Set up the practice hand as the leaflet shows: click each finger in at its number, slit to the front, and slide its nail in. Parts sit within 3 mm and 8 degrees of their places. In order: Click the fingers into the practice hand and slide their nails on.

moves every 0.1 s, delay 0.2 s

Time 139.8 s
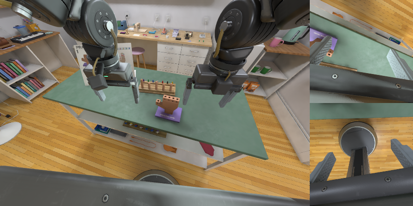C548 R540566307500600500600500491110e599480285 L470567311500600500400500509110e411473292

hold
B500500496
B502500486
B503500472
B505500458
R502500500 L502500501 B506500445
B508500435
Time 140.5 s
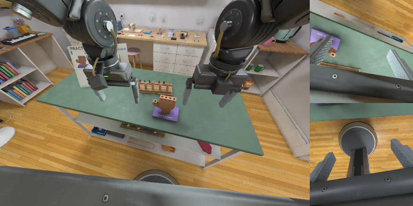C548 R540566307500600500600500491110e598480286 L470567312500600500400500509110e411473290

R502500499 L502500500 B509499427
B509499423
B509499422
B509499422
B509499426
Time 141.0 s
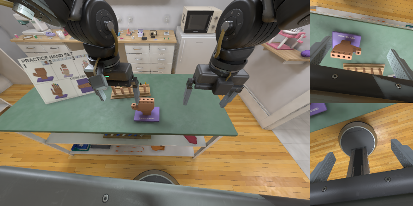C548 R540566306500600500600500491110e599480284 L470567312500600500400500509110e412473292

B508499433
B507500442
R499500500 B505500453
B504500468
L498500499 B502500481
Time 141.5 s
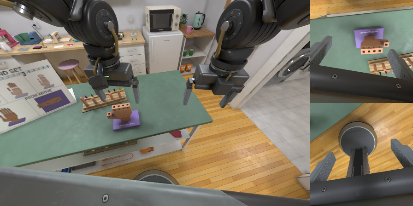C548 R540566306500600500600500491110e599480284 L470567312500600500400500509110e412473292

R498499500
hold
hold
R499500500
L500499500
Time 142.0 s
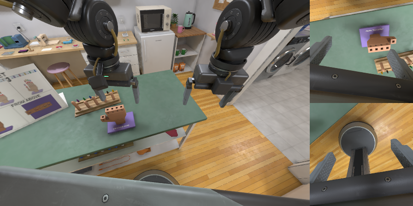C548 R540566307500600500600500491110e599480285 L470567312500600500400500509110e412473292

hold
hold
hold
L494503503500495500460
L486507508500489500460
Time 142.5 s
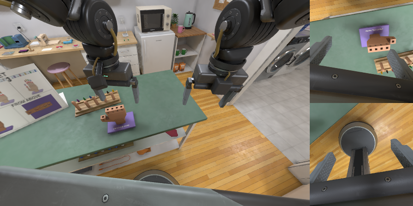C548 R540566307500600500600500491110e599480285 L470566312500600500400500509110e411473292

L472514516500479500460e476516511
L458519524500471500460e465525515
L446526531500463500460e456533516
L439530535500459500466e451541515
L435533536500456500500
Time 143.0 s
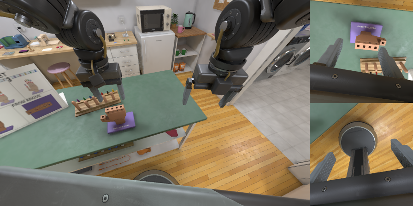C548 R540566307500600500600500491110e599480285 L455574320500600500404500471061e399482297

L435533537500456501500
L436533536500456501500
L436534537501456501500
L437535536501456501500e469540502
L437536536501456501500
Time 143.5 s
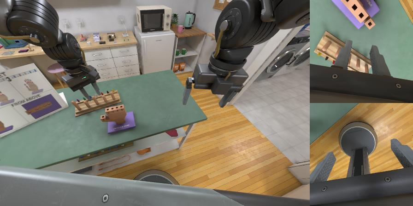C548 R540566307500600500600500491110e599480285 L423590338501600499449500414036e378502300

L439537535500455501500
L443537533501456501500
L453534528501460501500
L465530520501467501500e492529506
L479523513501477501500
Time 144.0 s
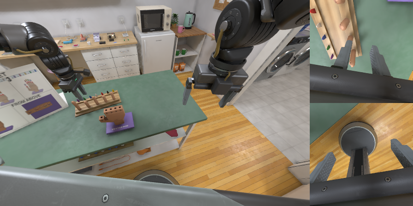C548 R540566307500600500600500491110e599480284 L395608354501600499520499402036e369519302

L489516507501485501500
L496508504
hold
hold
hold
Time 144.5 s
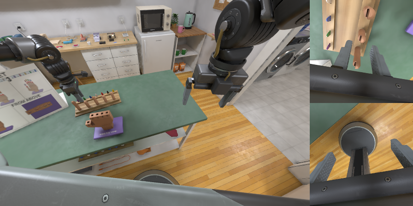C548 R540566307500600500600500491110e599480285 L389615358500600500542500409036e368525304

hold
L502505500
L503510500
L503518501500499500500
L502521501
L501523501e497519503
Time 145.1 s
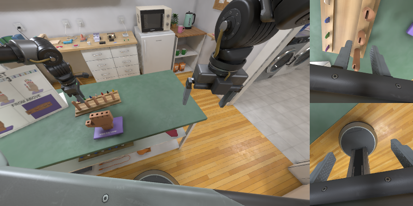C548 R540566307500600500600500491110e599480285 L390618358500600500542500409036e368526305

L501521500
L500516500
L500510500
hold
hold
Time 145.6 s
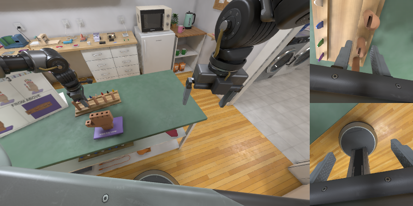C548 R540566307500600500600500491110e599480284 L390627358500600500543500410036e368533307

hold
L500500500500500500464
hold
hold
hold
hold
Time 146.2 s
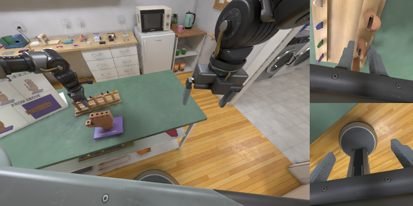C548 R540566307500600500600500491110e599480285 L390628358500600500543500410017e368534307

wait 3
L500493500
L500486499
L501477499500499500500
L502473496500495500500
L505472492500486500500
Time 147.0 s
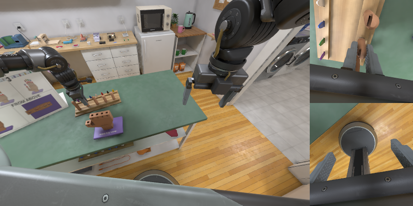C548 R540566307500600500600500491110e599480284 L390623358500600500543500410017e368532306

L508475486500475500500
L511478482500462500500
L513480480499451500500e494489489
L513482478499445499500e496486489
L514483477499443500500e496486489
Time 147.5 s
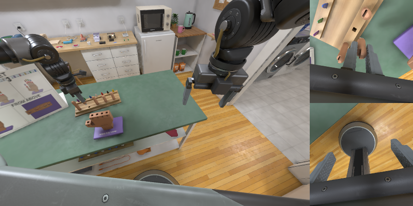C548 R540566307500600500600500491110e599480285 L394612352500600501575501434017e365528302

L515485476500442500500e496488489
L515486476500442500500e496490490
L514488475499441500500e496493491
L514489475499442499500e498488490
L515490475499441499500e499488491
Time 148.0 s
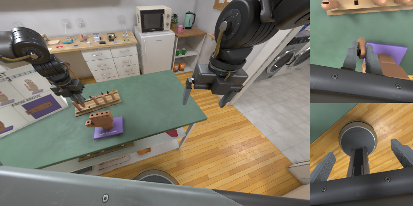C548 R540566307500600500600500491110e599480285 L401604340500600501594500533017e362522295

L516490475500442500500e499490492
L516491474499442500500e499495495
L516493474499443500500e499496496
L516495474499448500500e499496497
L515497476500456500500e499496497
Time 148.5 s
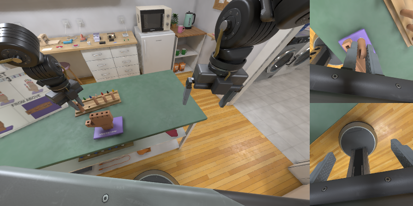C548 R540566307500600500600500491110e599480285 L409600327500600500524500597017e361517292

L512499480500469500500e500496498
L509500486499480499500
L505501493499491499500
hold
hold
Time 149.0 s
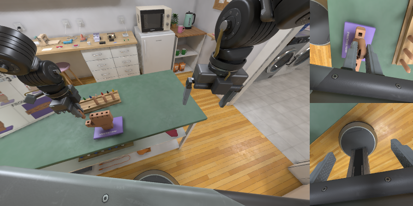C548 R540566307500600500600500491110e599480285 L414599319500600500476500597017e361516291

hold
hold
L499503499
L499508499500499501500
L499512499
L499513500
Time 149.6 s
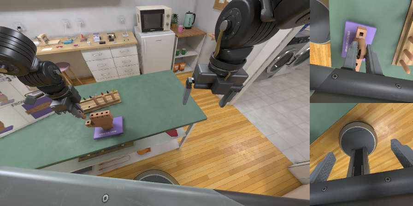C548 R540566307500600500600500491110e599480285 L414600318501600500476500597017e361517291

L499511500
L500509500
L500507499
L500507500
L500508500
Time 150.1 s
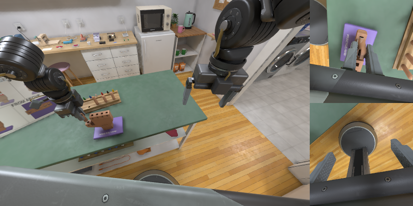C548 R540566307500600500600500491110e599480284 L414605318500600500475500597017e362520293

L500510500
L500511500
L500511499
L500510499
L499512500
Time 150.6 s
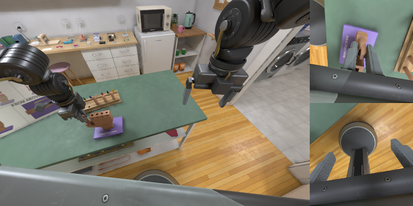C548 R540566307500600500600500491110e599480285 L414609318500600500475500597017e362522294

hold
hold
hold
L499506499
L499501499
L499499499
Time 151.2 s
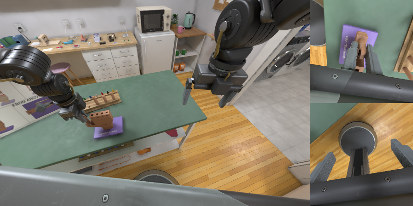C548 R540566307500600500600500491110e598480285 L413610319499600501475499597017e361522295

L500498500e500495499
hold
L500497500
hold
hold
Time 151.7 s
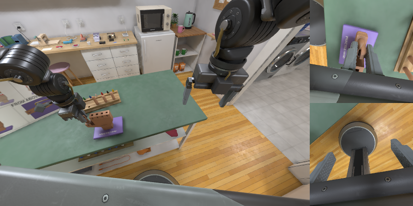C548 R540566307500600500600500491110e599480284 L414609318500600500475499597017e362521294

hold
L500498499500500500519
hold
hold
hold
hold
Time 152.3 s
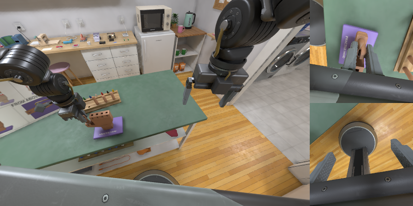C548 R540566307500600500600500491110e599480284 L414609318500600501475499597024e362521294

hold
L500496500
L500490499
L500481499
L501471499
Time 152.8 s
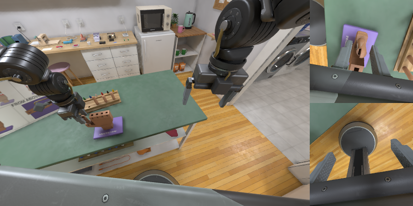C548 R540566307500600500600500491110e599480284 L414607318500600500475500597036e362520293

L501468503500506500500
L501472508500516500500e504482494
L500482517499528500500e510480500
L500490528499541500500e515482508
L501497536500551500500e516490515
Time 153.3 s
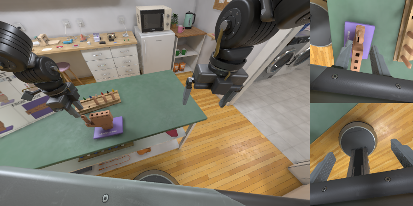C548 R540566307500600500600500491110e599480285 L414595321500600500494500600036e363513290

L501503539500557500500e516496519
L501507538500559500500e517499521
L501509538501560500500
L501511538501560500500
L501512537501559500500
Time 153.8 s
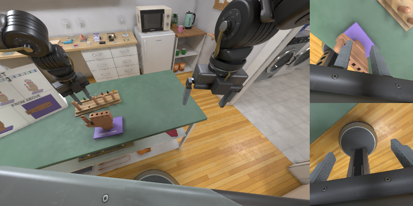C548 R540566307500600500600500491110e599480285 L414596339500600499577500563036e371510299

L501514536501559500500
L501515536501561500500
L501517535501560500500
L501519535501560500500e518516523
L501521532500557500500e516520522
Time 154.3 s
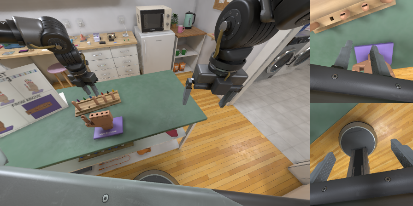C548 R540566307500600500600500491110e599480285 L415602357500600500595500469036e381512310

L501524528500551500500e513523520
L501522521501539500500e511517515
L501519513501526500500e506515510
L500511506501514500500e502510505
L500505501500506500500
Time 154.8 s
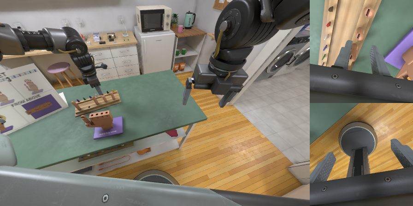C548 R540566307500600500600500491110e599480284 L415613369500600500547500412036e387521319

hold
hold
hold
L500505500
L500510499
L500518499e496514502
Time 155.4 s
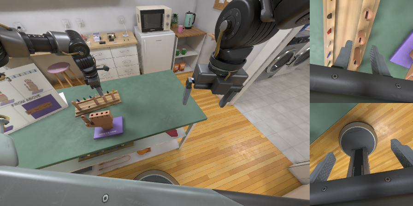C548 R540566307500600500600500491110e599480284 L415614370500600500542500409036e387522319

L500522500e495520503
L500524500e497520504
L500522500e498516503
L500516500
L500510500
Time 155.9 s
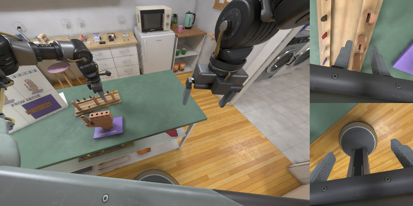C548 R540566307500600500600500491110e599480284 L415624370500600500543500410036e386531321

hold
hold
hold
L500500500500500500464
hold
hold
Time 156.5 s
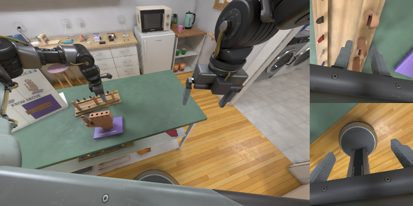C548 R540566307500600500600500491110e599480285 L415627370500600500543500410036e386532322

hold
hold
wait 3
L500493499
L500485499
L501475498501498500500
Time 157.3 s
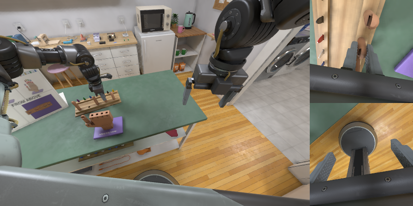C548 R540566307500600500600500491110e599480285 L415627370500600500543500410017e386533322

L503469495500493500500
L506467489500483500500
L509469483499473500500
L511472479500460500500e493482489
L512474477500451500500e495480489
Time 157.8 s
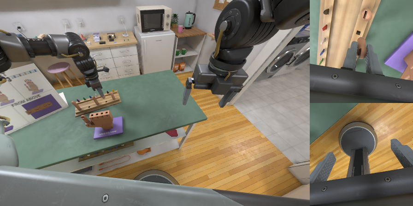C548 R540566307500600500600500491110e599480285 L417613366500600500560500420017e384525318

L514475476500445500500e497476488
L514477475499443499500e498480489
L514478474499443500500e499478489
L515479473499442500500e498481489
L515479473500443500500e501479489
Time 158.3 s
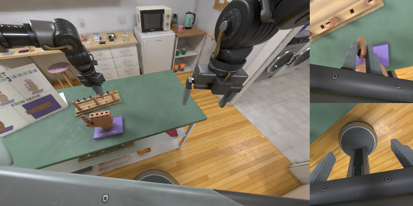C548 R540566307500600500600500491110e599480285 L423601354500600501600500498017e382515312

L516480473500443500500e501480489
L516481472499443500500e501483490
L516482471499442499500e500488492
L516484471499442499500e501485490
L516485471500443499500e504480489
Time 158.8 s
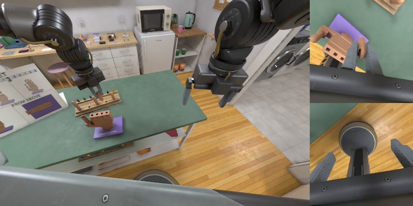C548 R540566307500600500600500491110e599480285 L430592342500600501566500575017e382507308

L517488470499448500500e506482491
L517490471499457500500e505488495
L514495477499469500500e504494498
L509498485500481500500e503496499
L504501493500491499500
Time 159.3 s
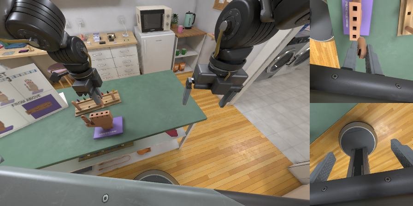C548 R540566307500600500600500491110e599480285 L438586328500600500488500599017e383500304

hold
hold
hold
hold
L501504499
L502508499
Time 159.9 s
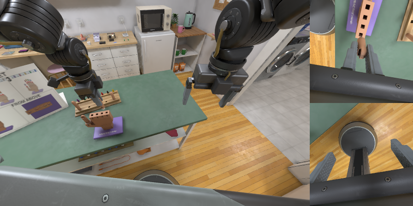C548 R540566307500600500600500491110e599480284 L440586325500600500476500597017e384499303

L502512499
L501513500
L500512500
L500509500
L500507499
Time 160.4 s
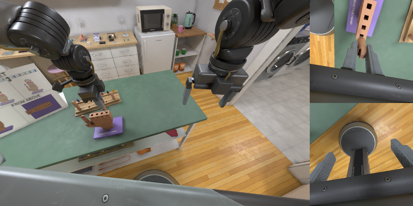C548 R540566307500600500600500491110e599480284 L440591325500600500476500597017e384502306

L500507499
L500508500
L500509500
L501511500499500500500
L500511500
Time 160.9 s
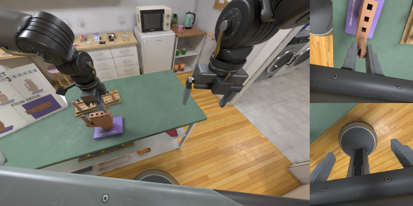C548 R540566307500600500600500491110e599480285 L440594325500600501476499597017e384504307

L500510500
L501512499
hold
hold
L500507499
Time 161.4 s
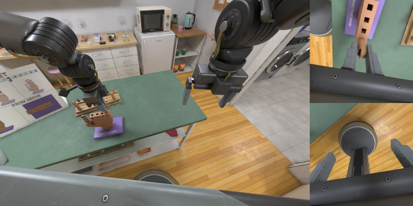C548 R540566307500600500600500491110e599480285 L440596326500600501476499597017e385505310

L500502499
L500499499e502496498
L501498499
hold
hold
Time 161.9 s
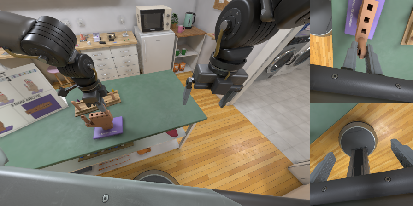C548 R540566307500600500600500491110e599480284 L440596325500600501476499597017e385505308

L501498499499500500519
hold
hold
L500499500
L499499500
L499494500
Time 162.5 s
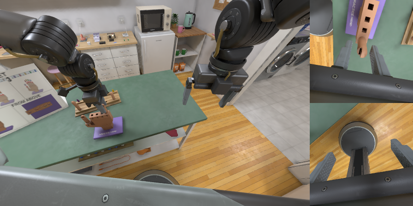C548 R540566307500600500600500491110e599480285 L441595325500600500476500597036e385504308

L500486500
L501475500500501500500
L500468500500504500500
L497471503500511500500
L492479508500521500500
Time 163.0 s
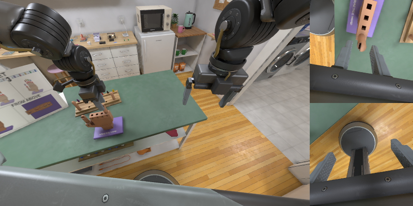C548 R540566307500600500600500491110e599480285 L440587325500600500478500598036e384500304

L484490517500535500500e493498493
L475500525500547500500e491504496
L471508529500554500500e491509499
L470513530500558500500e492512502
L471516530501559500500e494512504
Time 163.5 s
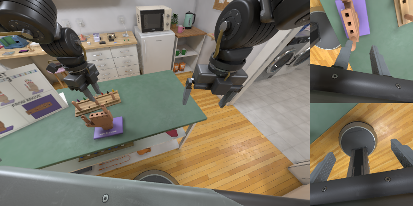C548 R540566307500600500600500491110e599480285 L432583334501600500538500592036e381500301

L471518530501560500500e495511505
L472519528501559501500e497511506
L472521529501560501500e499511507
L473522528501559500500e500511507
L474523527501559500500e498517510
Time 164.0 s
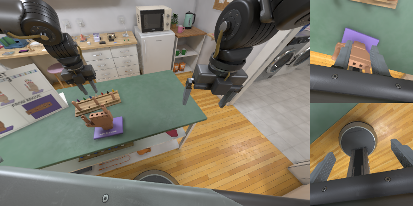C548 R540566307500600500600500491110e599480285 L418591348500600499599500517036e379505303

L474525526501559500500e497521511
L475527526501559500500e497525513
L478528523501554500500e499523512
L483527518501545500500e498523511
L489523512501533500500e499518508
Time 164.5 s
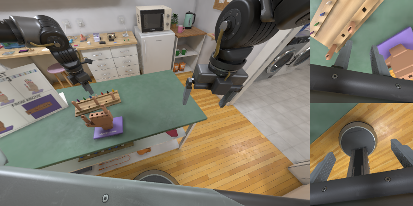C548 R540566307500600500600500491110e599480284 L406603360500600500570499428036e378515309

L494516506500520500500e500511505
L498508502500509501500e500505502
L500502500e500502501
Le499500499
hold
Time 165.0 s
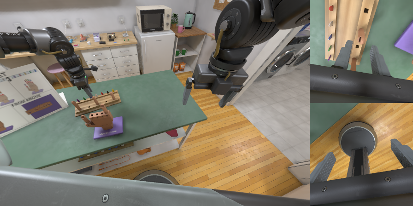C548 R540566307500600500600500491110e599480285 L403610364500600500543500410036e378520311

hold
L500505500
L500511500
L500518500500501500500e495518503
L500522500e495519503
L500523500e496518503
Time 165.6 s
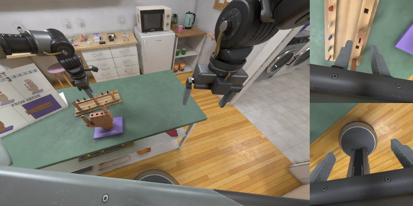C548 R540566307500600500600500491110e599480285 L403613364500600500543500410036e377523312

L500521500e498515503
L501515500e497514502
L501510500e497512501
hold
hold
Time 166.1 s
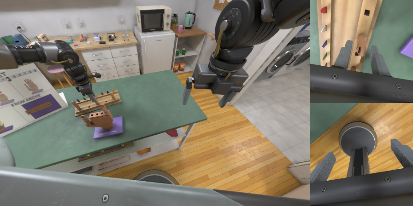C548 R540566307500600500600500491110e599480284 L403622364500600500542500409036e376529314

hold
L500500500500500500464
hold
hold
hold
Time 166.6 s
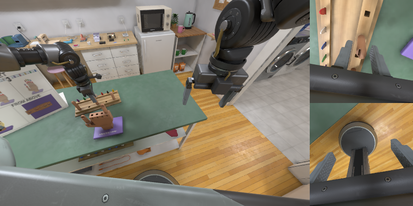C548 R540566307500600500600500491110e599480285 L403623364500600500542500409032e376531314

hold
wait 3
L500493499
L500485499500499500500
L502474498500497500500
L504469496500494500500
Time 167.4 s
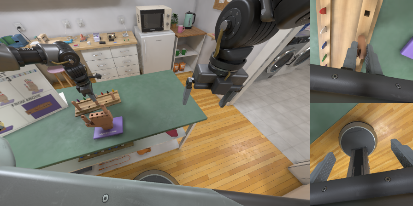C548 R540566307500600500600500491110e599480284 L403621364500600500542500409017e376530313

L508467490500484500500
L512469485500473500500e498480491
L515472482500460500500e498479490
L518474480500451500500e501476490
L519476478499445500500e501480491
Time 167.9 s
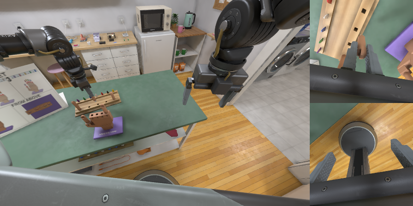C548 R540566307500600500600500491110e599480285 L407606359500600501571501429017e375521309

L519476478499444500500e502478490
L519478477500443499500e502481491
L519479477500443500500e502479490
L520480476500442500500e503480491
L520480476499443500500e503483492
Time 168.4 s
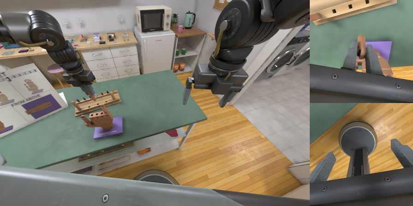C548 R540566307500600500600500491110e599480284 L415596349500600501600500507017e375513305

L521481475499442499500e503485492
L520482475499443499500e505481490
L521484474500443500500e506481491
L521485472500443500500e506484493
L521488472500449500500e505489495
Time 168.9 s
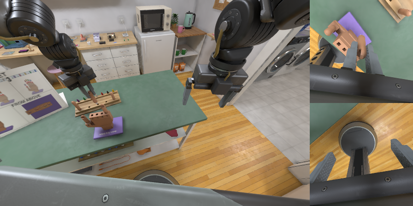C548 R540566307500600500600500491110e599480285 L425587337500600500551500586017e377504301

L519491474499457499500e505491496
L515495479499469499500
L510498486499481499500
L505500492499491500500
hold
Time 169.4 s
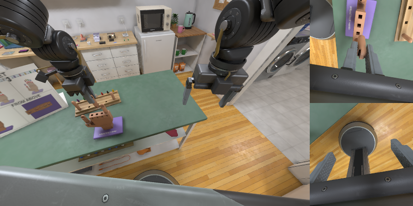C548 R540566307500600500600500491110e599480285 L434582324500600500479500598017e379498298

hold
hold
L501504500
L501508500
L501512501
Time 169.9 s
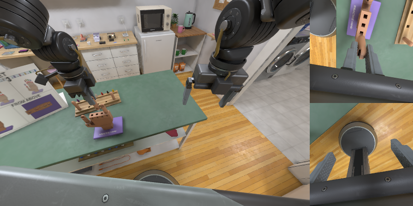C548 R540566307500600500600500491110e599480285 L435582323500600500477500597017e380498298

L501513501
L500512500
L500509499
L500507500
L500507500
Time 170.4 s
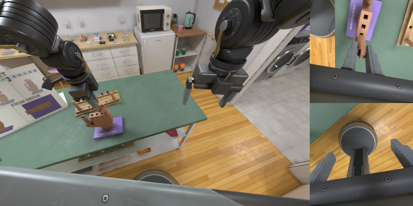C548 R540566307500600500600500491110e599480284 L435588323500600500477500597017e380501301

L500508500
L500510500
L500511500
L500511500
L501510500
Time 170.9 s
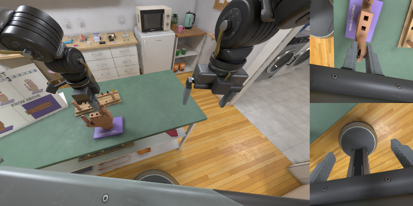C548 R540566307500600500600500491110e599480285 L435592324500600500477500597017e380503303

L501512500
L501513500500501499500
hold
hold
L501507500
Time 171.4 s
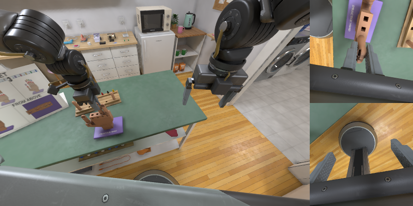C548 R540566307500600500600500491110e599480285 L435592324500600501477499597017e380504304

L501502500e501498499
L501500500
L501498500
hold
hold
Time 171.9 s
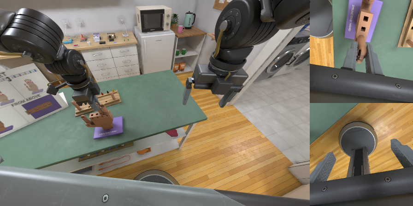C548 R540566307500600500600500491110e599480284 L435592323500600501477499597017e380503303

L501498500499500500519
hold
hold
hold
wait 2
L500499500
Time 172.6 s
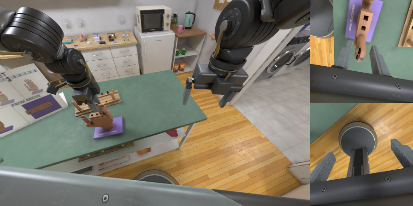C548 R540566307500600500600500491110e599480285 L435592324500600500477500597036e380503303

L500494500
L500486500
L499478500
L497474501500503500500
L487477506500511500500
L476484512500522500500
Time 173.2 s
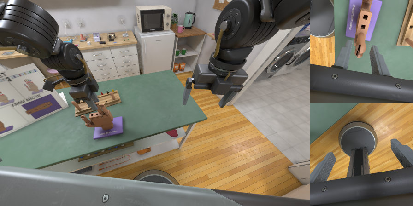C548 R540566307500600500600500491110e599480285 L435587324500600500477500597036e380500301

L465493518500535500500e482505485
L459499521500546500500e483506486
L456504522500555500500e486502485
L456508521501558501500e488503488
L457511521501559501500e489507492
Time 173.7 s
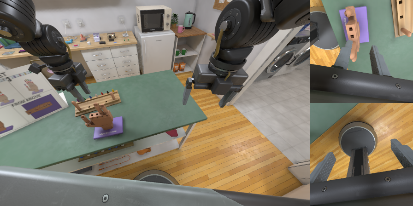C548 R540566307500600500600500491110e599480285 L421580331501600500530500596036e372501292

L458513521501560501500e489511496
L458515521501560501500e490515500
L458518521501560500500e491515501
L460521520500559500500
L461524520501560501500
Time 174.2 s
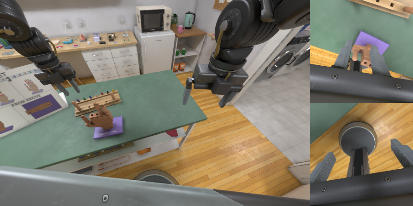C548 R540566307500600500600500491110e599480284 L400586341500600500596500527036e367506290

L464527519501559501500
L467530517501559501500e493523509
L473533513501553501500e491529509
L480533510501545500500e492528508
L489527506500533500500e495522506
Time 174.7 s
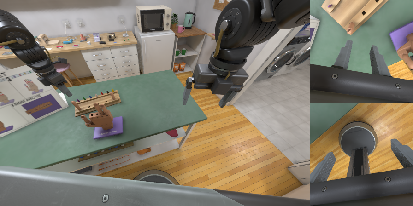C548 R540566307500600500600500491110e599480285 L382599350500600500575500434036e364516294

L496518503500520500500e496516504
L500509500501509500500e497509501
Le498503499
hold
L500499500500500500500
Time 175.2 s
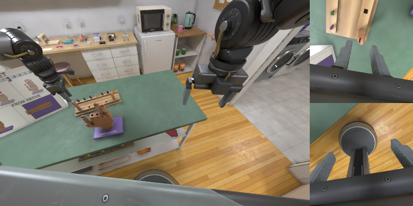C548 R540566307500600500600500491110e599480284 L378609352500600500543500410036e362522296

hold
hold
L500505500
L500511500
L500518500
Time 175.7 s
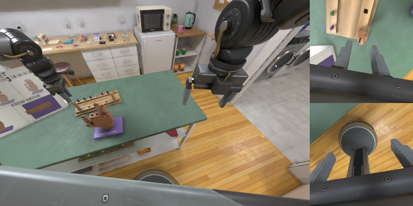C548 R540566307500600500600500491110e599480285 L378609352500600500542500409036e362522296

L500522500e497515503
L500523500e496519503
L500521500
L500515500
L500510500
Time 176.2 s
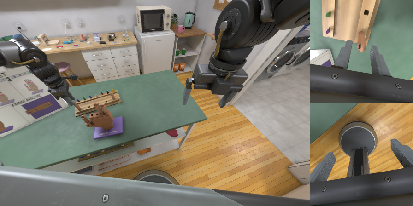C548 R540566307500600500600500491110e599480284 L378618352500600500542500409036e361529297

hold
hold
hold
L500500500500500500464
hold
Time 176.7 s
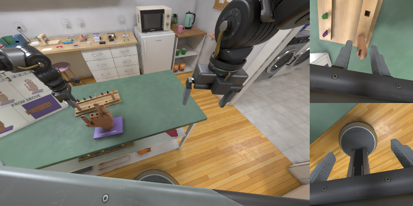C548 R540566307500600500600500491110e599480285 L378622352500600500542500409036e361530298

hold
hold
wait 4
L500493499
L501485499
L503475499500498500500
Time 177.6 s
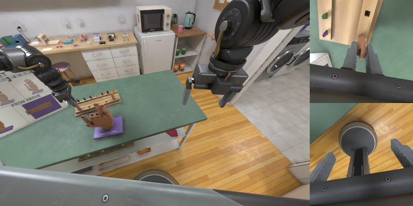C548 R540566307500600500600500491110e599480285 L378622352500600500542500409017e361530298

L507469497500494500500
L514467493500484500500
L521468489499473500500
L527471487499460500500e503485497
L530473486499451500500e506480498
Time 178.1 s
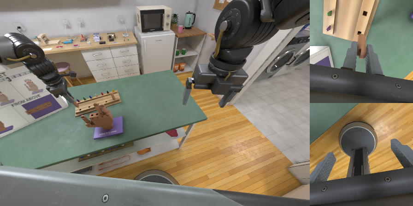C548 R540566307500600500600500491110e599480285 L380610351500600501551500414017e361526295

L531476485500445500500e507479498
L532477485500443500500e508479498
L533477484500442500500e509480499
L533478483499443499500e511477499
L533480483499443499500e511478499
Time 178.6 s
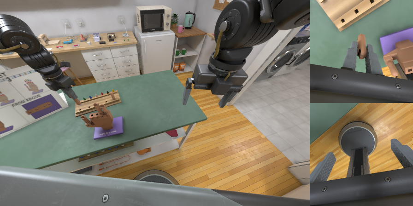C548 R540566307500600500600500491110e599480285 L394597344500600501597500477017e363517293

L532481483499443500500e511481500
L533482482500442500500e511483501
L533482481500442500500e514478499
L534484480500443499500e514478499
L534485479499444499500e514481500
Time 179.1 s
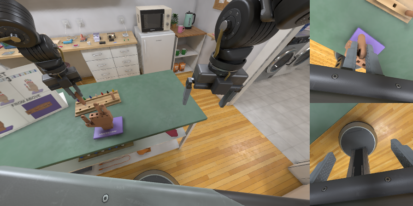C548 R540566307500600500600500491110e599480285 L412586335499600501567500574017e369505293

L532488478499449499500e512486501
L528491479499456499500e511488501
L520495482500469499500e508493501
L513498487500481500500
L506500493500491500500
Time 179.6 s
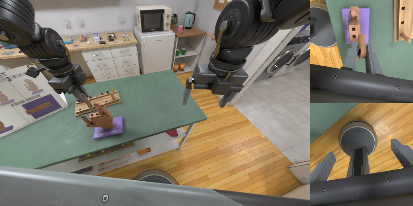C548 R540566307500600500600500491110e599480285 L426581326500600500495500600017e375498293

hold
hold
hold
L500504500
L500508499
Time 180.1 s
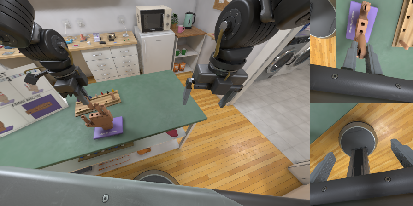C548 R540566307500600500600500491110e599480285 L429580322500600500477500597017e376497293

L500512499
L501513500
L501512500
L500509500
L500507500
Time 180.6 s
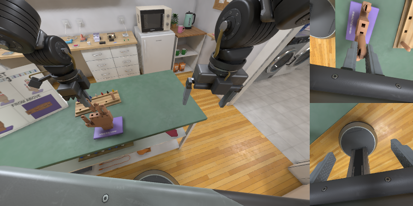C548 R540566307500600500600500491110e599480285 L429584322500600500477500597017e376499295

L500506500
L500508499
L500510499
L500511500
L500511500
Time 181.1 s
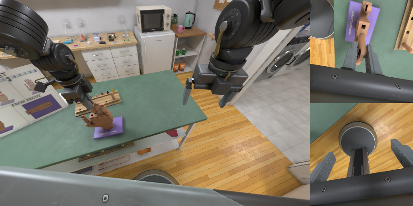C548 R540566307500600500600500491110e599480285 L429589322500600500477500597017e376501297

L500510500
L500512500
hold
L500512500499500499500
hold
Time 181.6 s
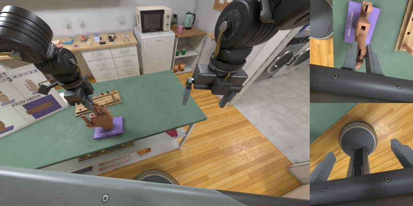C548 R540566307500600500600500491110e598480285 L429591323499600501477499597017e375503299

hold
L500507499
L500502499e500498498
L500500499
L500499499
L500498499
hold
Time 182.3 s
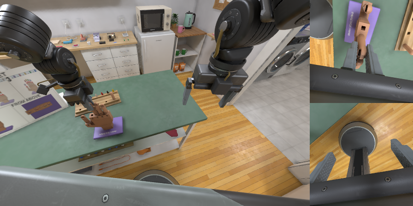C548 R540566307500600500600500491110e599480284 L429591322500600501477499597017e375502298

hold
L500498500499500500519
hold
hold
hold
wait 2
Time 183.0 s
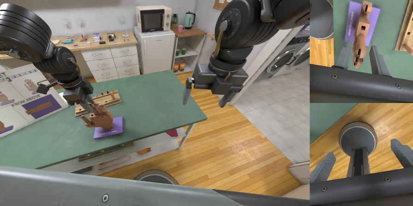C548 R540566307500600500600500491110e599480285 L429590322500600500477500597036e376502298

L501497499
L501491499
L500480500500501500500
L500470502500502500500
L500467507500508500500
L500473516500518500500
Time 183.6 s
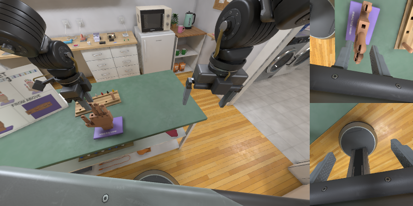C548 R540566307500600500600500491110e599480285 L429585322500600500477500597036e376500296

L499486527500531500500e511492504
L499499537500543500500e515497513
L498509541500551500500e517501519
L498516542500557500500e517506522
L499520540501559500500e517507522
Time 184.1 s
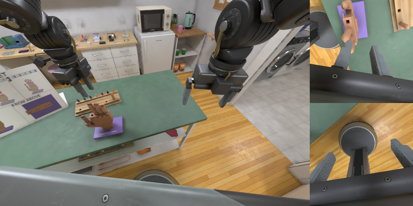C548 R540566307500600500600500491110e599480285 L429577336500600499532501595036e381496298

L499523539501559500500e518509522
L499524537501559500500e516513523
L498527537501559500500e513519525
L499528536501559500500e512522525
L499529535501558500500e513523524
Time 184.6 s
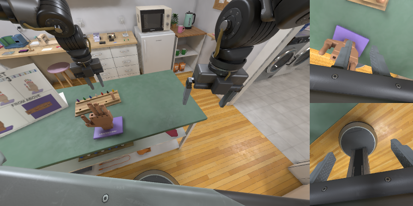C548 R540566307500600500600500491110e599480285 L428587353500600499594500534036e388499307

L499531534501559500500e513526523
L499532532501558500500e512528522
L499533529501555500500e512529521
L499532525501549500500e510529518
L500528518500538500500e507524513
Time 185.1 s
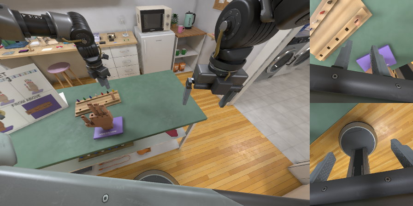C548 R540566307500600500600500491110e599480285 L428603370500600500575500434036e396514321

L500521510500526500500
L500512504501514500500
L500505501501506500500
hold
hold
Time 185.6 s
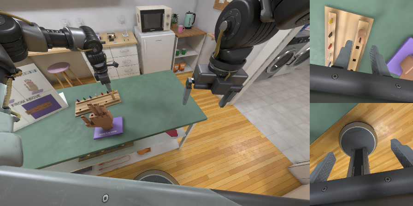C548 R540566307500600500600500491110e599480284 L428612375500600500543500410036e399521325

hold
L500505499
L500511499e496511502
L499518499e495519504
L499522500
L499523500
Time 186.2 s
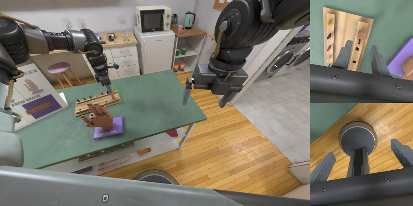C548 R540566307500600500600500491110e599480285 L428616376500600500542500409036e398525326

L501521500
L501515500
L501510499
hold
hold
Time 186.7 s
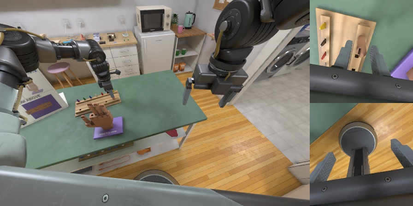C548 R540566307500600500600500491110e599480285 L428625375500600500542500409036e398531327

L500500500
L500500500500499500464
hold
hold
hold
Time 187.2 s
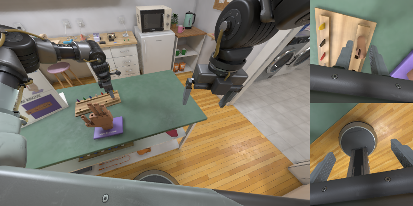C548 R540566307500600500600500491110e599480285 L428625375500600500543500410026e398531327

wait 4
L500493500
L500485499
L499473497500498500500
L498466494500493500500
L495464487500483500500
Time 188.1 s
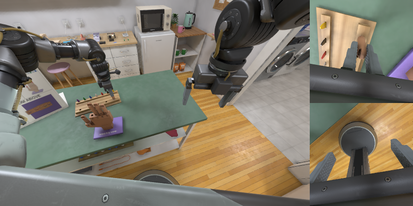C548 R540566307500600500600500491110e599480284 L428623375500600500543500410017e397529327

L493467481500472500500
L491469476500460500500e480481482
L491471474499451500500e481479480
L492473472499446499500e483475478
L493474470499443500500e482478477
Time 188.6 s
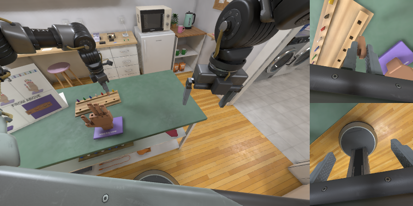C548 R540566307500600500600500491110e599480285 L425606368500600501572501431017e390521320

L493475468500443500500e483478476
L493477467499442500500e482484477
L494478466499443500500e484482476
L495479466499443500500e484485476
L497481465499444500500e485487476
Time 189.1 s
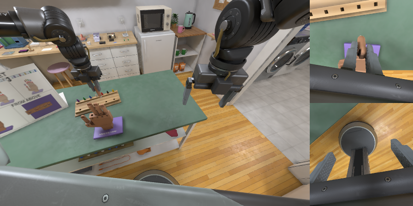C548 R540566307500600500600500491110e599480285 L421593352500600500596500527017e379509307

L498483463499443500500e486486475
L501486462499443500500e488487477
L503489462499445500500e488492480
L507493463499450500500e490497485
L509497465499457500500e493497488
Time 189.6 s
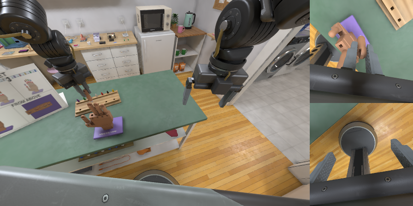C548 R540566307500600500600500491110e599480285 L420585334500600500533500594017e373503295

L509500473499469500500
L508501483500481500500
L505501492500491500500
L502501497
hold
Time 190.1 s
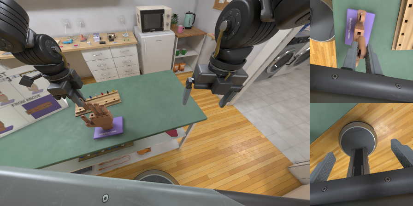C548 R540566307500600500600500491110e599480285 L423583322500600500480500598017e371502292

hold
hold
L500504500
L501508500
L501512500
L501512500
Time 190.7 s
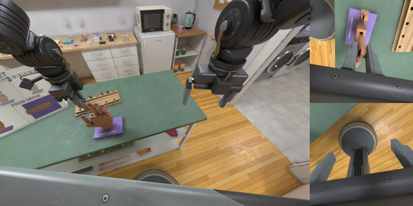C548 R540566307500600500600500491110e599480285 L424585321500600500477500597017e371502292

L500511499
L500509499
L500508500
L500507500
L500508500
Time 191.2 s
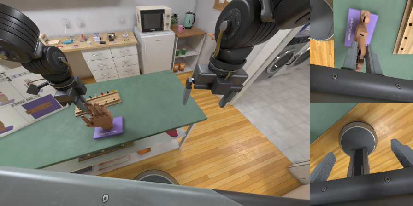C548 R540566307500600500600500491110e599480285 L424590321500600500477500597017e370505294

L500510500
L500511500
L500511499
L500510500
L500512499
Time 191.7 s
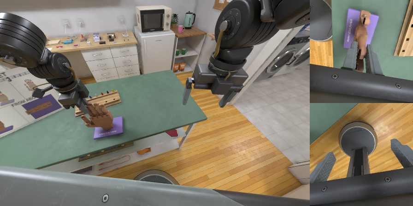C548 R540566307500600500600500491110e599480285 L424594321500600501477499597017e370507296

hold
hold
L500507499
L500502499
L500499499
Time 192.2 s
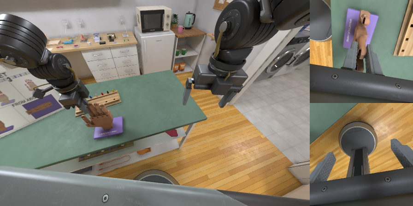C548 R540566307500600500600500491110e599480285 L424594321499600501477499597017e370508297

L500498499499500499500
hold
hold
L501498500499500500519
hold
hold
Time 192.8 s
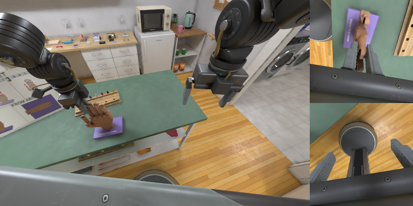C548 R540566307500600500600500491110e599480284 L424594321500600501477499597017e370507296

hold
L500499499
hold
L499499500500500500482
L500494500e501494496
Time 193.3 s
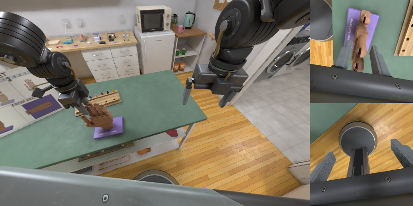C548 R540566307500600500600500491110e599480285 L424593321500600500477500597036e370507296

L500486500e501490493
L501475499e501485489
L500468500500503500500e501484487
L497472503500512500500e500488488
L491482508500522500500e498495492
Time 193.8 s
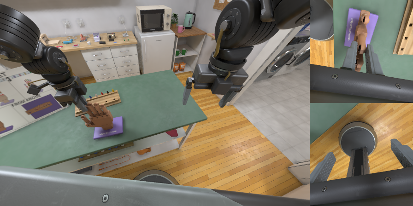C548 R540566307500600500600500491110e599480285 L424587321500600500477500597018e371502292

L480495517500536500500e494504496
L469506526500546500500e492509498
L461517533500553500500e493509499
L457523537500553500500e495510502
L456527538501554501500e495516507
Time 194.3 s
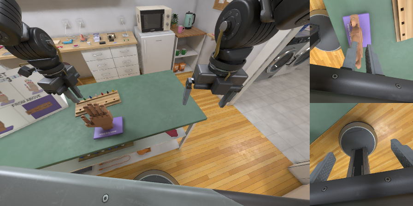C548 R540566307500600500600500491110e599480285 L415582328501600500530500595018e368504290

L456529537501553501500e495521511
L456532538501555500500e497520513
L456533538501555500500e502516516
L456535538501556500500
L457536537502556501500e507520522
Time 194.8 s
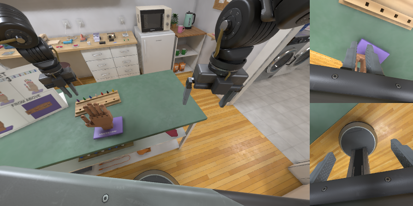C548 R540566307500600500600500491110e599480285 L394595347501600499594499535018e367512295

L458537536502557501500e505531524
L460538535502557501500e505539526
L464538531501555500500e507540525
L471536525501550500500e508538522
L480529517501540500500e507532517
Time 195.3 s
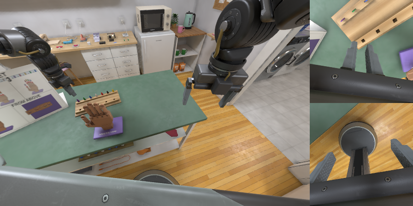C548 R540566307500600500600500491110e599480285 L374613364500600500583499444018e370526307

L488521510501528501500e504522510
L494514505501517501500e502513505
Le500506501
L500502500500502500500
hold
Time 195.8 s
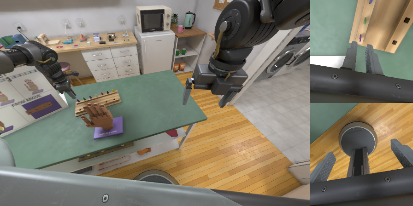C548 R540566307500600500600500491110e599480285 L366624370500600500543500410018e373536312

hold
L501505501
L501510501
L500515501
L500517501
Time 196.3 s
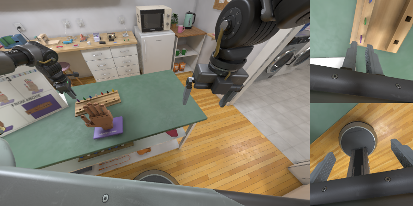C548 R540566307500600500600500491110e599480285 L366625371500600500543500410018e373537313

L500516500e500513502
L500512500e499512501
L499507499e496508498
hold
hold
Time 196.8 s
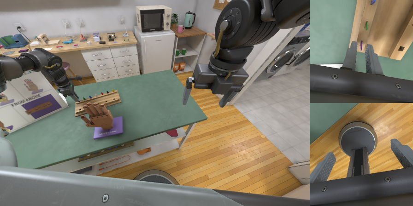C548 R540566307500600500600500491110e599480284 L366632371500600500543500410018e373542313

L501500500500501500500
L501500501500501500482
hold
L500500500
hold
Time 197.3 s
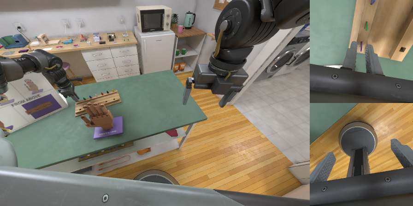C548 R540566307500600500600500491110e599480284 L367633371500600500542500409018e373542313

hold
hold
L500493500
L500485499500499500500
L503476497500496500500
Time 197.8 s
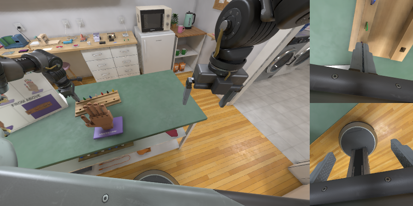C548 R540566307500600500600500491110e599480284 L367632371500600500542500409001e373542313

L507470492500492500500
L515467485500482500500
L521467477500471500500e483481479
L526469472500458500500e483480477
L528472470499449500500e486478477
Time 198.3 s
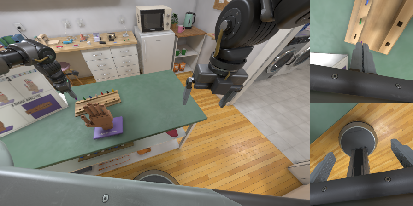C548 R540566307500600500600500491110e599480284 L371618366500600500561500421001e368534307

L529474469499444500500e489479479
L529475468499443500500e491479480
L530476467500443500500e492483482
L530477467500443499500e495480483
L530479467499444499500e497481485
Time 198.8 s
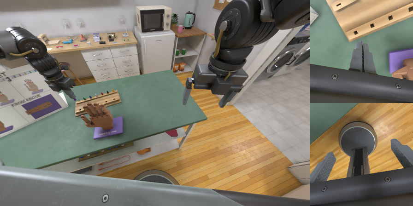C548 R540566307500600500600500491110e599480285 L385606351499600501600501500001e362525296

L531480466499444499500e499481487
L532481465499443499500e499485489
L532482465499443499500e501482489
L531484465499443499500e504481491
L531486465499445499500e504483493
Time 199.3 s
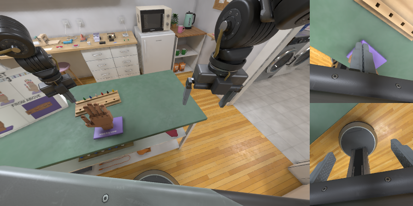C548 R540566307500600500600500491110e599480285 L399597336500600501566499575001e360518290

L529490465499449499500e505488496
L526495469499457499500e504491498
L519499476499469499500
L512501484499481499500
L506502492499491499500
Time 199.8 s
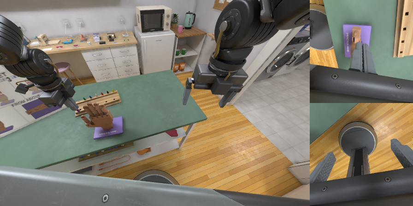C548 R540566307500600500600500491110e599480285 L412592320500600501488499599001e362510287

hold
L500501500499500500500
hold
L500500500
L500502500
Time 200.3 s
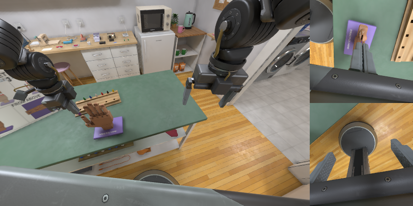C548 R540566307500600500600500491110e599480285 L414592317500600500477500597001e362510287

L499506500
L498510500
L499512500
L500511500
L500510500500499500500
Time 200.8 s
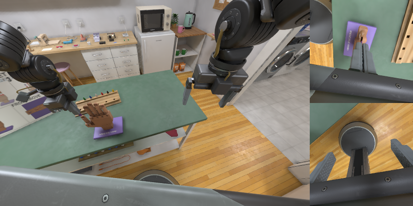C548 R540566307500600500600500491110e599480285 L414596317500600500477500597001e362512288

L500508500
L500507500
L500506501
L500506500
L500506500
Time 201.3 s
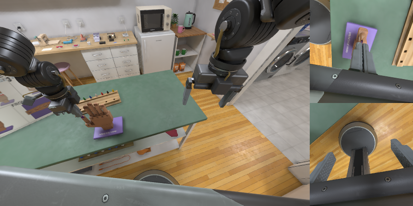C548 R540566307500600500600500491110e599480285 L414600318500600500476500597001e362514290

L500505500
L500503500
hold
hold
L500501500500500500517
hold
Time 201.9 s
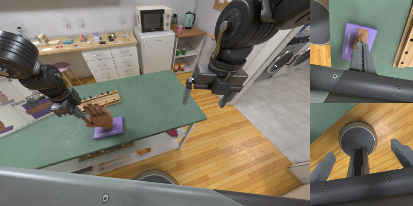C548 R540566307500600500600500491110e599480285 L414601318500600500476500597001e362515291

hold
hold
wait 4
L500496499
L500490499
L500482500500501500500
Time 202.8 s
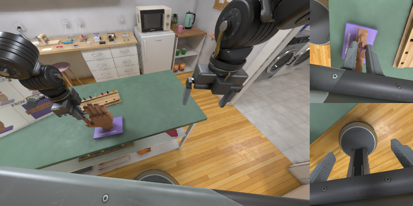C548 R540566307500600500600500491110e599480285 L414602318500600500476500597018e362515290

L500476501e502485491
L497477507500507500500
L492485517500516500500
L487495529500529500500
L482505539500541500500
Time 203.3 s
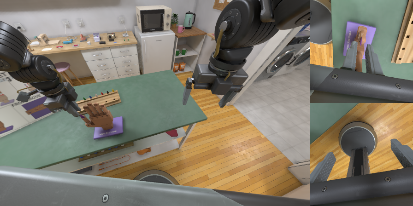C548 R540566307500600500600500491110e599480285 L413593319500600500482500598018e362511288

L479512544500551500500e508504515
L478516546500557501500e510504518
L479517545501559501500e512503519
L479519544501560500500e513505521
L479521544501560500500e513509522
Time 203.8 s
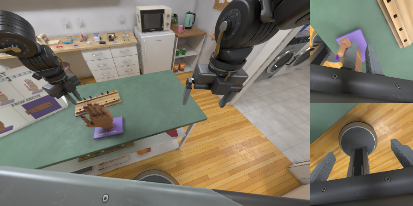C548 R540566307500600500600500491110e599480284 L404596339500600499556501583018e366513295

L479523544501560500500e513514524
L480524543501559500500e513520525
L480524542501559500500e514522526
L481526541501560500500e517523527
L482528540501559500500e519524526
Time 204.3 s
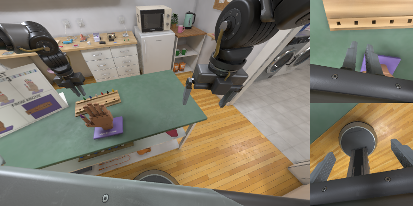C548 R540566307500600500600500491110e599480284 L395606358500600499600500508018e372518304

L484529536501556500500e520526525
L486529532501551500500e519532524
L490525523501539500500
L494520513501526500500
L497512505501514500500
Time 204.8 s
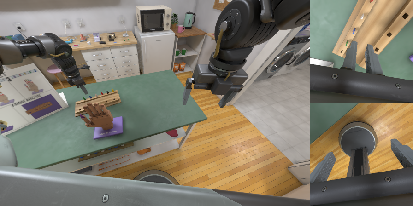C548 R540566307500600500600500491110e599480284 L386620377500600499558499418018e383533319

hold
hold
hold
hold
L500505500
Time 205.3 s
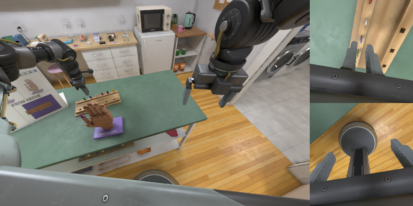C548 R540566307500600500600500491110e599480285 L384624379500600500542500409018e384535320

L500509500e500510502
L500515500e499515502
L501517500e499517502
L500516500e498515501
L500512500e500509501
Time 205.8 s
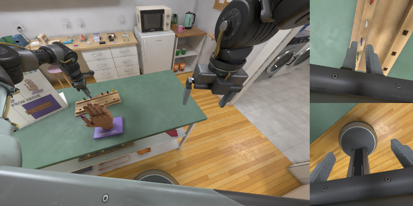C548 R540566307500600500600500491110e599480285 L384628379500600500543500409018e384538321

L500507500e499505500
hold
hold
hold
L500500500500500500482
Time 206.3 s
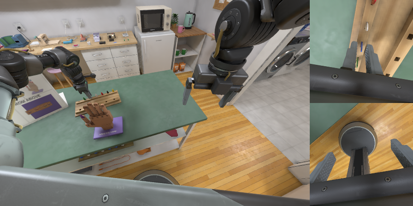C548 R540566307500600500600500491110e599480285 L385633379500600500543500410018e383542321

hold
L500500500
hold
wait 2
L500493500
L500486499
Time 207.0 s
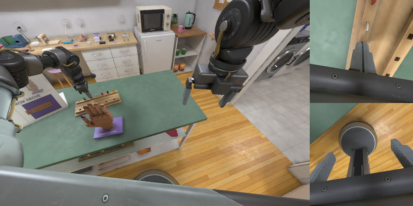C548 R540566307500600500600500491110e599480285 L385633379500600500543500409001e383542321

L503476497500497500500
L507469493500492500500
L516461484500482500500
L524457476500471500500e484474483
L530456470500459500500e485468480
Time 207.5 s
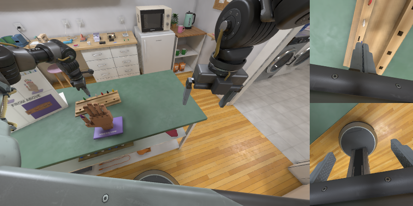C548 R540566307500600500600500491110e599480284 L387621377500600500552500415001e380535318

L533457468500451500500e491463481
L535458465499446500500e495462481
L536459464499444500500e499461482
L537460463499444500500e502464483
L538461462499444499500e504464483
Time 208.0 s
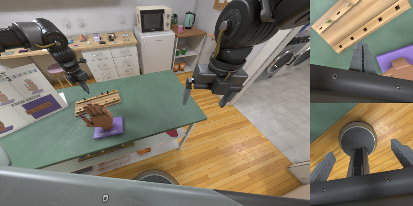C548 R540566307500600500600500491110e599480285 L403600361500600501598501479001e375518308

L539462461499443499500e505468484
L540463460499442499500e509466485
L541467460499443500500e511471488
L542469460499444499500e512473489
L540475461499445499500e515473489
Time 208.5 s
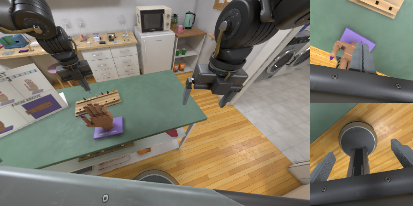C548 R540566307500600500600500491110e599480285 L422582342500600501574499568001e378502300

L538480462499445499500e516474491
L532492467498450499500e514484497
L526503474499455499500
L516512484499467499500
L509514493499478499500
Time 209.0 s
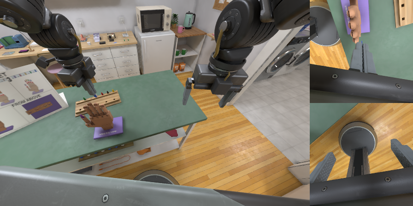C548 R540566307500600500600500491110e599480285 L437574327500600501503499600001e383493297

L503509498499490499500
L501504499
hold
hold
hold
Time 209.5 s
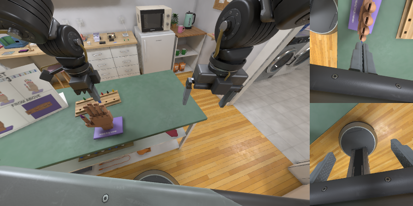C548 R540566307500600500600500491110e599480285 L441579324500600500476500597001e385494299

L500504500
L499508500
L499512499
L500512499
L500511500
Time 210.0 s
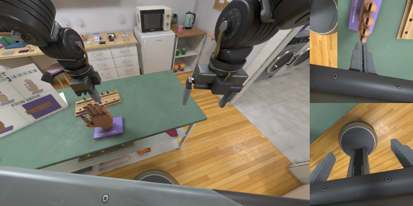C548 R540566307500600500600500491110e599480285 L440581324500600500477500597001e384495300

L500509501
L500507501
L500506500
L500506500
L500507500
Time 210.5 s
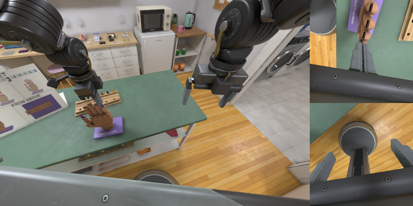C548 R540566307500600500600500491110e599480285 L440586324500600500477500597001e384498303

L500506500
L500504499
L500502499
hold
L500501500
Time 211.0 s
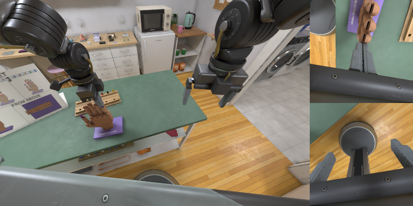C548 R540566307500600500600500491110e599480285 L440588324500600500477500597001e384499304

hold
hold
L500501500499500500517
hold
hold
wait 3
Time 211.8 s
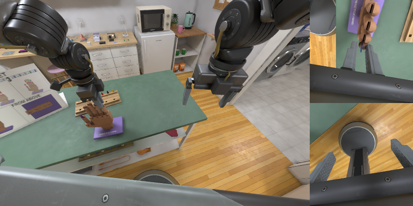C548 R540566307500600500600500491110e599480285 L440588324500600500477500597018e384500304

L500496500
L500490500e501491493
L500481500
L499472501501502500500
L494470505500509500500
L485476512500518500500
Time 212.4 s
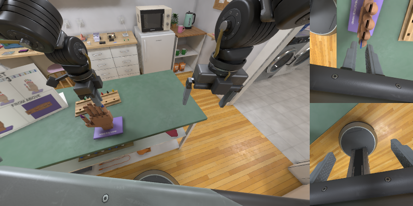C548 R540566307500600500600500491110e599480284 L440582324500600500477500597018e384495300

L473490521500530500500
L462504530500542500500e487507494
L455516536500550501500e488510498
L451524538501554501500e489514502
L450529539501556501500e489519506
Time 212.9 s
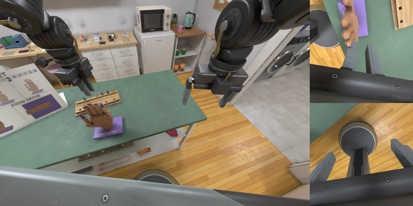C548 R540566307500600500600500491110e599480285 L429577333501600499522500597018e380496297

L451533538501555500500e491520509
L452535538501555500500e495519511
L452538538501556500500
L452540537501557501500e499526518
L454541536501556501500e497536520
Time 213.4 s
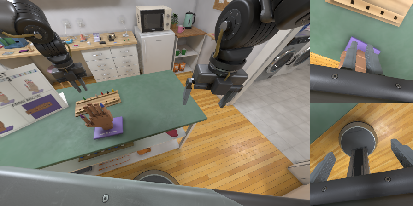C548 R540566307500600500600500491110e599480285 L405592352501600499592499540018e376504299

L455542535501556500500e499539522
L459542532501555500500e501540521
L463540530502556500500e503541521
L471537524502551501500e503542518
L478532518501545501500e505536515
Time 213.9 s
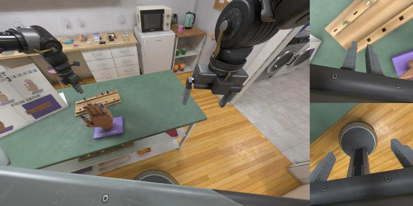C548 R540566307500600500600500491110e599480284 L382613370501600499581499441018e376524311

L486525511501533501500e504527511
L493516506501521500500e502517506
L497508502501510500500e500508502
Le499504500
hold
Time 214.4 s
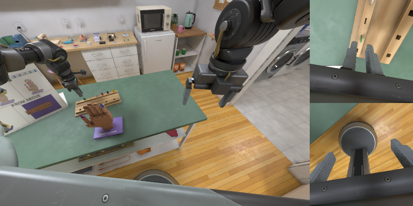C548 R540566307500600500600500491110e599480284 L375624375500600500543500409018e378536316

L501500500
hold
hold
L500505500
L500510500
L500515500
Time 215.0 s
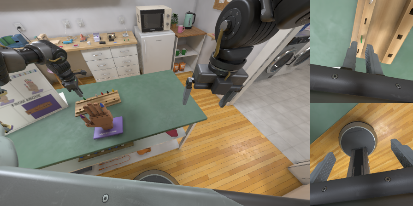C548 R540566307500600500600500491110e599480284 L375624375500600500542500409018e377536316

L500516500
L500515500
L500511500
L500507499
L500503500e499507500
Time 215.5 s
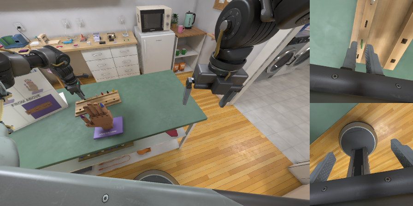C548 R540566307500600500600500491110e599480284 L376631375500600500542500409018e378540317

L500501500
hold
hold
L501500500500500500482
hold
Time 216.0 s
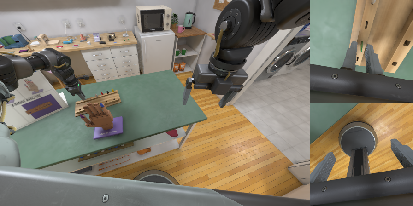C548 R540566307500600500600500491110e599480285 L375633375500600500542500409018e377542317

hold
hold
hold
hold
L500493500
L500486499
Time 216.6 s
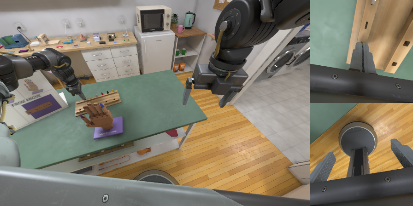C548 R540566307500600500600500491110e599480285 L376633375500600500542500409001e377542317

L503476497500497500500
L507469494500492500500
L516460489500482500500
L525455482500471500500e490471485
L532453476499459500500e491465482
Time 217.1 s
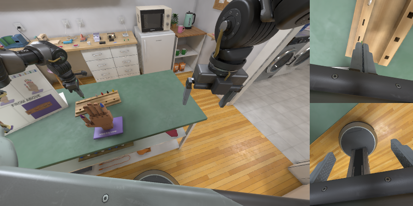C548 R540566307500600500600500491110e599480284 L378621373500600501552500415001e375536314

L535454472499449500500e494462482
L537456471499444500500e497462482
L538458470499443500500e501462483
L539460468499443500500e504462483
L540461467499444499500e506464484
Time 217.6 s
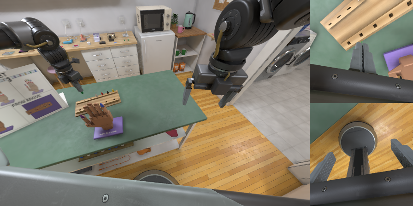C548 R540566307500600500600500491110e599480285 L395599360500600501598500480001e372518305

L541462466499443499500e507467485
L541464466499443500500e510467486
L542468464499443500500e511471488
L543470462499443500500e510476489
L542475461499444499500e508482492
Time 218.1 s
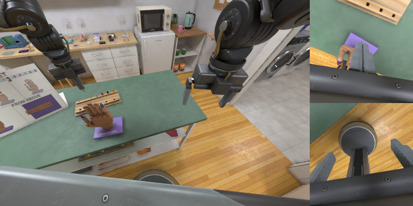C548 R540566307500600500600500491110e599480285 L412583346499600501579500561001e374505299

L539481462499446499500e510481492
L534490464499450499500e511480492
L528498468499457500500e510485494
L520503476499469499500e506493498
L512506485499480499500
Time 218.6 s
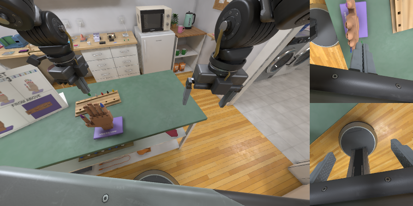C548 R540566307500600500600500491110e599480285 L432573327499600501495499600001e380493293

L506504492499490499500
hold
hold
hold
L500500500
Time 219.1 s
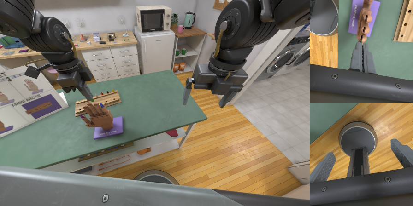C548 R540566307500600500600500491110e599480285 L435575322500600500477500597001e381492294

L500501500
L499504500
L499508500
L499511500
L500512500
L500511500
L500509501
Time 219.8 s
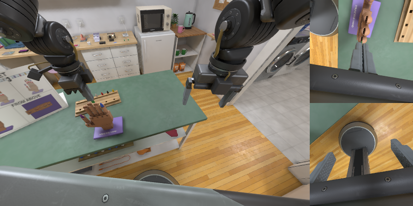C548 R540566307500600500600500491110e599480285 L435578322500600500477500597001e380494295

L500507501
L500506500
L500506500
L500507500
L500506500
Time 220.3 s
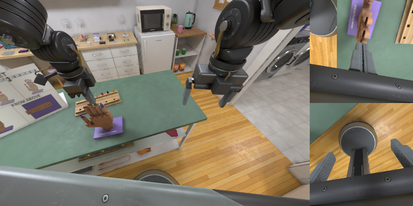C548 R540566307500600500600500491110e599480285 L435582323500600500477500597001e380496297

L500505499
L500502500
hold
hold
L500501500500500500517
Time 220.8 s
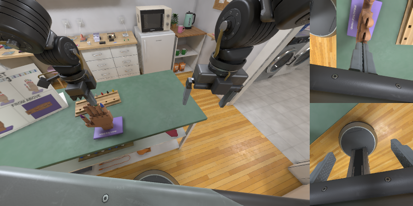C548 R540566307500600500600500491110e599480285 L435584323500600500477500597001e380497298

hold
hold
hold
hold
hold
L500496500
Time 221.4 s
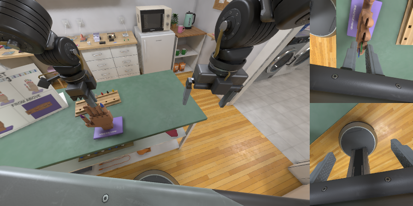C548 R540566307500600500600500491110e599480285 L435585323500600500477500597018e380497298

L500490500
L500483500
L500477500500501500500
L499479506500506500500e503488491
L497487516500514500500
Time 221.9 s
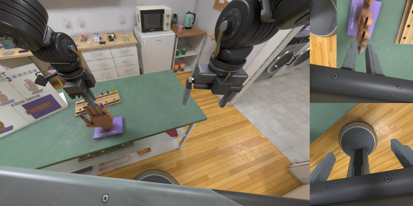C548 R540566307500600500600500491110e599480284 L435580323500600500477500597018e380495296

L495501530500526500500
L492513543500540500500
L490522552500550500500e514512524
L489528556500556500500e518513527
L489531556501558500500e521514529
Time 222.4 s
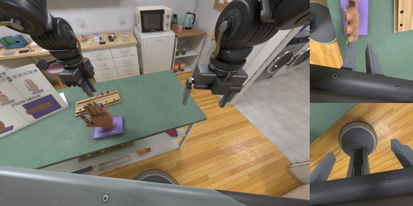C548 R540566307500600500600500491110e599480285 L432579335501600500518500598018e384496301

L489534556501560500500e519523532
L489535555502560500500e518528532
L490536554501559500500e519532532
L490536552501558500500e522532530
L491537550501557500500e525533529
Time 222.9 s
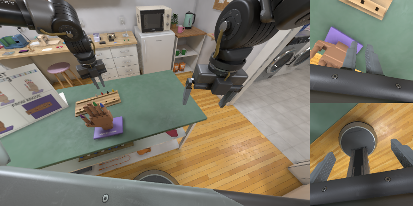C548 R540566307500600500600500491110e599480285 L428592360500600499588500548018e392504313

L491537549501557500500e526538528
L492538547501556499500e529540527
L492539544501555500500e532544525
L493536536501551500500e531544521
L495532528501544500500e529542517
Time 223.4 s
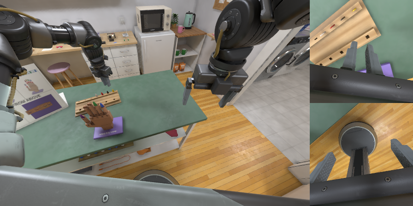C548 R540566307500600500600500491110e599480285 L423612386500600499585499447018e408526330

L497524517501531500500e518531510
L498516509501519500500e510522506
L499508503501509500500
hold
hold
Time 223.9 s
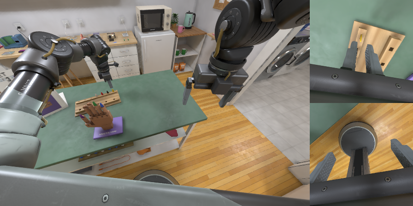C548 R540566307500600500600500491110e599480284 L421624396500600500543500410018e417540335

hold
hold
L500504499
L500509499
L501515499
L501517500
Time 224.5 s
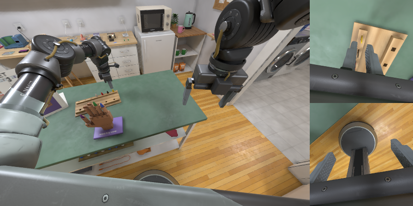C548 R540566307500600500600500491110e599480285 L421626396500600500542500409018e417541335

L501516500
L500512500e502512500
L500507499e501511500
L500503500e501507501
L500501500e500501500
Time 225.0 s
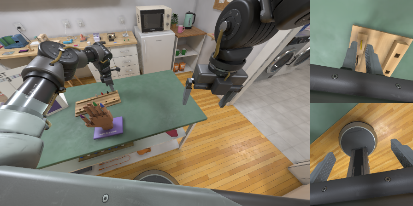C548 R540566307500600500600500491110e599480285 L421633396500600500542500409018e417546336

hold
hold
L499499500500499500482
hold
L500500500500500500500
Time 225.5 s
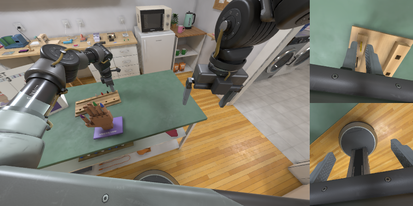C548 R540566307500600500600500491110e599480285 L421633396500600500542500409018e417546336

hold
hold
hold
L500494500
L500486499
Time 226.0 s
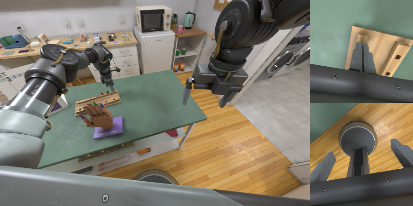C548 R540566307500600500600500491110e599480285 L421633396500600500543500410001e418546336

L500476496500497500500
L501469490500492500500
L502462480500482500500
L503458469500471500500e459464482
L504457462500459500500e458460477
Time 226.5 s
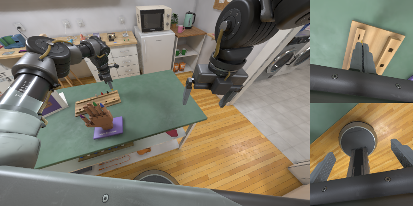C548 R540566307500600500600500491110e599480284 L421621392500600500553500415001e410537333

L504458457500449500500e464455474
L505460455499445500500e470459473
L505462453499444499500e473462472
L506463453499443499500e476465471
L505464452499443499500e479465470
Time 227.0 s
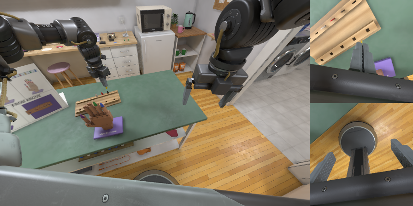C548 R540566307500600500600500491110e599480285 L423603375500600501596501470001e396521323

L505464450499443500500e483466469
L506465449499443500500e484470469
L506467449499442500500e485472468
L506469449498443499500e486475469
L506470448498442499500e487477468
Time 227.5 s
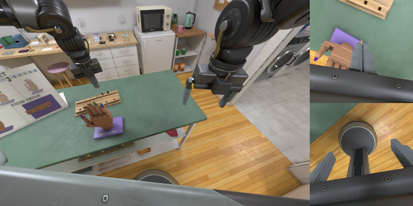C548 R540566307500600500600500491110e599480285 L426584349500600502573499568001e383502305

L506474449499444499500e490477467
L506480453499449500500e491482471
L506487460498457500500e493488479
L505495471498469500500
L503501483498480500500
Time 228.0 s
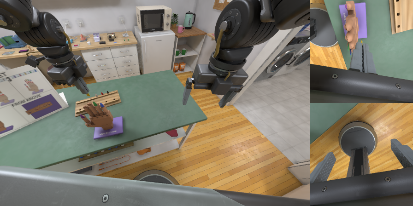C548 R540566307500600500600500491110e599480285 L429573328500600502501498600001e379493293

L502503492499491500500
L501502497
hold
L500500500499500499500
L500500500
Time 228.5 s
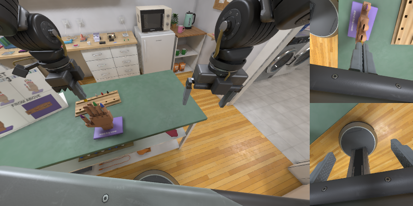C548 R540566307500600500600500491110e599480284 L430573321500600500477500597001e377492289

L500500500
L500502500
L500506500
L500509500
L500512500
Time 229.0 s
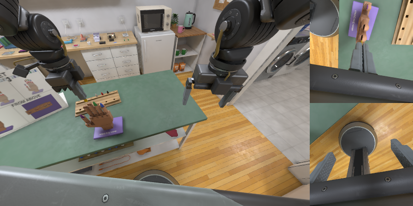C548 R540566307500600500600500491110e599480285 L430574321500600499477501597001e376493289

L500511500
L500510500
L500508501
L500507500
L500506500
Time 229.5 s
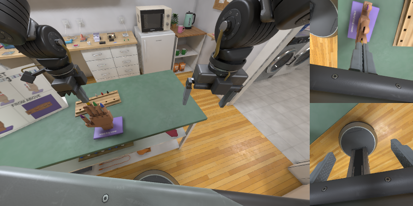C548 R540566307500600500600500491110e599480285 L430579321500600499477501597001e376496292

L500507500
L500506500
L500505500
L500503500
hold
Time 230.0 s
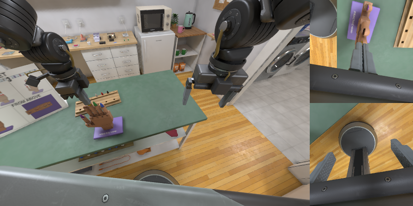C548 R540566307500600500600500491110e599480285 L430582321500600499477501597001e376498294

hold
L500501500500500500517
hold
hold
hold
hold
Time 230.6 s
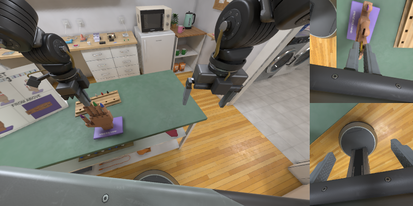C548 R540566307500600500600500491110e599480285 L430583321500600500477500597018e376498294

hold
L500496499
L500490500
L500482500
L500477501500501500500e504486489
L498479507500507500500
L494488517500516500500
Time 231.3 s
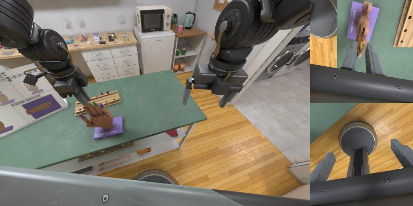C548 R540566307500600500600500491110e599480285 L429579321500600500477501597018e376496292

L488501529500528500500
L483513540500540500500
L481521545501550500500e507511519
L481525547501557500500e510510521
L482526546501559500500e512511522
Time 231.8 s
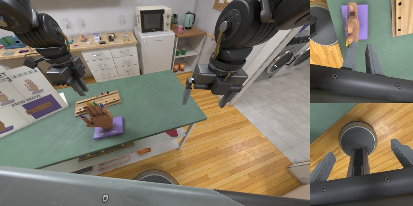C548 R540566307500600500600500491110e599480285 L426576331501600499511501599018e377496294

L482527546501559500500e511516524
L481529545502559500500e510521525
L481531545502560500500e509526527
L482532544501559500500e510529528
L482533544501559500500e513530528
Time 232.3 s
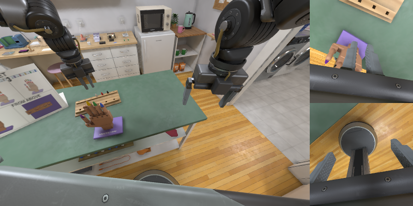C548 R540566307500600500600500491110e599480285 L415590356501600499593500537018e383505307

L483534543501559500500e515532528
L484535542501559500500e517534527
L484536540501556500500e520536527
L485538537501550500500e521539525
L488537530501540500500e519538521
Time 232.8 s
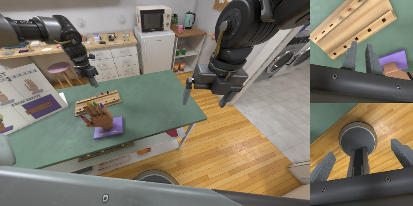C548 R540566307500600500600500491110e599480285 L408604375500600499587499450018e390517319

L493535519501527500500e512532514
L496529509501514500500e505525508
L499521503501506500500
L500512501
L500506500
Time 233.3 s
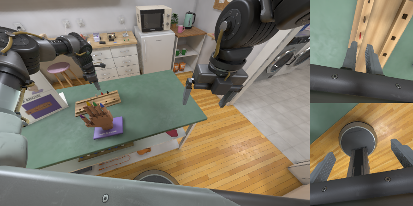C548 R540566307500600500600500491110e599480284 L403621387500600499544499410018e398533328

hold
hold
hold
L500504500
L500509500
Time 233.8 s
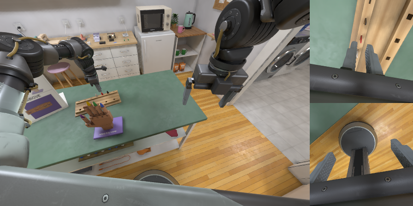C548 R540566307500600500600500491110e599480285 L403625388500600500543500410018e398536328

L500515500e500514502
L500517500e500516502
L500516500
L500512500
L500507500
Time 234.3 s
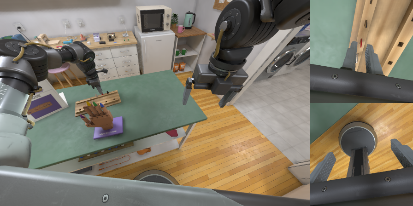C548 R540566307500600500600500491110e599480285 L403630388500600500543500410018e398540329

hold
L500501500
hold
L500500500500500500482
hold
hold
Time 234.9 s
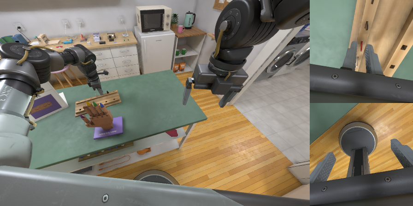C548 R540566307500600500600500491110e599480285 L403633388500600500543500410018e398543329

hold
hold
hold
L500493500
L500486499
L501475496500497500500
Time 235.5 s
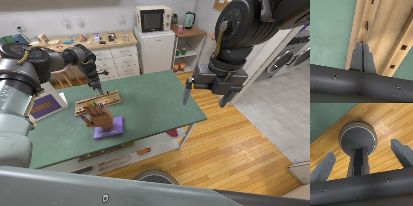C548 R540566307500600500600500491110e599480284 L403632388500600500543500410001e398542329

L502467490500492500500
L505459482500481500500
L506457473500470500500e473471480
L508457466500458500500e472467476
L509459463500450500500e476464474
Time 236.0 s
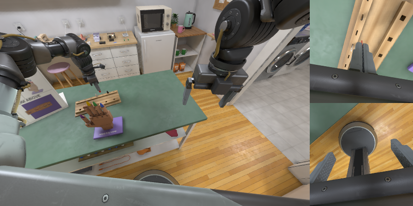C548 R540566307500600500600500491110e599480285 L404616381500600500562500422001e390532323

L510461461499445500500e480464473
L510462460499444500500e482467473
L511464458499443500500e484469473
L512466456499443500500e487469472
L512467456499443499500e489469471
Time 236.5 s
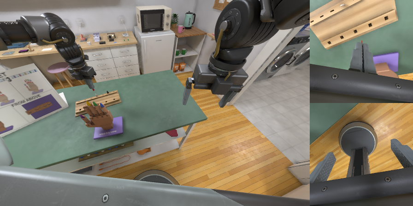C548 R540566307500600500600500491110e599480285 L409597363500600501600500499001e379515310

L513468455499443499500e490473472
L514470454499443499500e491476472
L515473453499443500500e493478473
L517477453499444500500e493483476
L518481453498445500500e492487479
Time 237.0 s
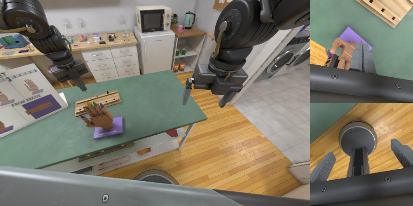C548 R540566307500600500600500491110e599480285 L415582341500600501558499582001e374502296

L518487457498449499500e494491484
L516493463499456499500
L513498473499470500500
L509500483499481500500
L505501492
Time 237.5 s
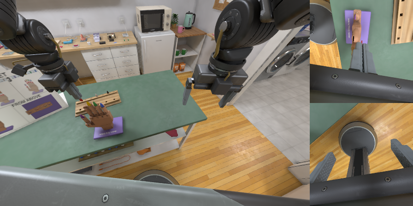C548 R540566307500600500600500491110e599480285 L422576323500600501488499599001e371498289

L502501497499497499500
hold
L500500500
hold
L501502500
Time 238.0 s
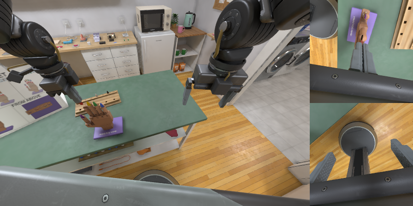C548 R540566307500600500600500491110e599480285 L424577320500600500476500597001e371498288

L500506500
L500510500
L500512500500501500500
L500511500
L500510501
L500508501
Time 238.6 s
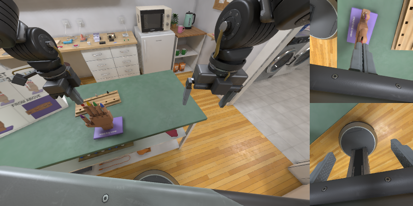C548 R540566307500600500600500491110e599480285 L424580320500600500477500597001e371500290

L500507501
L500506500
L500506499
L500506500
L500505500
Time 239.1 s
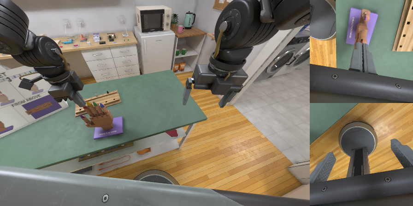C548 R540566307500600500600500491110e599480285 L424584320500600500477500597001e371502292

L500503500
hold
hold
L500500500500500500517
hold
hold
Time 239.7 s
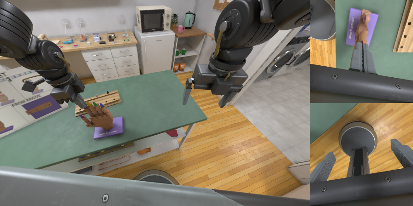C548 R540566307500600500600500491110e599480285 L424586320500600500477500597001e370503292

hold
L500499500500500500540
L500494500500500500540
L500487500500500500540
L500474500500500500540e503485488
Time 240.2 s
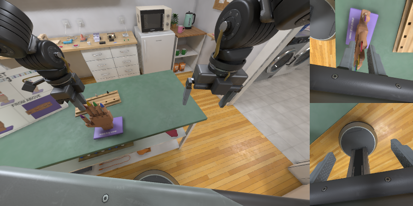C548 R540566307500600500600500491110e599480285 L424586320500600500477500597039e370503292

L501464499500500500540e505480484
L504461495500500500537e506479483
L508464489
L516473479
L523481470
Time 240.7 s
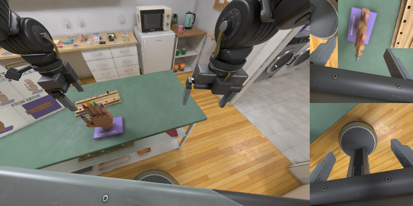C548 R540566307500600500600500491110e599480285 L425571319500600500478500597109e372494285

L524490467
L522496470
L516500478
L510501486
L504501494
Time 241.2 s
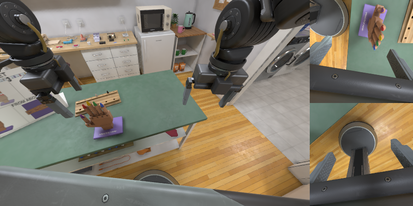C548 R540566307500600500600500491110e599480285 L435564306500600500477499597110e376488282

L502501497
hold
hold
hold
hold
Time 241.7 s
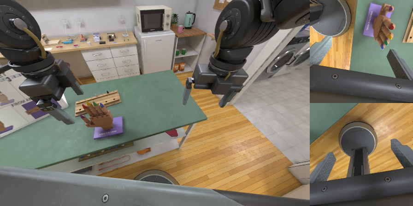C548 R540566307500600500600500491110e599480285 L437565303500600500477500597110e376488282

hold
hold
hold
hold
hold
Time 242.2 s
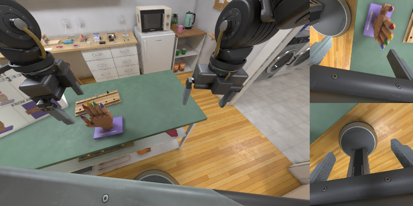C548 R540566307500600500600500491110e599480285 L437565303500600500477500597110e376488282

hold
hold
hold
hold
hold
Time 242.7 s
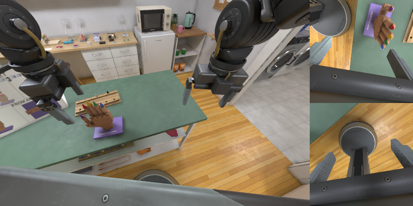C548 R540566307500600500600500491110e599480285 L437565303500600500477500597110e376488282

done
